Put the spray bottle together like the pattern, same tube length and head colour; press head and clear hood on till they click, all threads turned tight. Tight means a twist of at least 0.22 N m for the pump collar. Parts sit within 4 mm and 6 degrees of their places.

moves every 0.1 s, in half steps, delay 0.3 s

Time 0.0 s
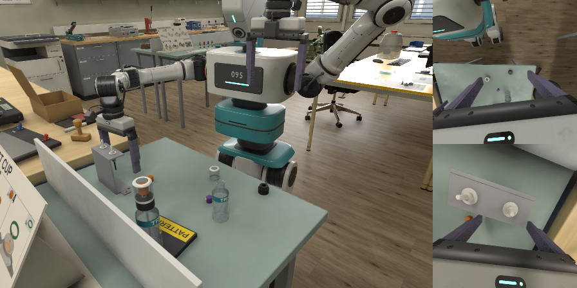C526 R419619453500600500417500556128e410562527 L538551445500600500583500444128e610501453

hold
R499500503
B500500502
R499500504 L503500501 B501500504
R500500506500502500500 L506500500500498500500 B502500506
R497500510 L506500498 B502500508
R496500512500502500500 L506500500500498500500 B502500510
R494500517500502500500 B503500512
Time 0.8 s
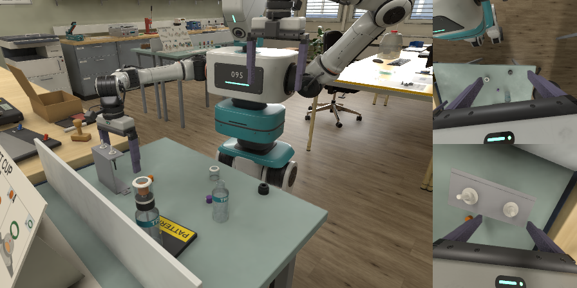C526 R419619453500600500417500555128e410562527 L538551445500600500583500445128e611501454

R492500520500504500500 L504500501500498500500 B503500513
R491502522 L504500499 B503500515
R489500528500506500500 L506500500 B504500516
R488498530500506500500 L507500502500498500500 B504500518
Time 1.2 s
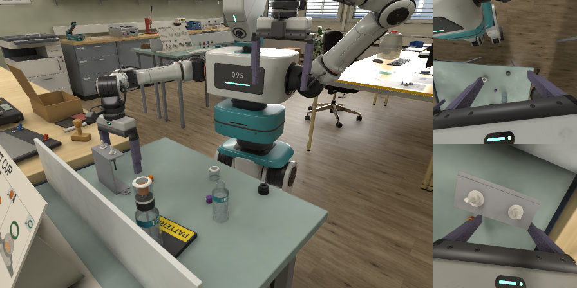C526 R420618452500600500416500554128e408563525 L542551444500600500586500449128e614501455

R486500531502506499500 L504500501 B504500519
R485500535502506499500 L504500501 B505500520
R484500538500508500500 B505500521
R484500538500508500500 L502500499 B505500522
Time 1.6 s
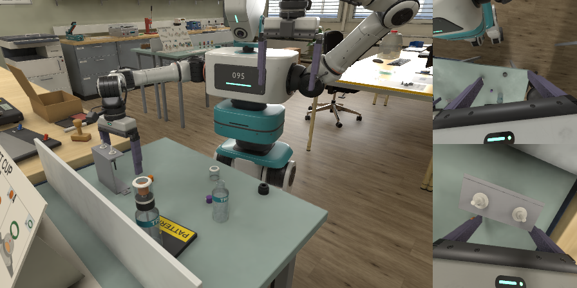C526 R421618450500600499415500553128e405563523 L547551443500600500589500454128e618502458

R483500540500508500500 L503500501500498500500 B505500523
R481500541500508500500 L503500501 B505500523
R480500544502508499500 L502500499 B505500523
R478500544502508499500 B506501523
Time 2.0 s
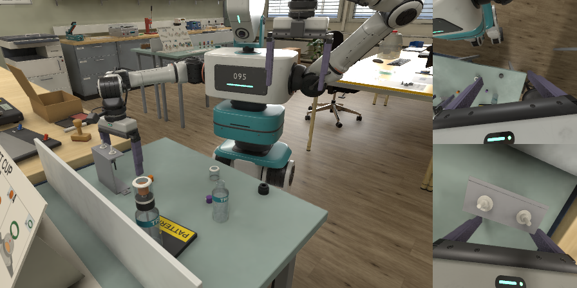C526 R422619449500600500415500553128e402563521 L552551442500600500592500460128e623502462

R478500544500508500500 B506501524
R480500544500510500500 B505500524
R478500546500510500500 B505500523
R477500547500508500500 L499500503 B505500522
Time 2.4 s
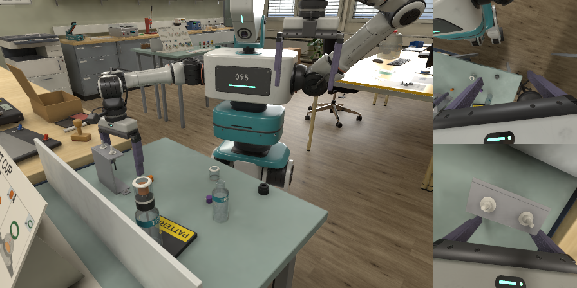C526 R422619448500600500414500552128e398563518 L559551442500600500595500469128e628502467

R478500544502508499500 L498500501 B505500522
R479500542502508499500 L497500499 B505500521
R479500542500508500500 B505500520
R480500539500508500500 L497500499 B504500519
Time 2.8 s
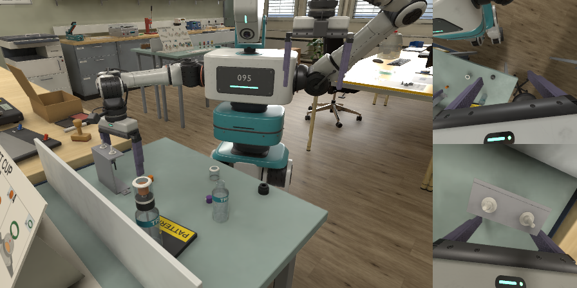C526 R422618448500600499414500552128e395563517 L565551442500600500597501476128e632502472

R481500537502508499500 L497500499500502500500 B504500518
R481500537502508499500 L497500499 B504500516
R483502534500508500500 L497500499 B503500514
R483502530500506500500 L496500499500502500500 B503500513
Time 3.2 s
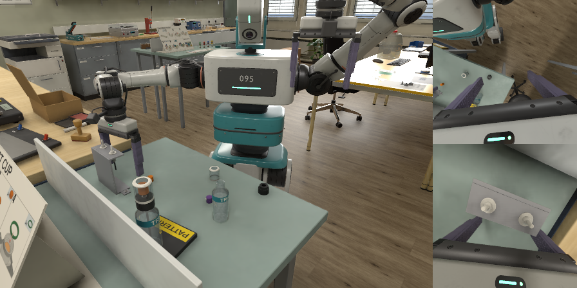C526 R422618448500600499414500552128e394562517 L569551441500600500598500482128e634502476

R486500526500506500500 L496500499 B503500512
R489498521 L497500497 B502500510
R490500521500504500500 L497500497499502498500 B502500508
R490500519500504500500 L496500499 B501500506
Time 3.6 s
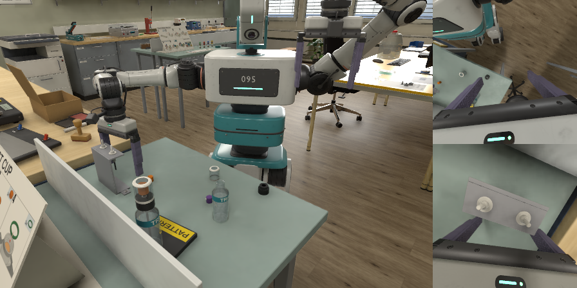C526 R421619449500600500415500553128e393561518 L572551442499600500599501484128e635502478

R492500514502504499500 L493500498500502500500 B501500504
R493500511 L494500496
R495500508500502500500 L494500496500502500500
R496500506
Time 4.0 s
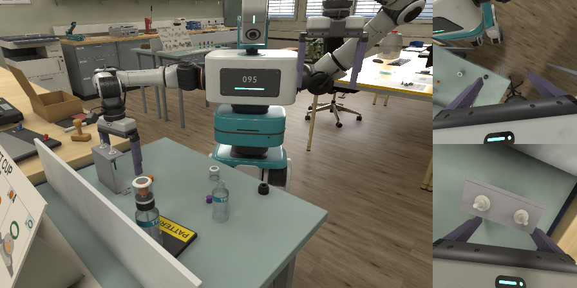C526 R421619450500600500415500553128e393561519 L572551441500600500599500486128e635501479

R498500505
hold
L499500498
hold
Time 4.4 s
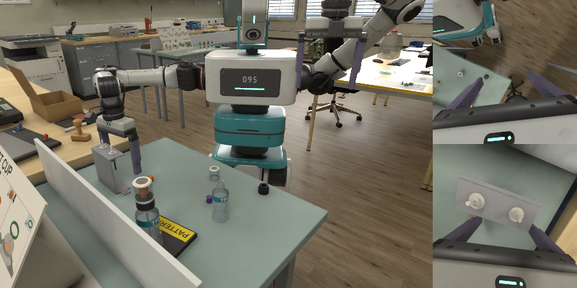C526 R420619451500600500416500554128e393560521 L571551441500600500599500485128e634501479

hold
R500498500
R500488500 L507498495499496503500
R500474500 L514496491498492507500
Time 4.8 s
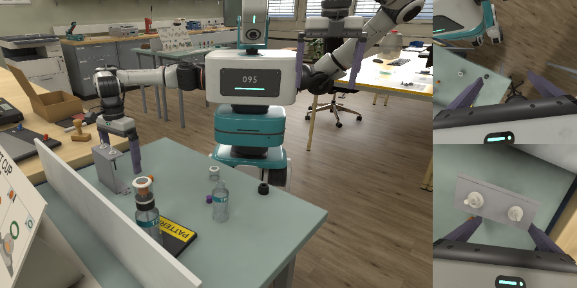C526 R420619451500600500416500554128e393560521 L571551440500600500599500485128e634501479

R503458501 L525492482498486511500
R503446501 L537488474495478517500
R500442500 L544486469494474519500
R501440502 L548486468493472522500
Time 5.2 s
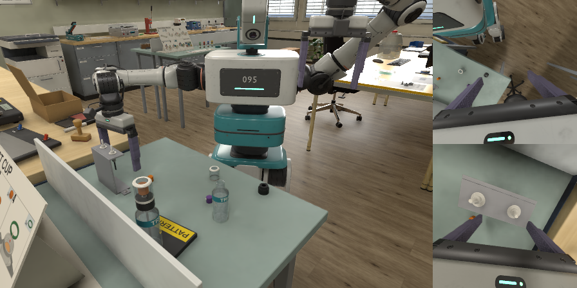C526 R420613452500600500416501554128e393560521 L574550438495600499599505491128e637503480

R501442502 L549486465495472521500
R500446500 L548490468496474518500
R500468500 L527496482498484511500e518516519
R500490500 L508498493e497486527
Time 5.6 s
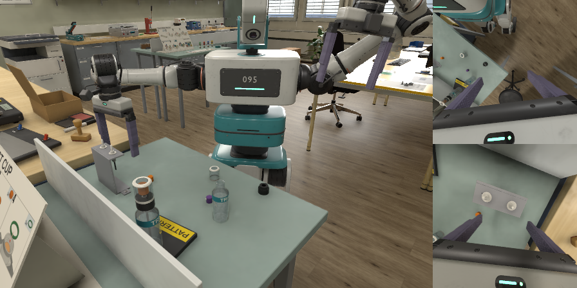C526 R420602452500600500416501554128e393559518 L583547432481598492598519509128e646510483

Le486470531
Le482468532
Le480470533
R500500500500500500460 Le480470533
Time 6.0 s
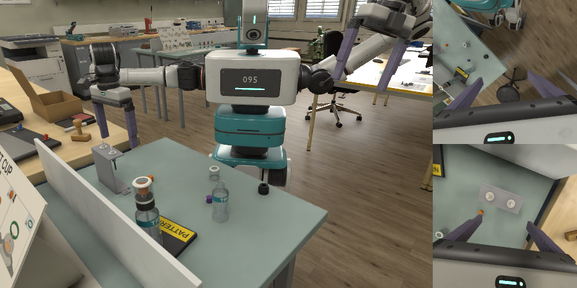C526 R420596452500600500416500554128e393558516 L588546428475596489595527518128e650514487

R500484500500500500460 L512500493498492507500e496490525
R500464500500500500460 L529500481499482515500e516514520
R501452497500498500460e503472490 L544502474499478520500e529532511
R494452489500494500460e504454492 L547506470501476521500e536542506
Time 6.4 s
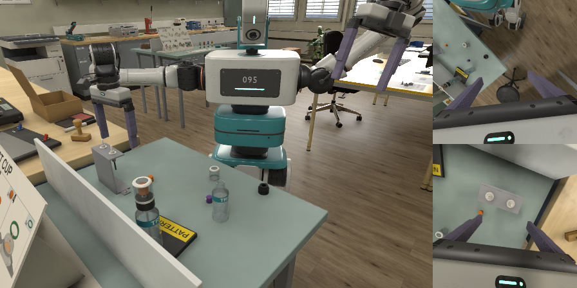C526 R420594452500600500416501554122e393558515 L589546428474596488594528520128e646507495

R485456482500488500460e505454492 L547510472502474523500e536548504
R476470475500482500460e506466487 L547516472503474525500
R471482468501478502460 L547520470504474524500
R470496464501476502460 L542526470506474523500
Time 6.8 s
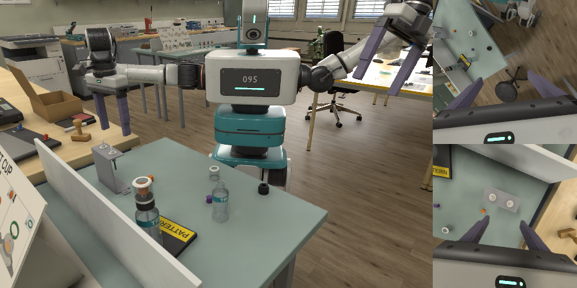C526 R418584450501600500413501550088e394550513 L599547422461590483583543536128e653516497

R474510469500478500468 L538532469509476524500
R482518481498486501500 L532538471510478526500
R493520492 L527544469511478526500
L520550467513480525500
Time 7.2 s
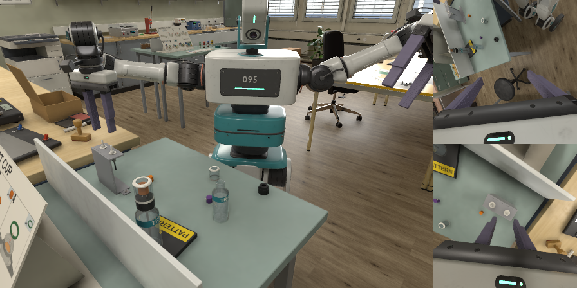C526 R412583443501600501406500535048e395547508 L609553415447582478564555553128e660529496

L514554467516480526500
R499500498 L505558466516482526500
L496560465518484527500
R500500500 L484562463520486527500e503574461
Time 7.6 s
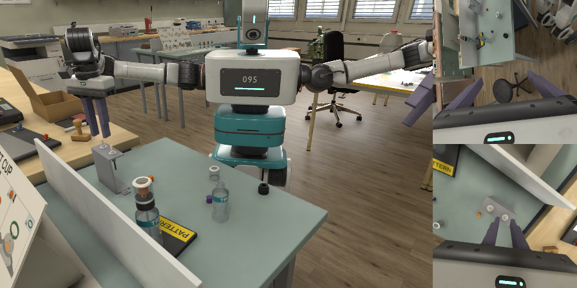C526 R411586442500600500405500532031e395548509 L613562409436574477545560566128e664540494

L473566461522490526500
L457568458524492525500
L442566457524494525500
L431560461523496523500
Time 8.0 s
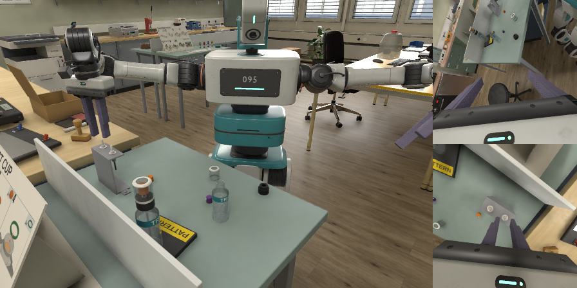C526 R411586442500600500405500533031e395548509 L611576401425562479525556579128e665554488

L423556464525498521500
L416550469523502517500
L409542473523504515500
L404532477520506514500
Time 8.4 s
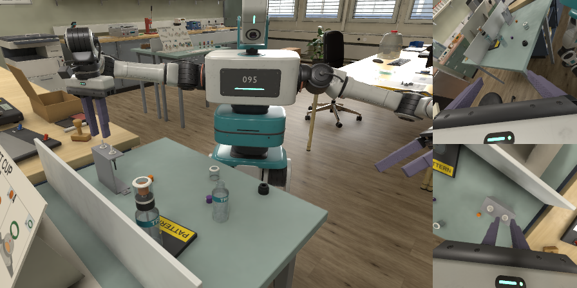C526 R411586442500600500405500533031e395548509 L595591391413549488511542590128e657581471

L403526480519506510500
L401524485518506508500
L400520488518508508500
L398514495518510508500
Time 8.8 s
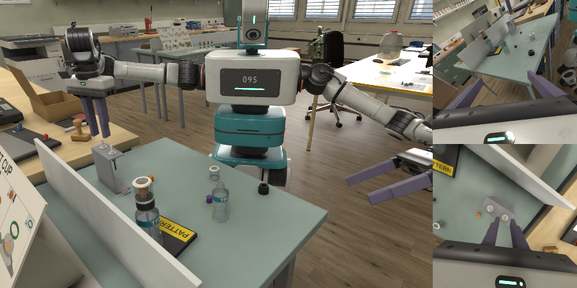C526 R411586442500600500405500533031e395548509 L577599387409541499512529595128e648588461

L398508501515510505500
L398500507513512502500
L399496514513512500500
L397494516511512500500
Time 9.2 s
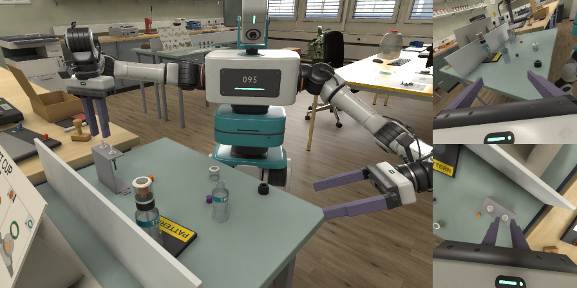C526 R411586442500600500405500533031e395548509 L552603385407534512518515597128e632595448

L398494518511514500500
L398496518511514500500
L402502518510512498500
L413518519506508500500
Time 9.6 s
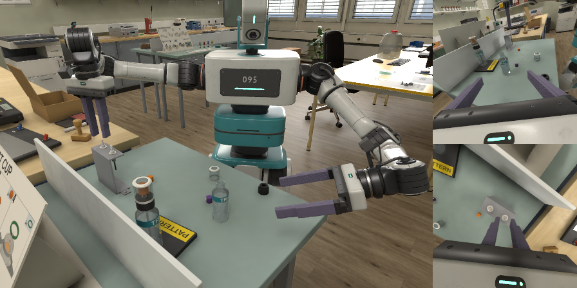C526 R411586442500600500405500533031e395548509 L532602388408533523527507596128e621595442

L428528518504504501500
L454528513
L477520508
L491512505
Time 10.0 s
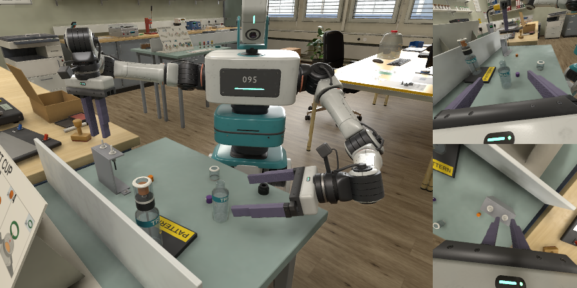C526 R411586442500600500405500533031e395548509 L511604392411531534535500594128e606594436

L498502501
hold
hold
hold
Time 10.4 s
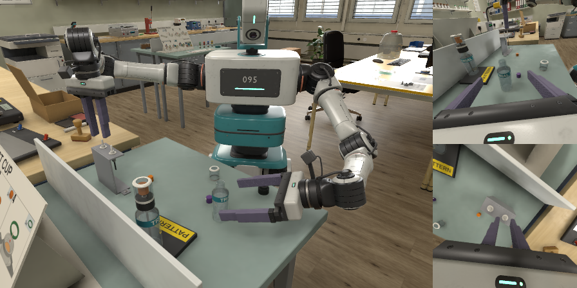C526 R411586442500600500405500533031e395548509 L506608393411531534535500594128e602597436

R500508500 L491504503
R500518500 L477508508500500500460
R498528501 L461514514500500500460
R498534501 L453518517500500500460
R500532500 L459516515
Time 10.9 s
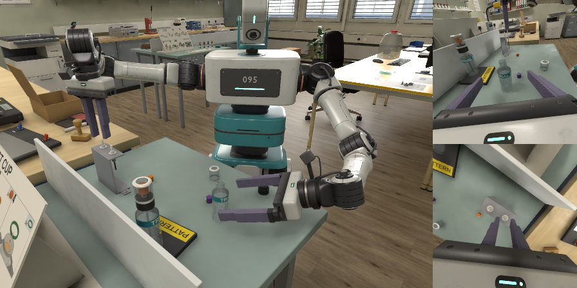C526 R411587442500600500405500533031e395548509 L505608394411531534535500594128e602597436

R499522498 L474510510
R500510500 L489504504500500500460
L498500501500500500474
hold
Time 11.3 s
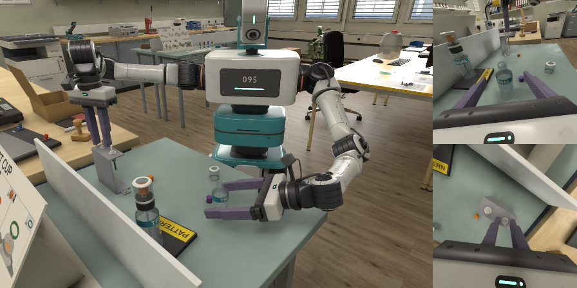C526 R411593442500600500405500533031e394550510 L496611397411531534536500593096e597599437

R500500500500498500477 L500500500500500500470
hold
hold
hold
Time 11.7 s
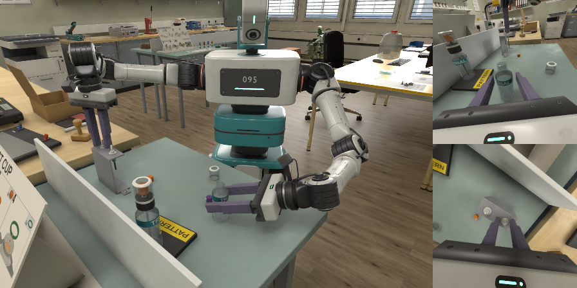C526 R411594442500600500405500532031e394551511 L495611398411531534536500593052e597599437

hold
hold
hold
hold
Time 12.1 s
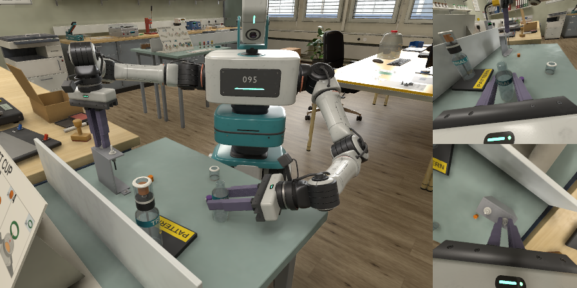C526 R411594442500600500405500532011e394551511 L495611398411531534536500593041e597599437

R500498500500500500497
R500486500500500500497
R499470498500500500497
R499444498500500500497
R500424500500500500497e508466482
R502418499e512444487
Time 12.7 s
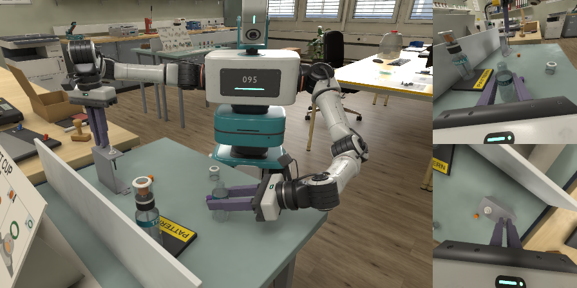C526 R411591442500600500405500532010e394550510 L495611398411531534536500593041e597599437

R500420500501500502497e518428496
R504418499501502502497e523422498
R511412494500502500497e530418495
R529418485500500500497e538420486
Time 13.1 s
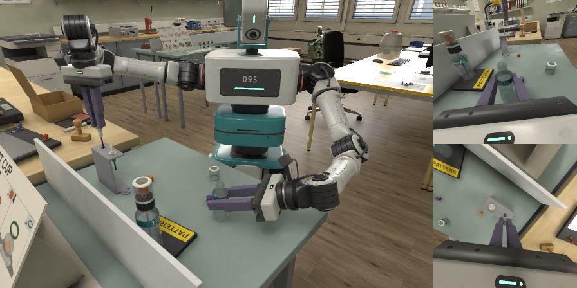C526 R411576441500600500405500532010e396543508 L495611398411531534536500593041e596599437

R557444471500500500497e538438471
R580474458500500500497e538454458
R589494453500500500497
R593500451
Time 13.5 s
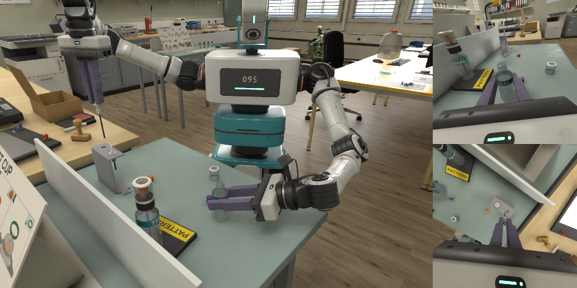C526 R416558439500600500405500532010e402526506 L495611398411531534536500593041e596599437

R594502449
R595504451e547474449
R595504451e552474449
R593502451e557480445
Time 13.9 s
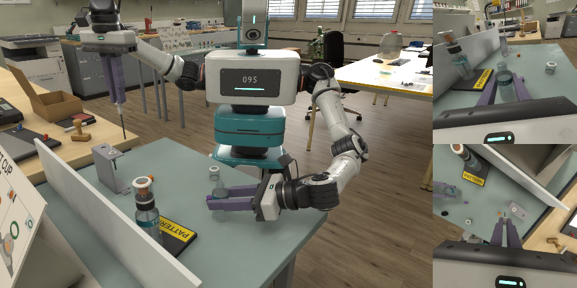C526 R436556429499600501405499532010e411517496 L495611398411531534536500593041e597599437

R593502451e561484446
R593504451e566488446
R593504451e572492446
R593504451e577496449
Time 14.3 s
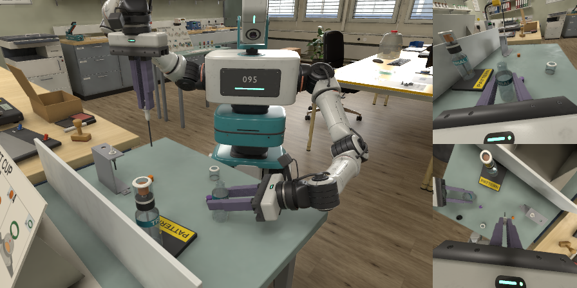C526 R457557418500600501405499532010e423512483 L495611398411531534536500593041e596599437

R595502451
R595502451
R593504451
R582514457
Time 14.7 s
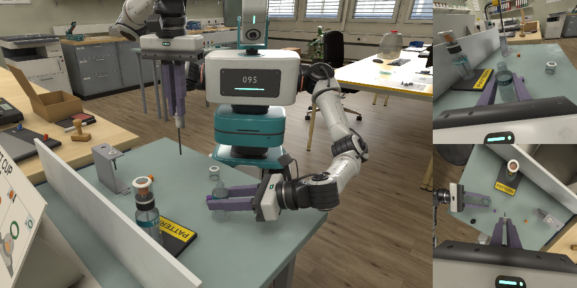C526 R478557407500600501405500532010e439510471 L495611398411531534536500593041e596599437

R559534468
R535542479
R514536491
R504526499
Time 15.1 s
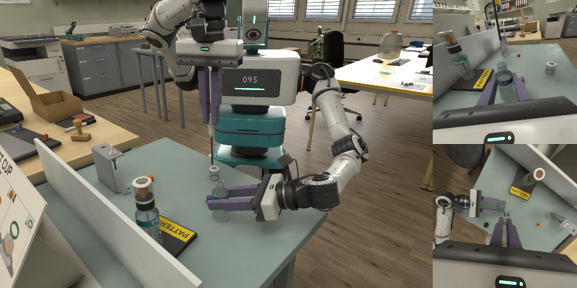C526 R497560398500600501405500532010e460513460 L495611398411531534536500593041e597599437

hold
R500502500
hold
hold
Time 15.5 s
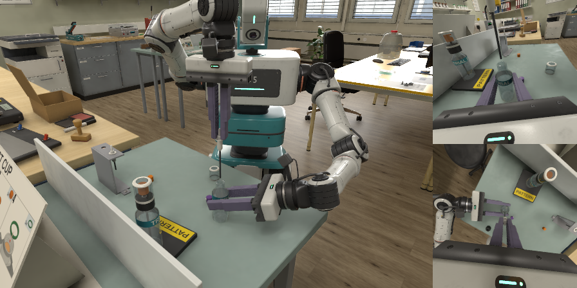C526 R500567396500600500405500532010e462516458 L495611398411531534536500593041e597599437

hold
R499512498
R499528498
R500548500e485504499
R500562500
R500566500
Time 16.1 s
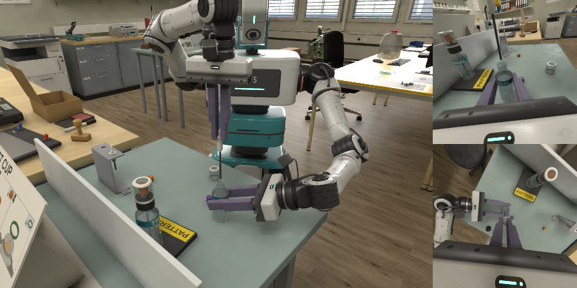C526 R500569396500600500405500532010e461517457 L495611398411531534536500593041e597599437

R497566499
R500558500
R500548500
R500540500
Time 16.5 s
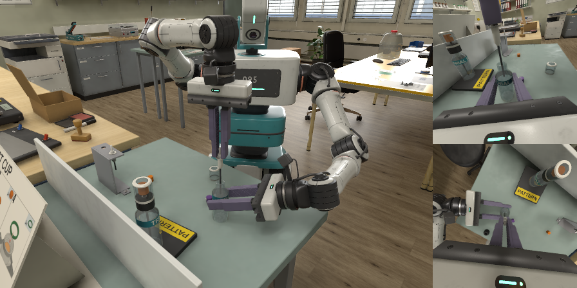C526 R500581395500600500405500532010e457519457 L495611398411531534536500593041e597599437

R500534500
R500526500
R500518500500500500520
hold
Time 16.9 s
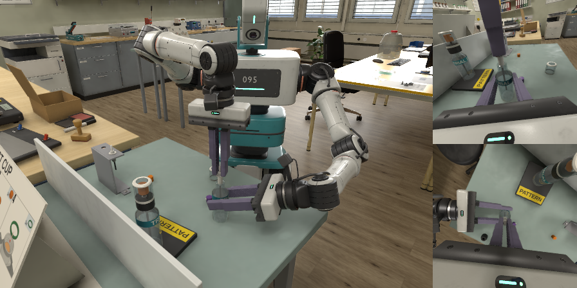C526 R500592396500600500405500532010e454523455 L495611398411531534536500593041e597599437

hold
hold
R500500500
hold
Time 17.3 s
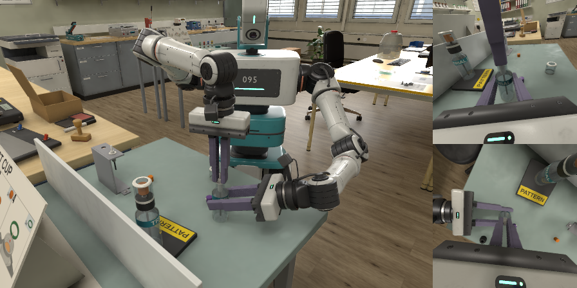C526 R500596396500600500405500532023e454525454 L495611398411531534536500593041e597599437

R500498500500500500517
R500488500
R502474499
R506456504
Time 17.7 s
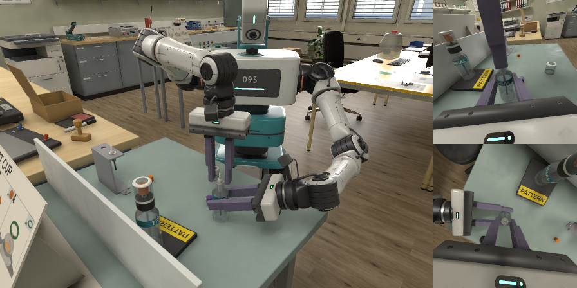C526 R500596396500600500405500532041e454525454 L495611398411531534536500593041e597599437

R510444511
R529460526e514470514
R550486544
R564506558
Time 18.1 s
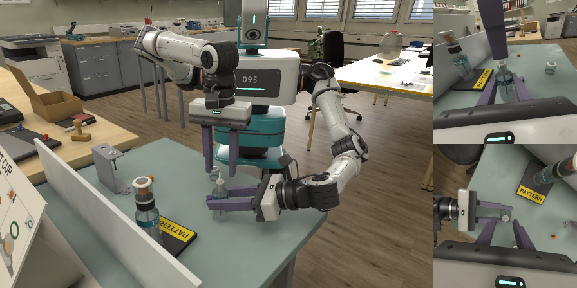C526 R501589396500600500405500532047e455523455 L495611398411531534536500593041e597599437

R570516564
R573522565
R572530563
R564544558e530494500
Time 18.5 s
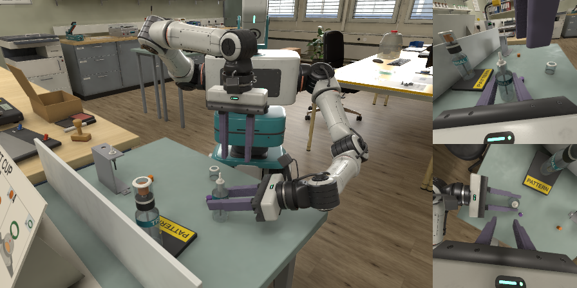C526 R512586406500600500405500532047e457517458 L495611398411531534536500593041e596599437

R555562550
R541578536
R527586522
R512576510
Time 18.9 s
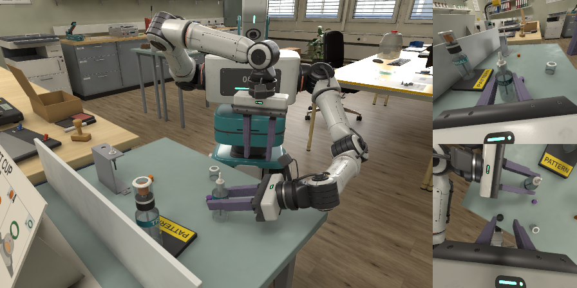C526 R529597421499600500405500532047e465516458 L495611398411531534536500593041e596599437

R503558503e509518488
R500540500
R500526500
hold
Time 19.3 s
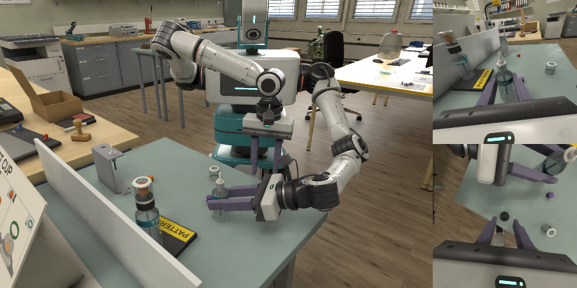C526 R532612424500600500405500532047e468520455 L495611398411531534536500593041e597599437

R500504500
R500500500
hold
hold
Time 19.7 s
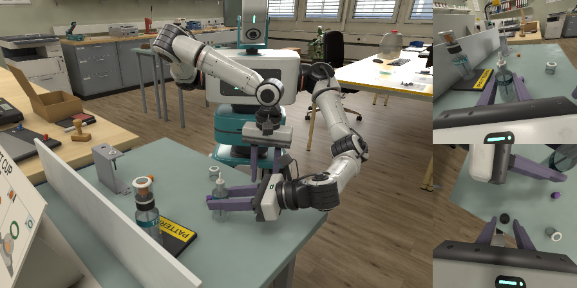C526 R532617424500600500405500532047e468522454 L495611398411531534536500593041e596599437

R500506500
R500516500
R500528500
R500534500
R500530500
R500520500
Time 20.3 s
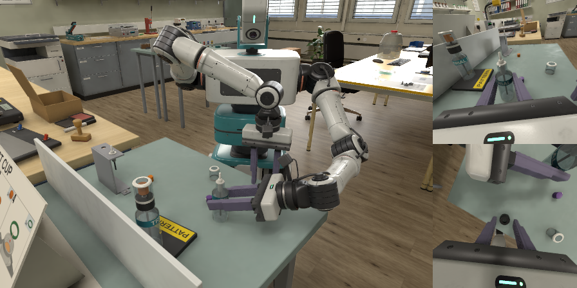C526 R532619424500600500405500532047e469523453 L495611398411531534536500593041e596599437

hold
R500502500
R500500500500500500480
hold
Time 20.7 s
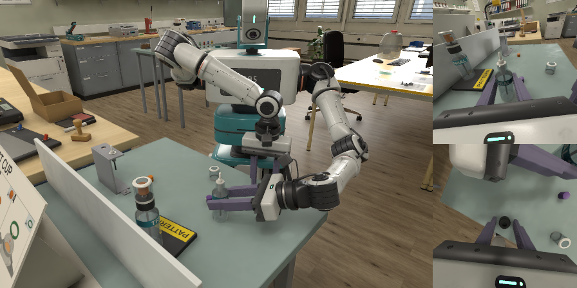C526 R532625424500600500405500532047e469526452 L495611398411531534536500593041e596599437

hold
hold
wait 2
R500498500
R500488500
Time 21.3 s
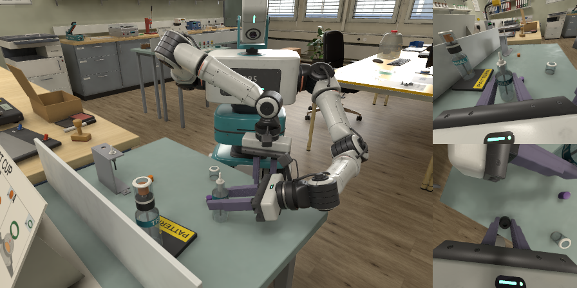C526 R532625424500600500405500532031e469526452 L495611398411531534536500593041e596599437

R499470498500496500500
R499444498500488500500
R497422497500482500500e490468519
R488408490500476500500
R477404478500470500500
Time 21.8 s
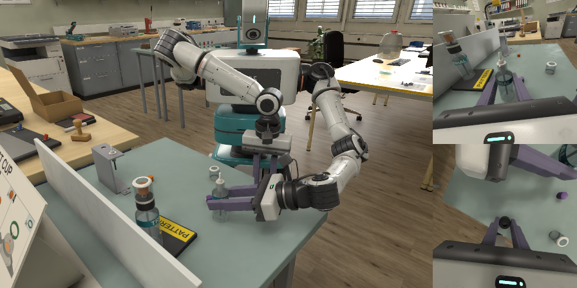C526 R532622424500600500405500531031e469525452 L495611398411531534536500593041e596599437

R459414464501470502500
R447428453501470502500
R437442444500472500500
R431454438500472500500e475504501
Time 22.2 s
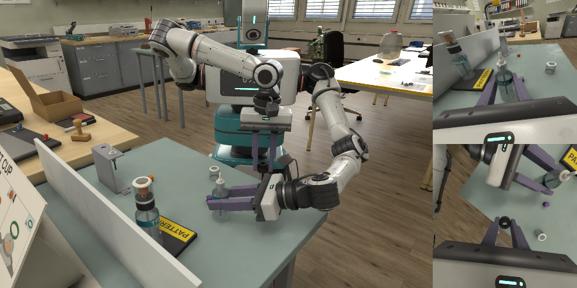C526 R530602422500600500401500513031e464519456 L495611398411531534536500593041e597599437

R427462435501474502500e482508498
R427466435499474503500e488510496
R436480440498474501500
R449496453498476501500
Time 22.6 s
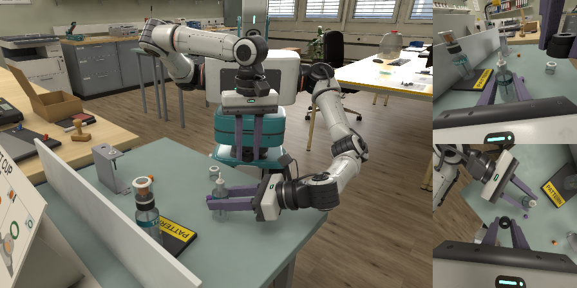C526 R516588410501600500400501491031e457519457 L495611398411531534536500593041e597599437

R468520471498480501500
R486536486498486501500
R496536495501492502500
R497526499
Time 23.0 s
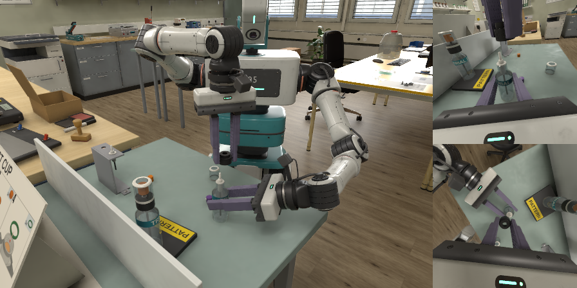C526 R501584397500600500404500471031e454524455 L495611398411531534536500593041e597599437

R500514500
hold
hold
hold
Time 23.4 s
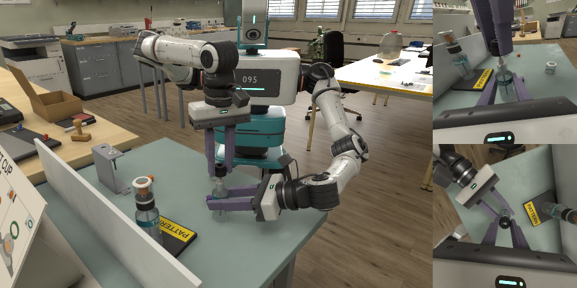C526 R500591395499600500406500466031e453526454 L495611398411531534536500593041e597599437

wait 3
R500506500
R500514500
R500518500
R499516498
R500512500
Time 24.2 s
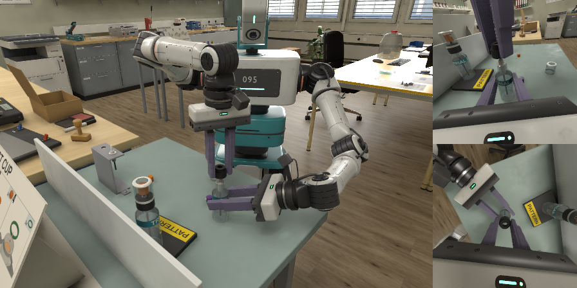C526 R500592396500600500406500466031e453526454 L495611398411531534536500593041e596599437

R500510500499502498500
R500512500497512499500
R500512500500524500500
R500510500500544500500e507492502
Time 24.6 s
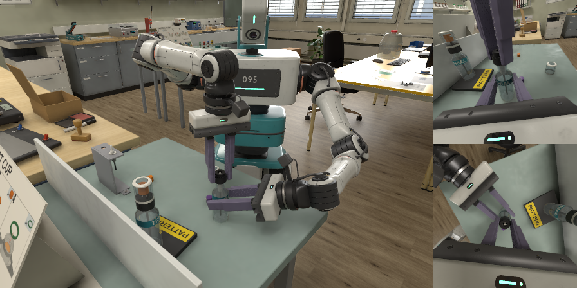C526 R500595395499600500406500466031e453528453 L495611398411531534536500593041e596599437

R500512500500564500500e507490502
R500512500501582502500e508490504
R500504500500594500500e510486503
R500504500500600500500
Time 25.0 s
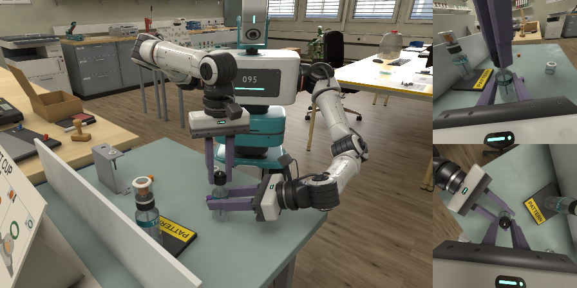C526 R500596395500600500401500485031e452527454 L495611398411531534536500593041e596599437

R500504500500602500500
R500504500500600500500
R500504500500600500500e513484506
R500504500500602500500
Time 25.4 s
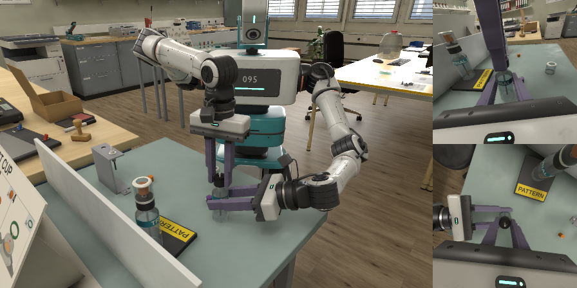C526 R500598396500600500414500551031e454524454 L495611398411531534536500593041e596599437

R500504500500602500500
R500504500500600500500e515484507
R500504500500600500500e508492504
R500504500500602500500
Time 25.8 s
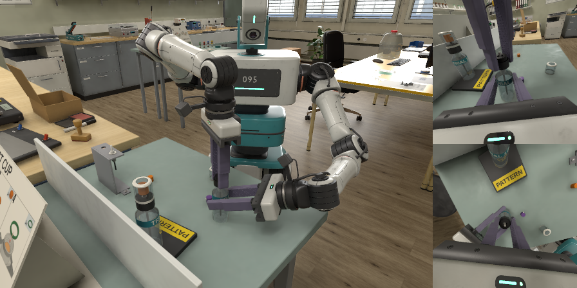C526 R500598396500600500474500597031e456521456 L495611398411531534536500593041e596599437

R499504498500602500500e497500499
R500504500500600500500
R500504500500600500500e497502499
R500504500500602500500
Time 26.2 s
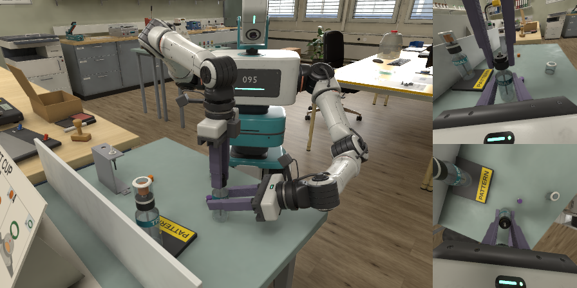C526 R500598396500600501549499587031e458519457 L495611398411531534536500593041e596599437

R499504498500602500500e500502500
R500504500501600502500
R499504498501600502500e499504498
R500504500500602500500
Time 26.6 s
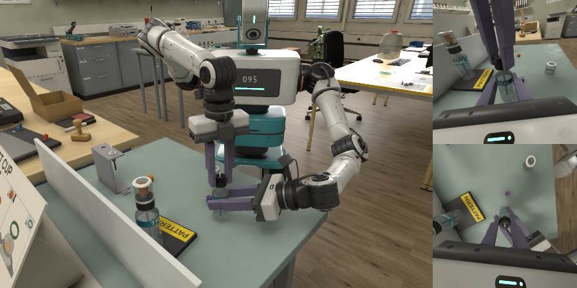C526 R500598396501600500596499529031e458519457 L495611398411531534536500593041e596599437

R499504498500602500500e497502499
R500504500501600502500e499504498
R499504498501600502500e499504498
R500504500500602500500
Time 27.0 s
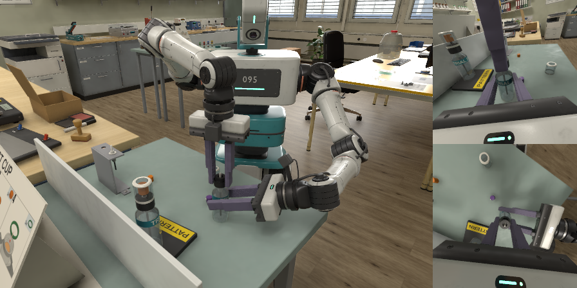C526 R500598396501600500589499454031e458519457 L495611398411531534536500593041e596599437

R500504500500602500500e500502500
R500504500501600502500
R499504498500598500500
R500504500500588500500
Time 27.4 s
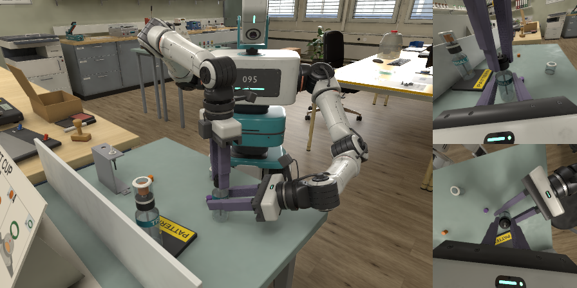C526 R500598396501600499522499402031e458519457 L495611398411531534536500593041e596599437

R500504500500572500500
R500504500500542500500
hold
hold
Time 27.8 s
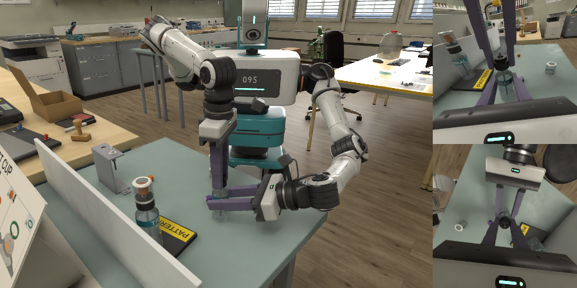C526 R500598396500600499460499408031e460517458 L495611398411531534536500593041e596599437

R500502500500500500513
R500500500500496500500
R500500500500474500500
R500500500500448500500
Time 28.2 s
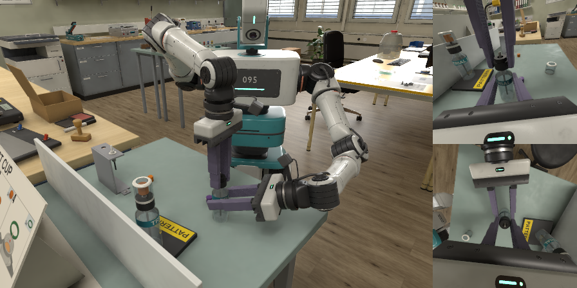C526 R500598396500600499444499417031e461516458 L495611398411531534536500593041e596599437

R500500500500422500500
R500500500500406500500
R499500498500400500500
R499500498500398500500
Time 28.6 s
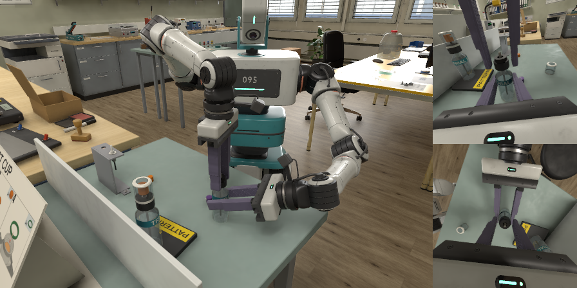C526 R500598396500600499469500405044e459517458 L495611398411531534536500593041e597599437

R500500500500398500500
R500500500500398500500
R500500500500398500500e494510494
R500500500500400500500
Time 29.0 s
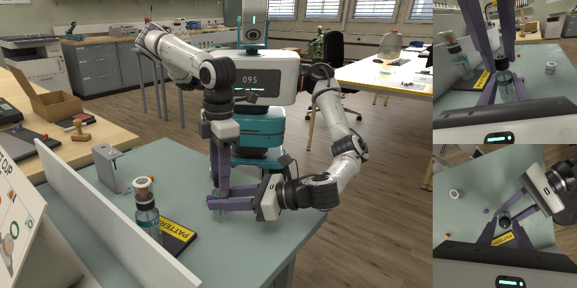C526 R500598395501600500544500410044e456522456 L495611398411531534536500593041e597599437

R500500500500400500500
R500500500500398500500
R500500500500398500500
R500500500500398500500
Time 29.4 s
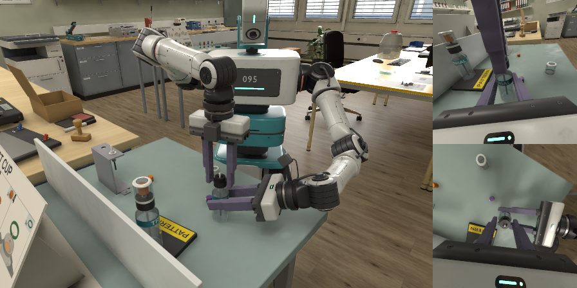C526 R500598396500600501597500475044e453526454 L495611398411531534536500593041e596599437

R500500500500398500500
R500502500499400498500
R500500500500400500500
R500500500500398500500e499508498
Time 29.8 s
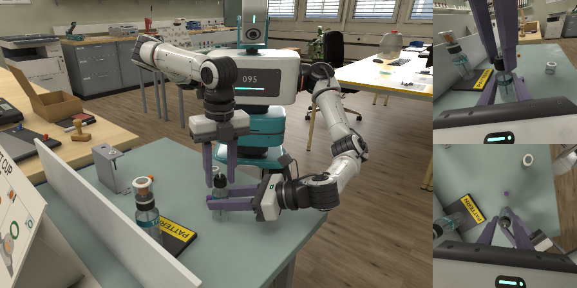C526 R500598396500600501586500551044e452529453 L495611398411531534536500593041e596599437

R502500499500398500500
R500500500500398500500
R498500501500398500500
R500500500500398500500
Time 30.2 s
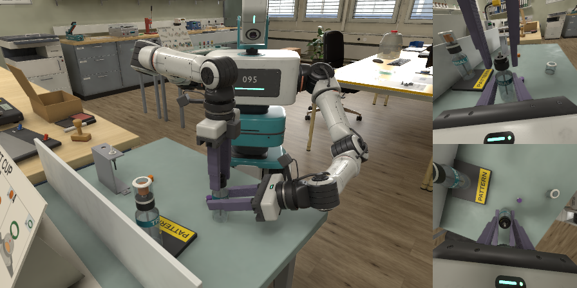C526 R500598396500600500526500597044e451532452 L495611398411531534536500593041e597599437

R500500500500400500500
R500502500500400500500
R500502500500398500500e499508496
R500500500500398500500
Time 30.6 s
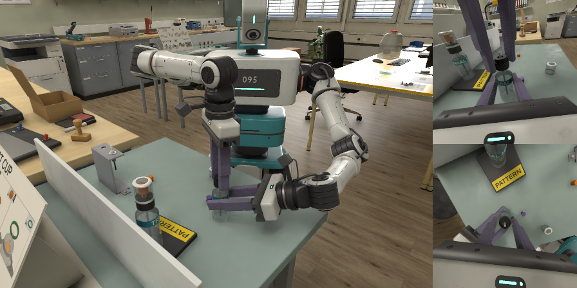C526 R500598396500600500459500591044e450534451 L495611398411531534536500593041e597599437

R500500500500398500500
R500500500501402502483
R500500500501416502500
R502500499500434500500
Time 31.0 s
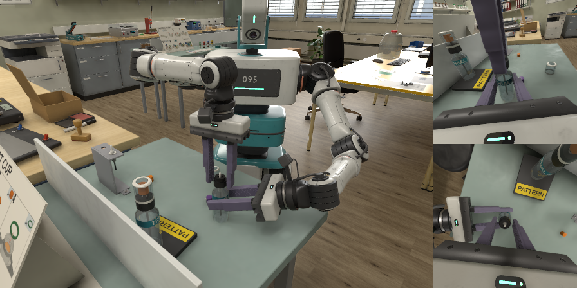C526 R500598396500600500407500537044e449536451 L495611398411531534536500593041e597599437

R500500500500464500500
R500500500500488500500
hold
hold
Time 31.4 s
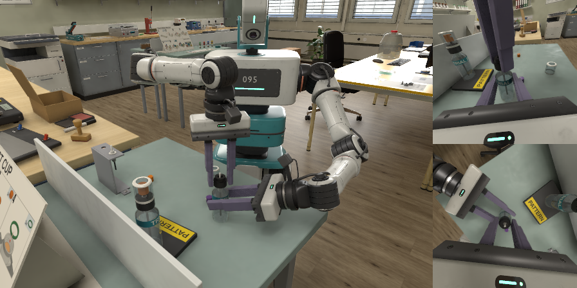C526 R500598395500600500402500479031e449539450 L495611398411531534536500593041e597599437

R500500500500502500496
hold
R500500500500500500500
hold
hold
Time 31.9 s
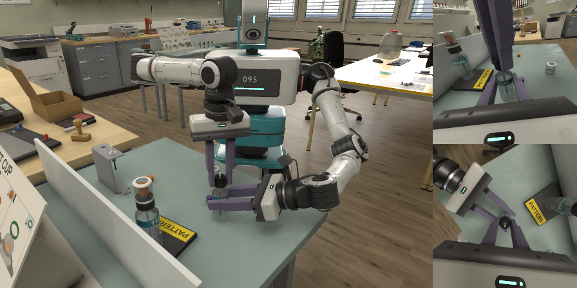C526 R500598395500600500402500478031e449539450 L495611398411531534536500593041e596599437

R500500500500530500500e503492501
R500502500500564500500
R500502500500584500500
R500502500500596500500
R500502500500602500500
R500502500500602500500e503486503
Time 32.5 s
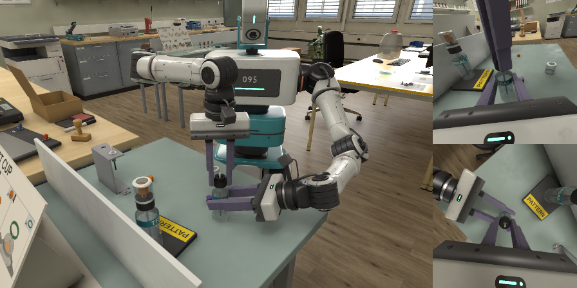C526 R500598396500600500401500510031e449537451 L495611398411531534536500593041e596599437

R500502500500602500500
R500502500500602500500
R500502500500602500500
R500502500500604500500
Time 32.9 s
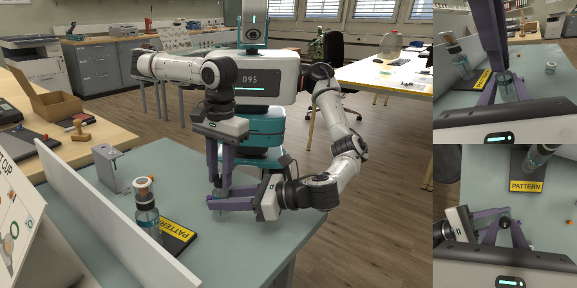C526 R500598396500600500436500577031e450535451 L495611398411531534536500593041e596599437

R500502500500604500500
R500502500500602500500e504484505
R500502500500602500500
R500502500500602500500
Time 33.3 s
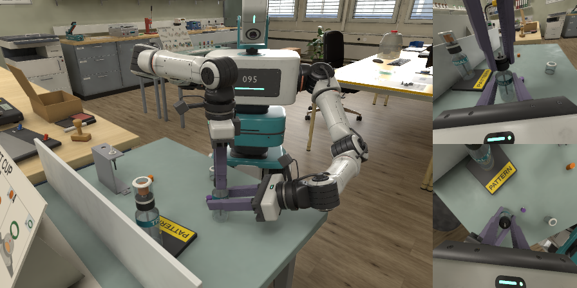C526 R500598396500600500509500600031e450533452 L495611398411530534536500593041e596599437

R500502500500602500500
R500502500500602500500
R500502500500604500500e508482505
R499502498501604502500
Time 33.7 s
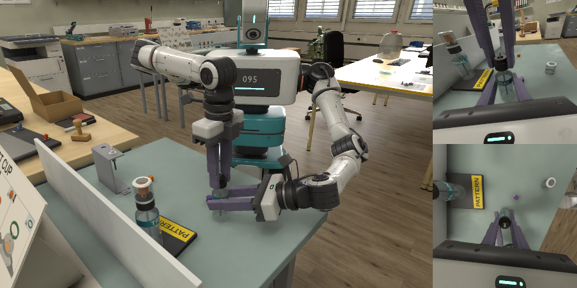C526 R500598396500600500570499572031e451530452 L495611398411531534536500593041e596599437

R499502498501602502500
R499502498500602500500
R500502500500602500500
R500502500501602502500
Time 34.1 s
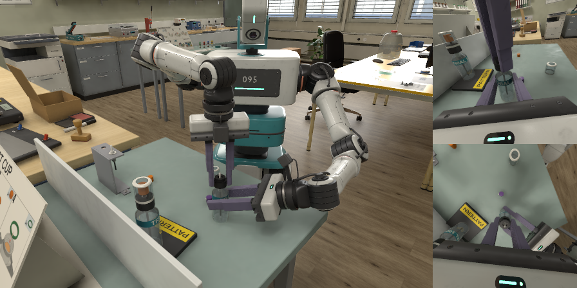C526 R500598396501600500600499491031e453526454 L495611398411530534536500593041e596599437

R499502498501602502500
R499502498500604500500e516478509
R500502500500604500500
R500502500501602502500
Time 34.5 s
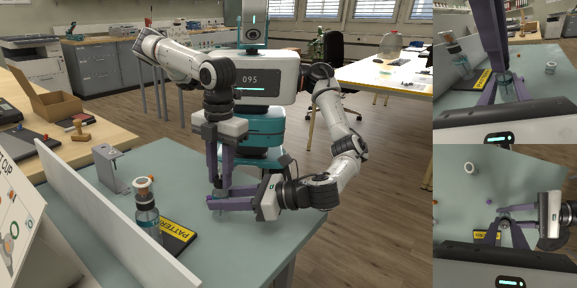C526 R500598396501600500572499431031e454524455 L495611398411531534536500593041e596599437

R500502500501602502500
R500502500500600500500
R498502501500590500500
R500502500500572500500
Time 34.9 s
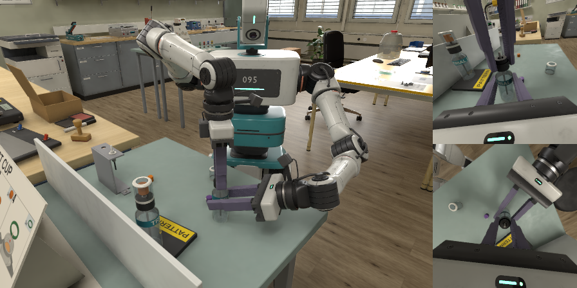C526 R500598396501600500501500400031e457520457 L495611398411531534536500593041e596599437

R500502500500542500500
hold
hold
R499500498500500500513
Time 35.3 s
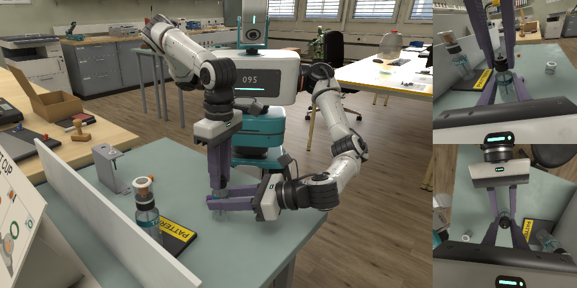C526 R500599396500600499439500421031e460517458 L495611398411531534536500593041e596599437

hold
hold
hold
hold
hold
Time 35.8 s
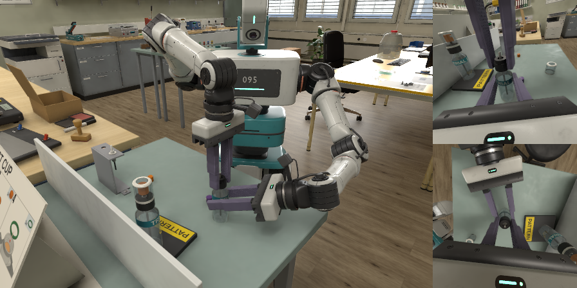C526 R500599395500600499434500425031e461516458 L495611398411531534536500593041e596599437

R500500500500496500500
R500500500500472500500
R500500500500444500500
R500500500500420500500
R500500500500402500500
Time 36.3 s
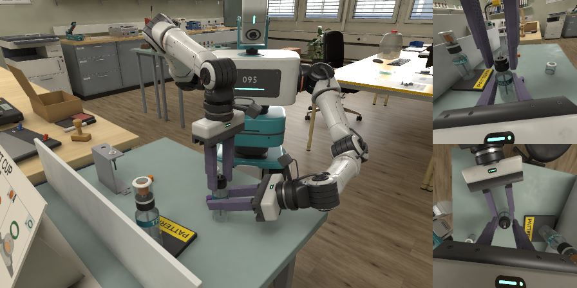C526 R500599395500600499437500422044e460517458 L495611398411531534536500593041e597599437

R500500500500394500500
R500500500500394500500
R500500500500394500500e492512495
R500500500500394500500
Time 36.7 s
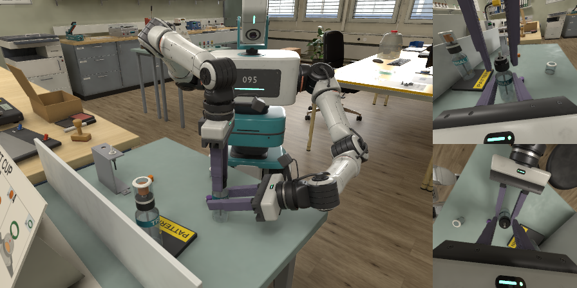C526 R500599395500600500497500400044e456521456 L495611398411531534536500593041e597599437

R500500500500392500500
R500500500500392500500
R500500500500394500500
R500500500500394500500
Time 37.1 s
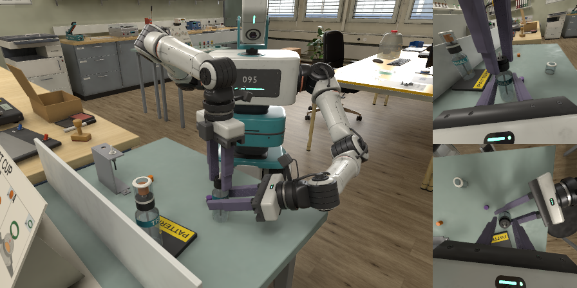C526 R500598396501600500563500422044e455523455 L495611398411531534536500593041e597599437

R500500500500394500500
R499500498499392498500
R500502500499392498500
R500502500500394500500e497508497
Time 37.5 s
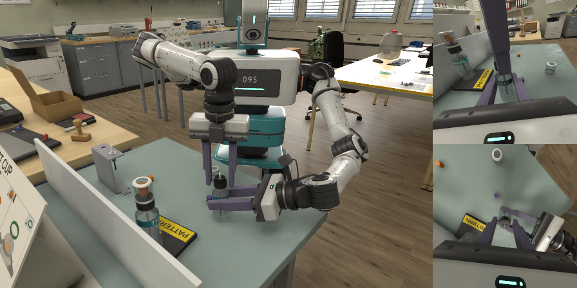C526 R500598396500600501600500493044e453527453 L495611398411531534536500593041e597599437

R500500500500394500500
R500500500500392500500
R500500500500392500500
R500500500500394500500
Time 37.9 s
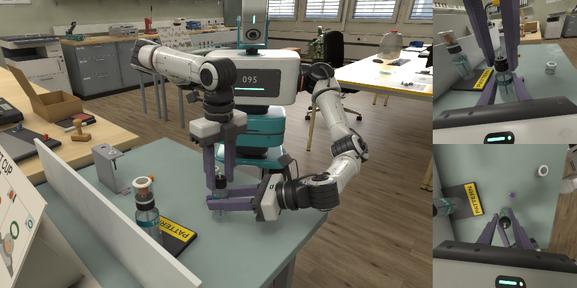C526 R500599396500600501573499568044e451531452 L495611398411531534536500593041e597599437

R500500500500394500500
R500500500500392500500
R500500500500392500500
R500500500500394500500e499506498
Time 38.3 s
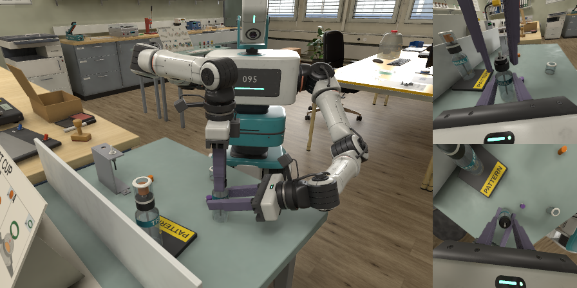C526 R500598396500600500500500600044e450534451 L495611398411531534536500593041e596599437

R500502500500394500500
R500500500500396500480
R500500500500410500500
R500500500500432500500
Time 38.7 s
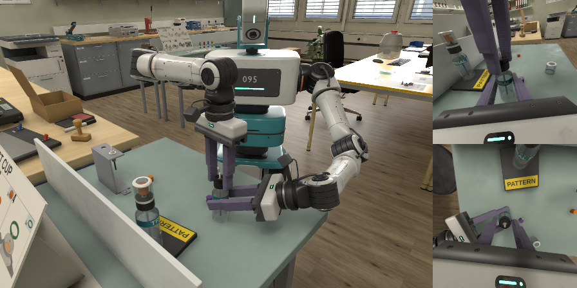C526 R500598396500600500420500561044e449537451 L495611398411531534536500593041e596599437

R500500500500462500500
hold
hold
hold
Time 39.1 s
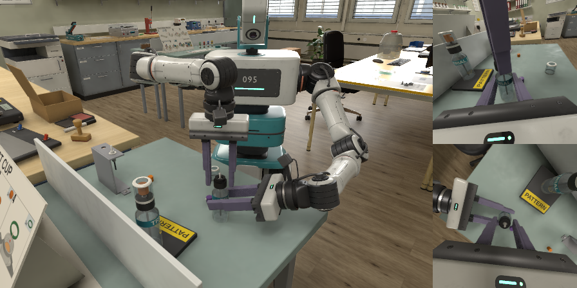C526 R500598396500600500400500508038e449538450 L495611398411531534536500593041e596599437

hold
R500500500501530502500
R500500500501562502500
R500500500500582500500e503486503
R500500500500592500500
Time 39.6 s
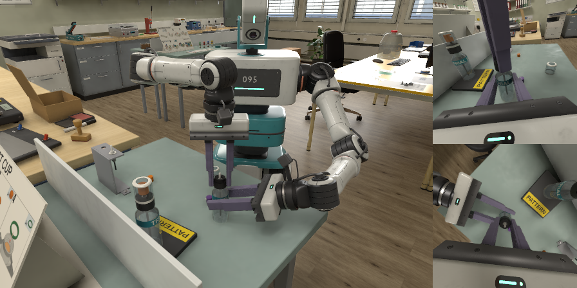C526 R500598396500600500400500502031e449538450 L495611398411531534536500593041e596599437

R500500500500598500500
R500500500500600500500
R500500500500598500500
R500500500501598502500
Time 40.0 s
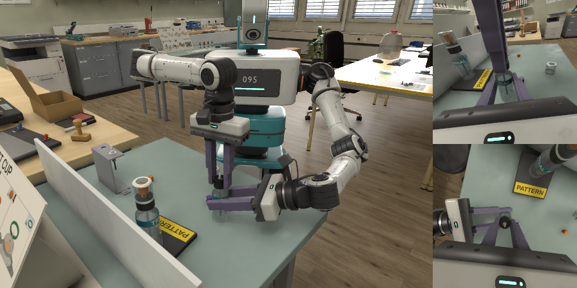C526 R500599396500600500418500557031e449536451 L495611398411531534536500593041e596599437

R500500500501600502500
R500500500500600500500e504484505
R498502501500600500500
R500502500500600500500
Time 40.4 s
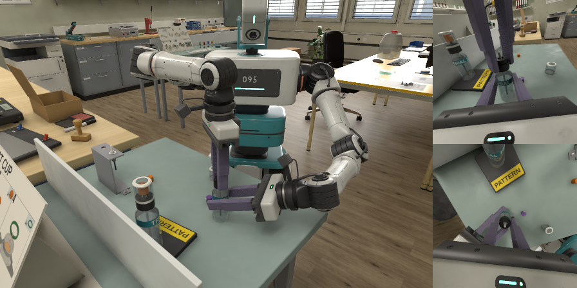C526 R500599396500600500479500598031e450535451 L495611398411530534536500593041e596599437

R500502500500598500500
R500502500500598500500
R500502500500600500500
R500502500500600500500e508480505
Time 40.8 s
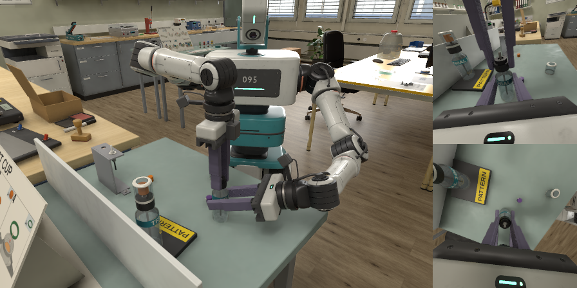C526 R500599396500600500561500580031e451531452 L495611398411531534536500593041e596599437

R500502500500600500500
R500502500500598500500
R500502500500598500500
R500502500500600500500
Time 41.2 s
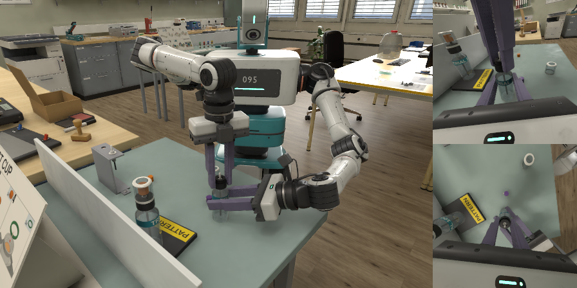C526 R500599396501600500597499525031e452529453 L495611398411531534536500593041e596599437

R500502500500600500500
R499502498500598500500
R499502498500598500500
R499502498500598500500e517480506
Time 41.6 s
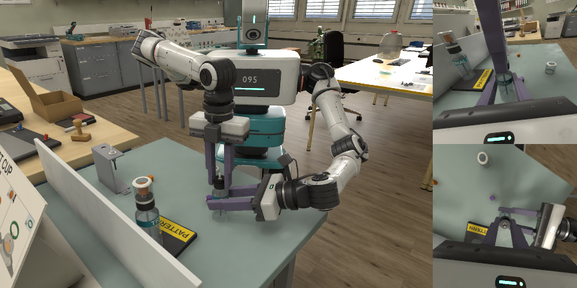C526 R500599396501600500583499444031e453525455 L495611398411531534536500593041e596599437

R499502498500590500500
R499502498500578500500
R501502497500548500500
hold
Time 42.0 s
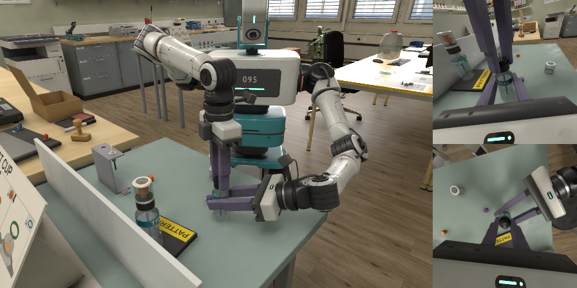C526 R500599396501600500534500406031e455522456 L495611398412531536538500593041e596599436

hold
R502502499499504498516
hold
hold
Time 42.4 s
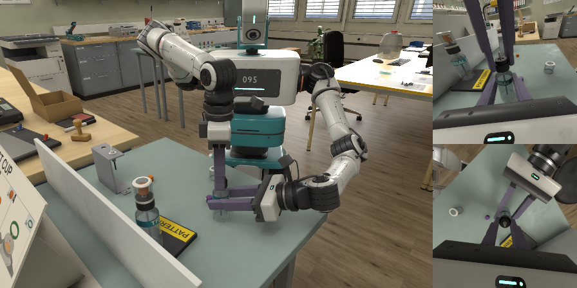C526 R500599396500600500500500400031e457520456 L495611398412530536538500593041e596599436

hold
R502498499
R500486500
R500470500
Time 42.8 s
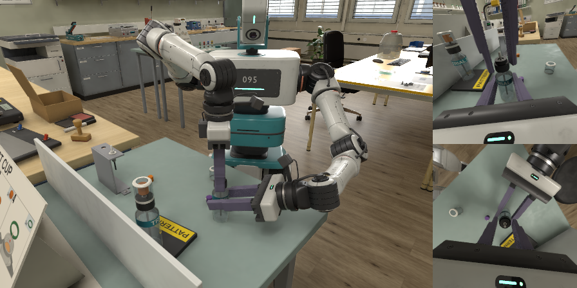C526 R500599396500600500499500400047e457520456 L495611398411531535536500593041e596599436

R498446501500498500500
R496432501500492500485
R484444514500484500500
R465470528500476500500
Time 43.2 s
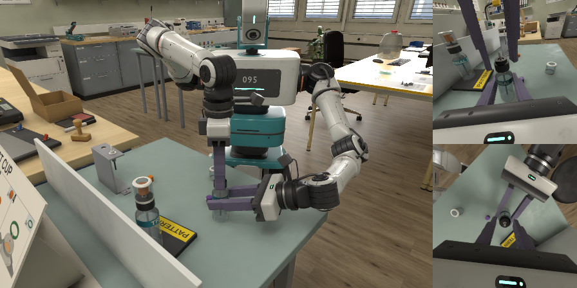C526 R500595396501600500498500400047e457518458 L495611398411531534536500593041e597599437

R445500543500472500500
R431524555500470500500
R424534562501470502500
R423536562501470502500
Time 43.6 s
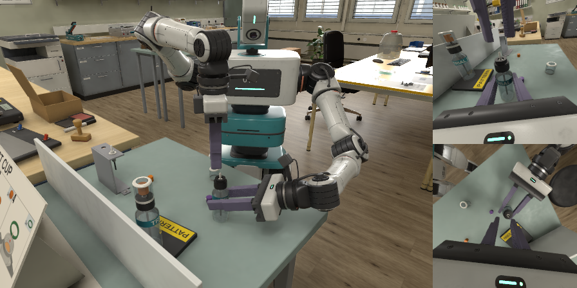C526 R495585400501600500512499401032e449514463 L495611398411531534536500593041e597599437

R423536562502470499500
R423536564502470499500e422514554
R425538563503470501500e427520556
R425536563503470501500e420542555
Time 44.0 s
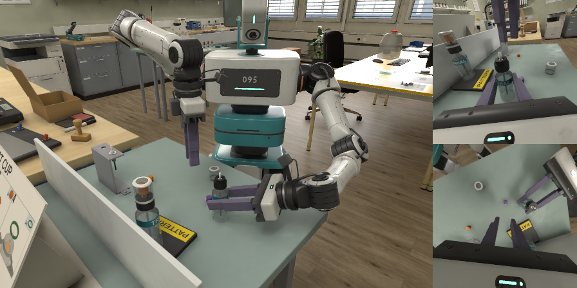C526 R480591412500600499532499405032e434514471 L495611398411531534536500593041e596599437

R423536562502470499500e420552561
R423538562500470500500e426560565
R428542560501470502500e434566564
R434546554501470502500
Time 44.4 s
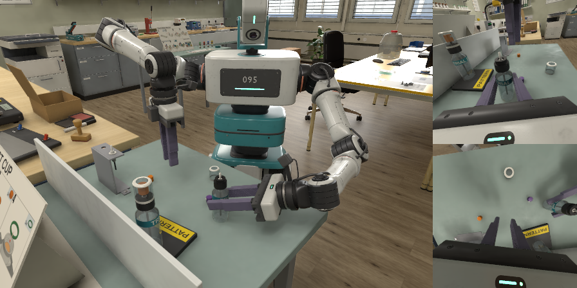C526 R461600427501600500556499417032e411523487 L495611398411531534536500593041e597599437

R454552536503474501500
R477554519503480501500e480544516
R492544507501490502500
R498528501
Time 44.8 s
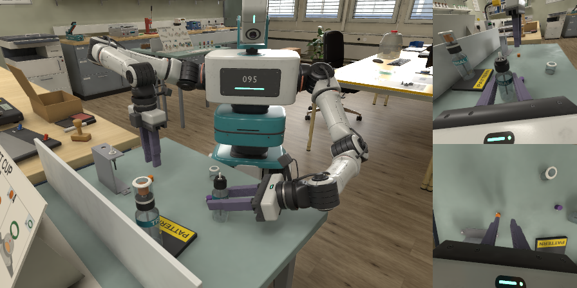C526 R446610440501600499573499432032e400536500 L495611398411531534536500593041e597599437

R500512500500500500500
hold
hold
hold
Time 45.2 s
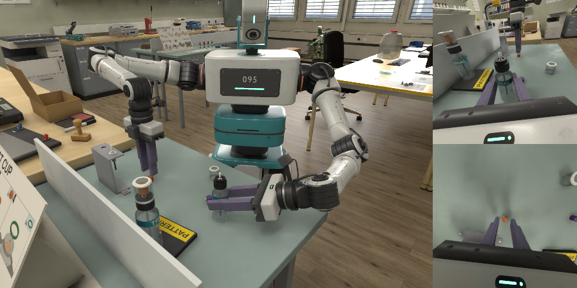C526 R444618441500600500578500437032e398540500 L495611398411531534536500593041e596599437

hold
R499512498
R499526498
R500530500
R502526499
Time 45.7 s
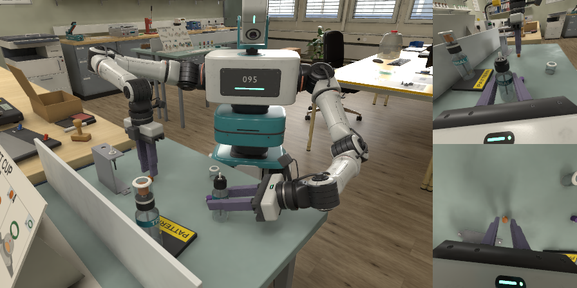C526 R444619441500600500578500437032e398541500 L495611398411531534536500593041e596599437

R502516499
hold
hold
R500500500500500500475
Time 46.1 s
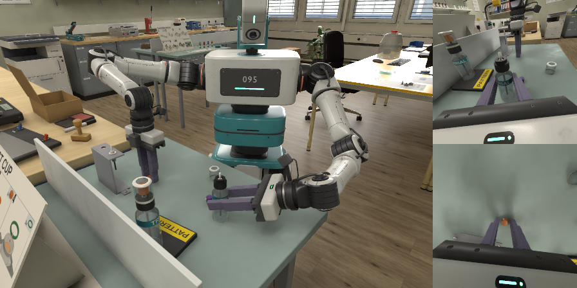C526 R444625441500600500578500437032e398542499 L495611398411531534536500593041e596599437

hold
hold
hold
hold
hold
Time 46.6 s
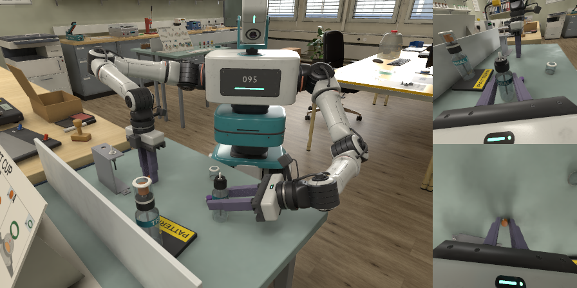C526 R444625441500600500578500437017e398543499 L495611398411531534536500593041e596599437

R500498500
R500486500
R501472497500504500500
R515450488500514500500
R531434474500522500500
R551438460501524502500
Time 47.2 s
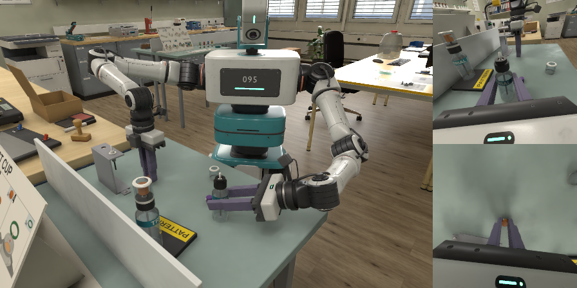C526 R444624441500600500578500437017e398542499 L495611398411531534536500593041e596599437

R566448446500526500500e551448430
R574452441500526500500
R576454438500526500500
R574454439499526498500
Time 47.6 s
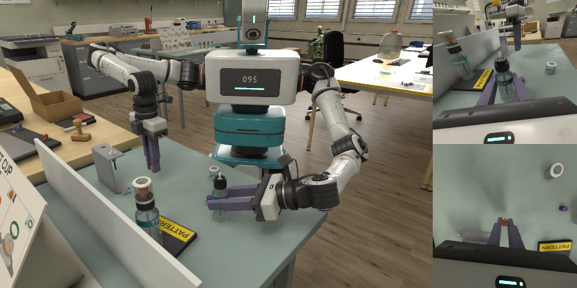C526 R451611436500600500568500427017e402536492 L495611398411531534536500593041e596599437

R574454441499526498500
R574454441497526499500
R574454439498526501500
R574454439498526501500
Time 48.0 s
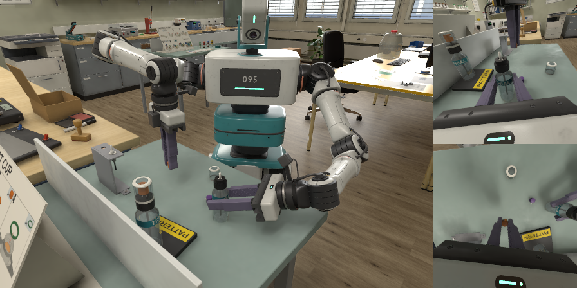C526 R467601422500600501552501415017e417526477 L495611398411531534536500593041e596599437

R574454439498526501500
R572456442499526498500
R567462446499524498500
R552490456498524501500
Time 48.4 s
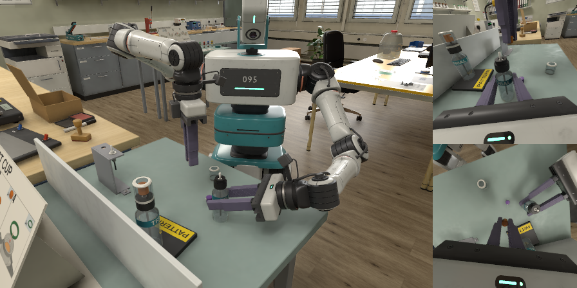C526 R484590409500600501534501406017e434521465 L495611398411531534536500593041e596599437

R536516470498522501500
R515528484497516499500
R504526494
R499516498500502500500
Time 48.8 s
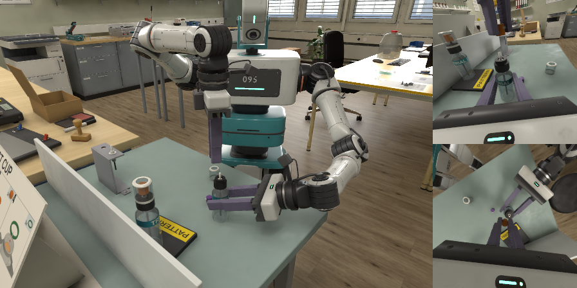C526 R500584397500600501513501401017e455522456 L495611398411531534536500593041e596599437

hold
hold
hold
hold
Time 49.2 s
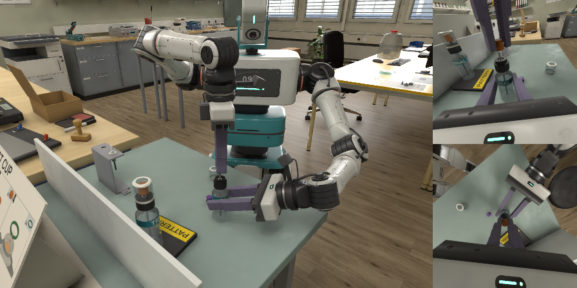C526 R501588396500600500507500400017e455523455 L495611398411531534536500593041e596599437

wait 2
R498504501
R496508499
R497510499
R500512500
R500514500e499498503
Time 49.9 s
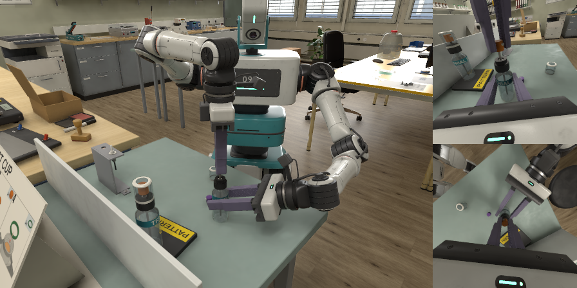C526 R500589396500600500507500400017e455523455 L495611398411531534536500593041e596599437

R500518500
R500524500500500500500
R498530501
R498532501
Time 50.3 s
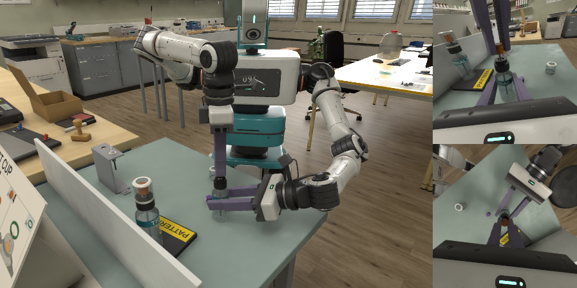C526 R500590396500600500507500400017e454523455 L495611398411531534536500593041e596599437

R500532500
hold
hold
R498524501
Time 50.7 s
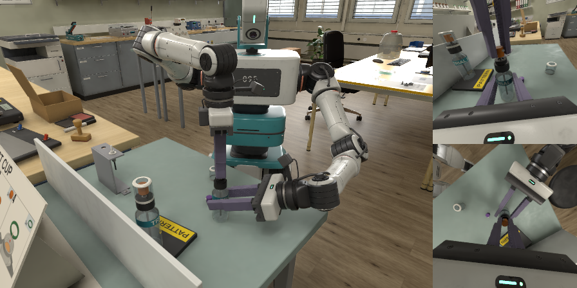C526 R500592396501600499507499400017e454523455 L495611398411530534535500594041e596599437

R498516501
R498508501
R500500500
R500498500
R500496500
hold
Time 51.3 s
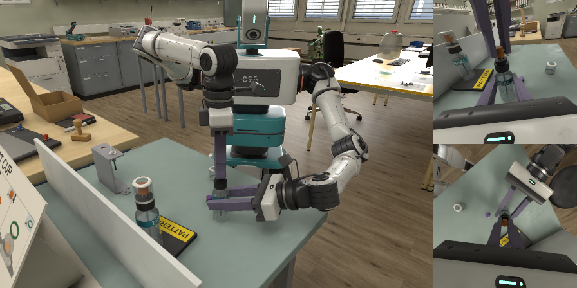C526 R500592396500600500507500400017e454523455 L495611398411531534536500593041e597599437

hold
hold
R500498500500500500516
hold
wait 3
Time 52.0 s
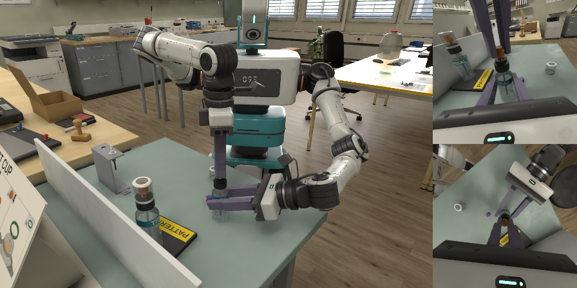C526 R500591396500600500507500400017e454523455 L495611398411531534536500593041e597599437

hold
R500494500500500500514
R500484500
R499470504
R500456511500498500500
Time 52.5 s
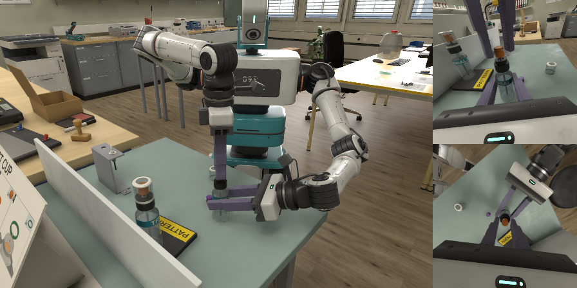C526 R500591396500600500507500400043e454523455 L495611398411531534536500593041e597599437

R497466527500496500500
R495494551500494500500
R493518569
R491532580500496500500
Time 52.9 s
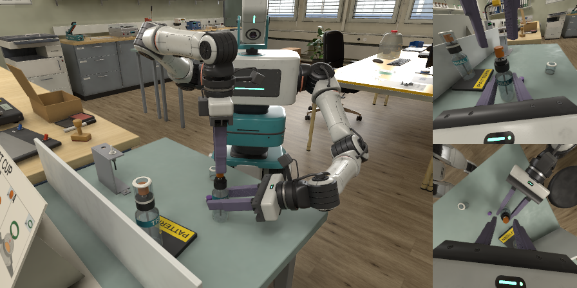C526 R500583397500600500508499400047e453519458 L495611398411531534536500593041e596599437

R491542586502494499500
R492544590502494499500
R492544590502494499500
R492542590503494501500e464492530
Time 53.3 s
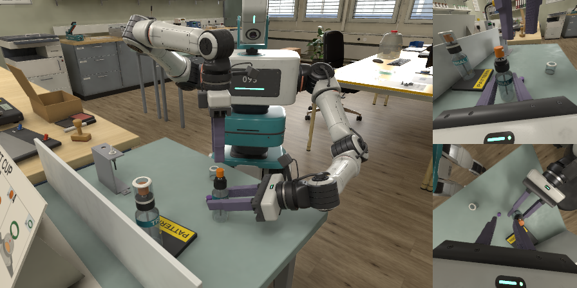C526 R499588413500600499512499401047e441516465 L495611398411531534536500593041e596599437

R491546586503494501500
R493552579502494499500
R494554560502496499500
R496552531502496499500
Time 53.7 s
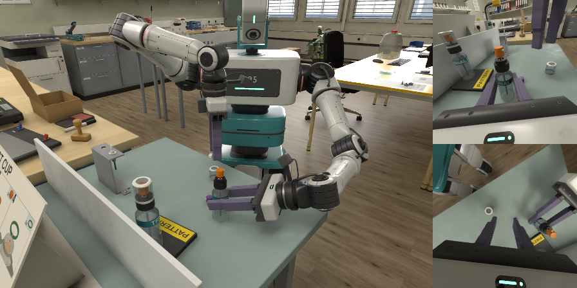C526 R497597430500600499516499401047e434515470 L495611398411531534536500593041e596599437

R498544513
R499532504
R500518500
R499508498
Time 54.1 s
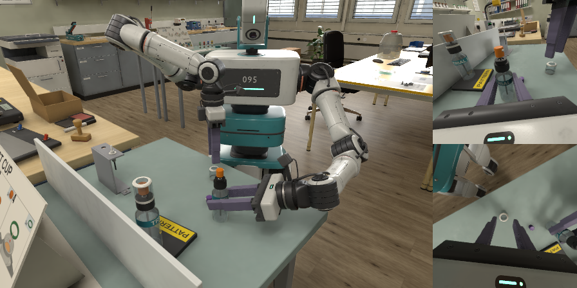C526 R496608443500600499520499402047e430517471 L495611398411531534536500593041e596599437

hold
hold
hold
hold
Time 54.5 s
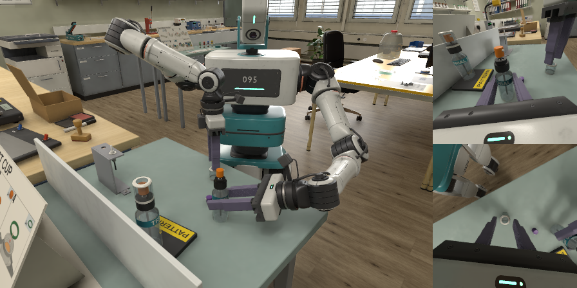C526 R495613444501600500520500402047e430519470 L495611398411531534536500593041e597599437

R500510500
R500520500
R500532500
R502540499
R503536501501498502500
R500526500
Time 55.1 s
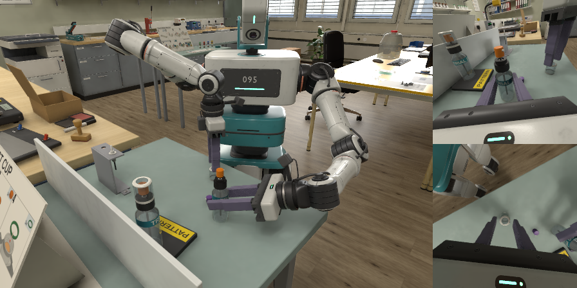C526 R495616444501600500520500402047e430520468 L495611398411531534536500593041e597599437

R500512500
hold
R500500500
R500500500500500500474
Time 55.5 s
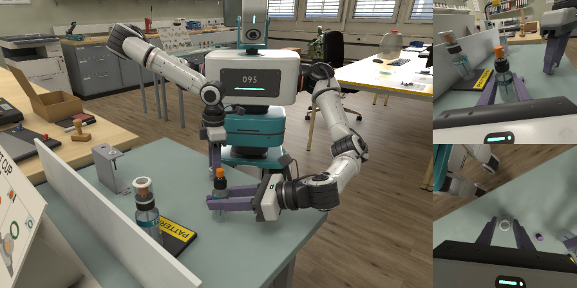C526 R496623444500600500521500402047e432522465 L495611398411531534536500593041e597599437

hold
hold
hold
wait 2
R500498500
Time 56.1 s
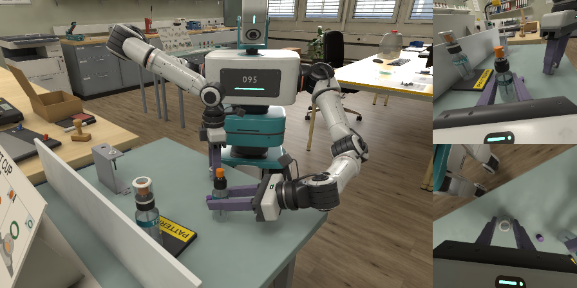C526 R496623444500600500521500402041e432522465 L495611398411531534536500593041e597599437

R500488500
R499474498
R502452487500502500500
R502434471500506500500
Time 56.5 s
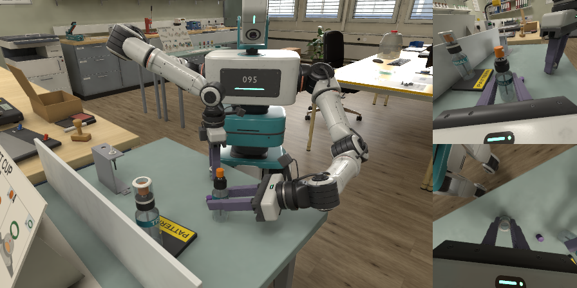C526 R496622444500600500521500402031e432522466 L495611398411531534536500593041e597599437

R505430449500506500500
R507434431500504500500
R508438423500504500500
R509440420498506501500
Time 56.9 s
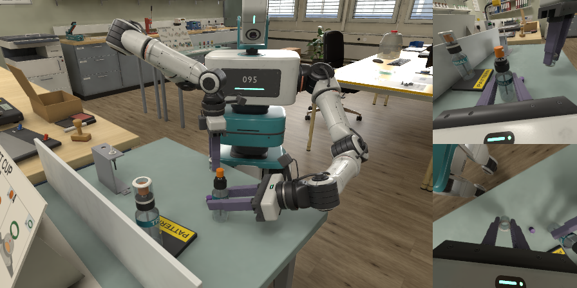C526 R496609438500600500518500402031e432518468 L495611398411531534536500593041e597599437

R509440418498506501500
R509440418498504501500e546492481
R509440418498504501500e550494480
R507440421498506501500e554498478
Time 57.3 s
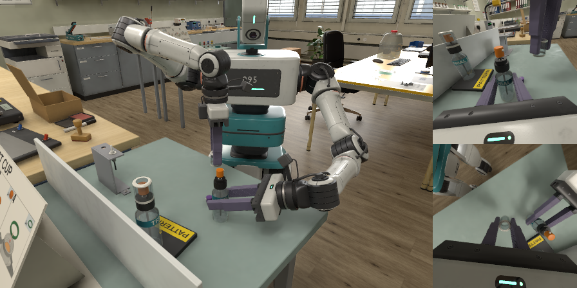C526 R498597422500600500514500401031e437518466 L495611398411531534536500593041e597599437

R508450427500506500500
R506462436497506499500
R504492452
R502520470498504501500
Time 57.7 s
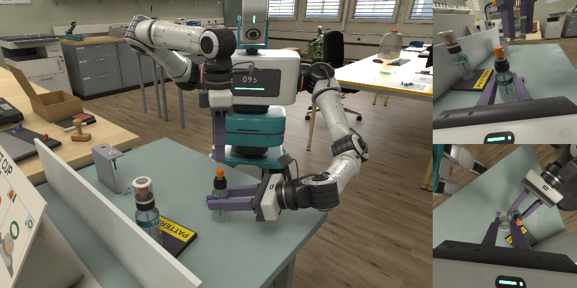C526 R500583405500600501511501401031e448517461 L495611398411531534536500593041e596599437

R501534485
R501532496
R500526500
R498522501
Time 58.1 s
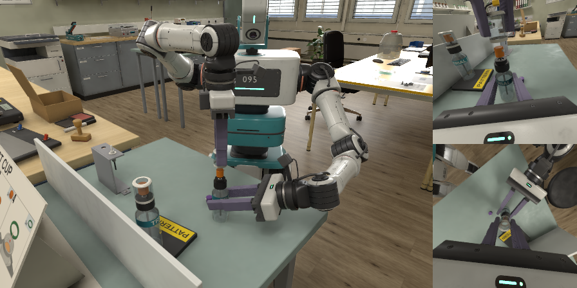C526 R501584396500600500508500400031e456521456 L495611398411531534536500593041e596599437

hold
R500504500
hold
hold
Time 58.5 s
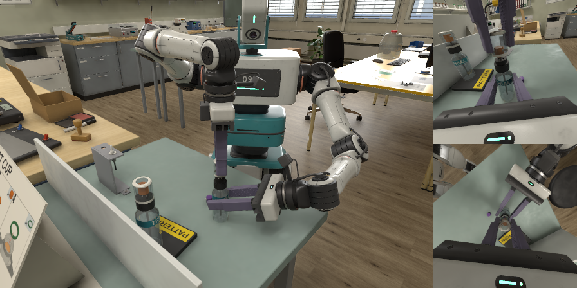C526 R501589396500600500507500400031e455522456 L495611398411531534536500593041e596599437

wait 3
R502504499496500512500
R504508499492500524500
R504510501494500519500
R500510500
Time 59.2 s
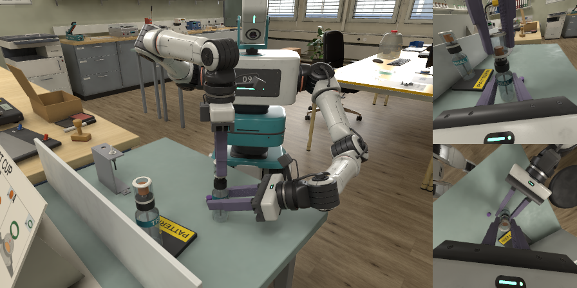C526 R501589396497600499507499400031e456522455 L495611398411531534536500593041e596599437

R495508498
R495504498
R496502499501500497500
R496502499501500496500
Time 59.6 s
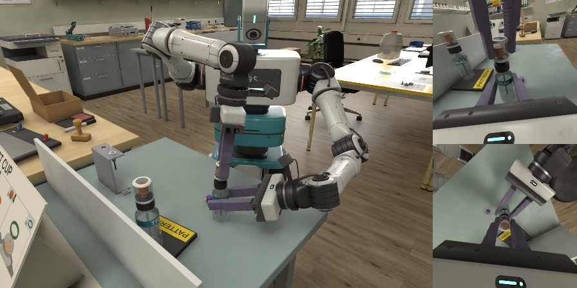C526 R501591396488599496508497400031e460521455 L495611398411531534536500593041e597599437

R495502498502500493500
R495502498505500490500
R497504499504500488500
R500506500502500489500
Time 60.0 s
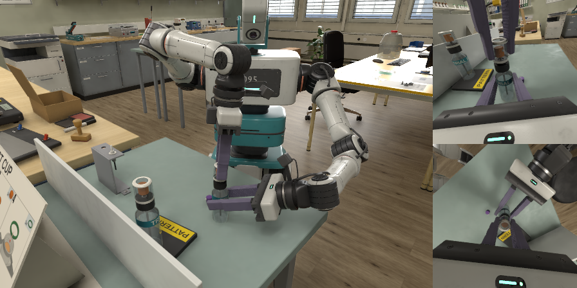C526 R500592396491600497508497400031e458521455 L495611398411531534536500593041e596599437

R502508499
R502512499
R502514499
R500520500502500499500
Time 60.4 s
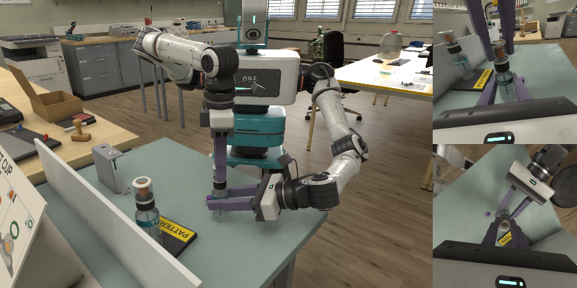C526 R500593396500600500507500400031e454523455 L495611398411531534536500593041e596599437

R500526500
R500530500
R500530500
hold
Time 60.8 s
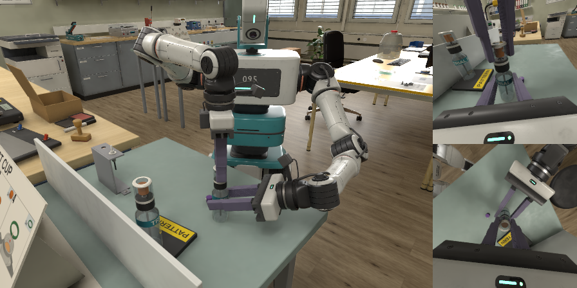C526 R500593396500600500507500400031e454524455 L495611398411531534535500594041e596599437

R500522500
R500516500
R500508500
R500500500500500500500
R500498500
R500496500
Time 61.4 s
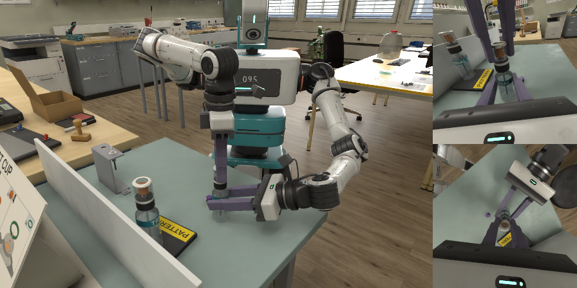C526 R501593396500600500507500400031e454524455 L495611398411531534535500594041e597599437

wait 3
R500500500
R500502500500500500516 L500502500500500500527
hold
hold
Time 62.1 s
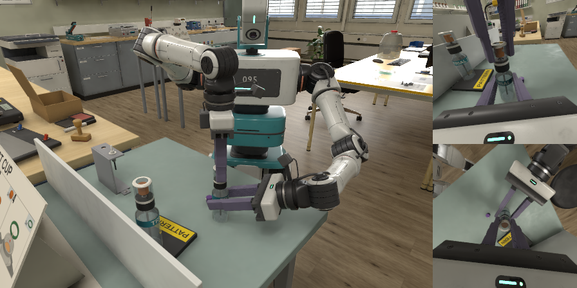C526 R500593396500600500507500400031e454524455 L495611398411531534536500593041e597599437

hold
hold
hold
R500498500 L502498499
R500490500 L511496496
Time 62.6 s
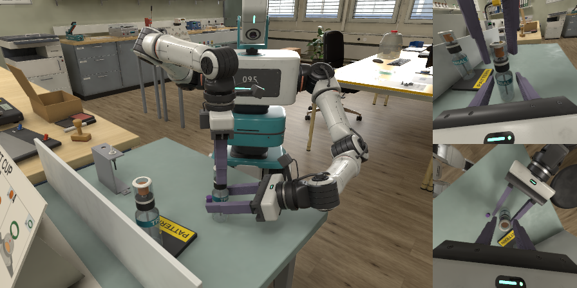C526 R500593396500600500507500400047e454524455 L495612398411531534536500593068e597599437

R500476500 L524490489
R502452499 L544482482
R502434499 L562474477
R500426500 L566462476
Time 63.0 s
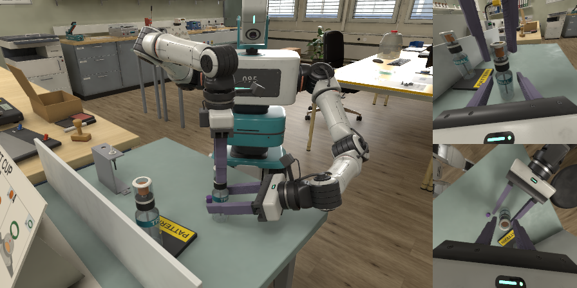C526 R500592396500600500507500400047e454524455 L497611397411531534536500593068e597599437

R498430501 L558450479
R501446502 L539458486
R501468502 L521474492
R499484498 L508488497
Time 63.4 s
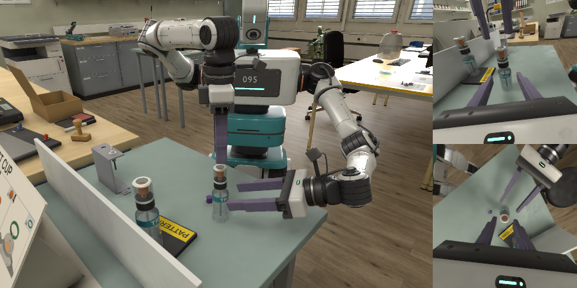C526 R500577395500600500507500400047e457520456 L509604392411531534535500594068e603595435

R499496498
hold
hold
hold
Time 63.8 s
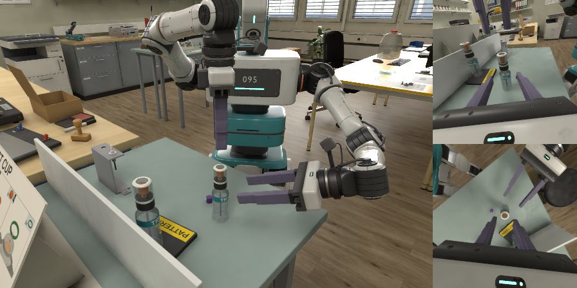C526 R501571396500600500507500400047e460517457 L514599390411531534536500593068e605592434

hold
hold
hold
hold
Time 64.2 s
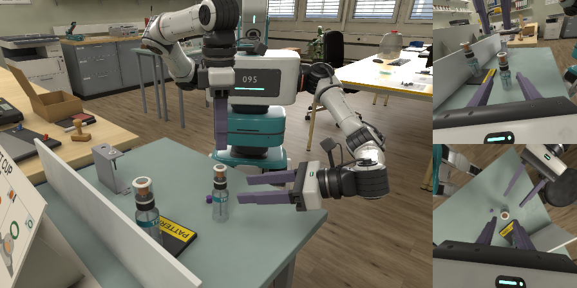C526 R501571396500600500507500400047e460517457 L514599390411531534536500593068e605592434

hold
hold
hold
hold
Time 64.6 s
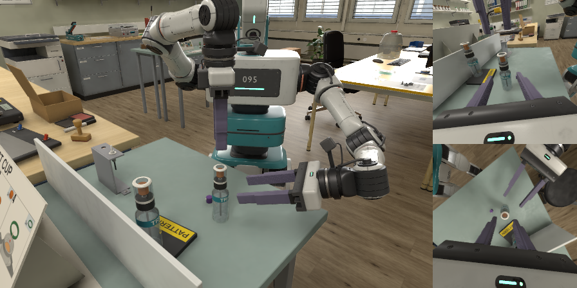C526 R500571396500600500507500400047e460517457 L514599390411531534536500593068e605592434

done
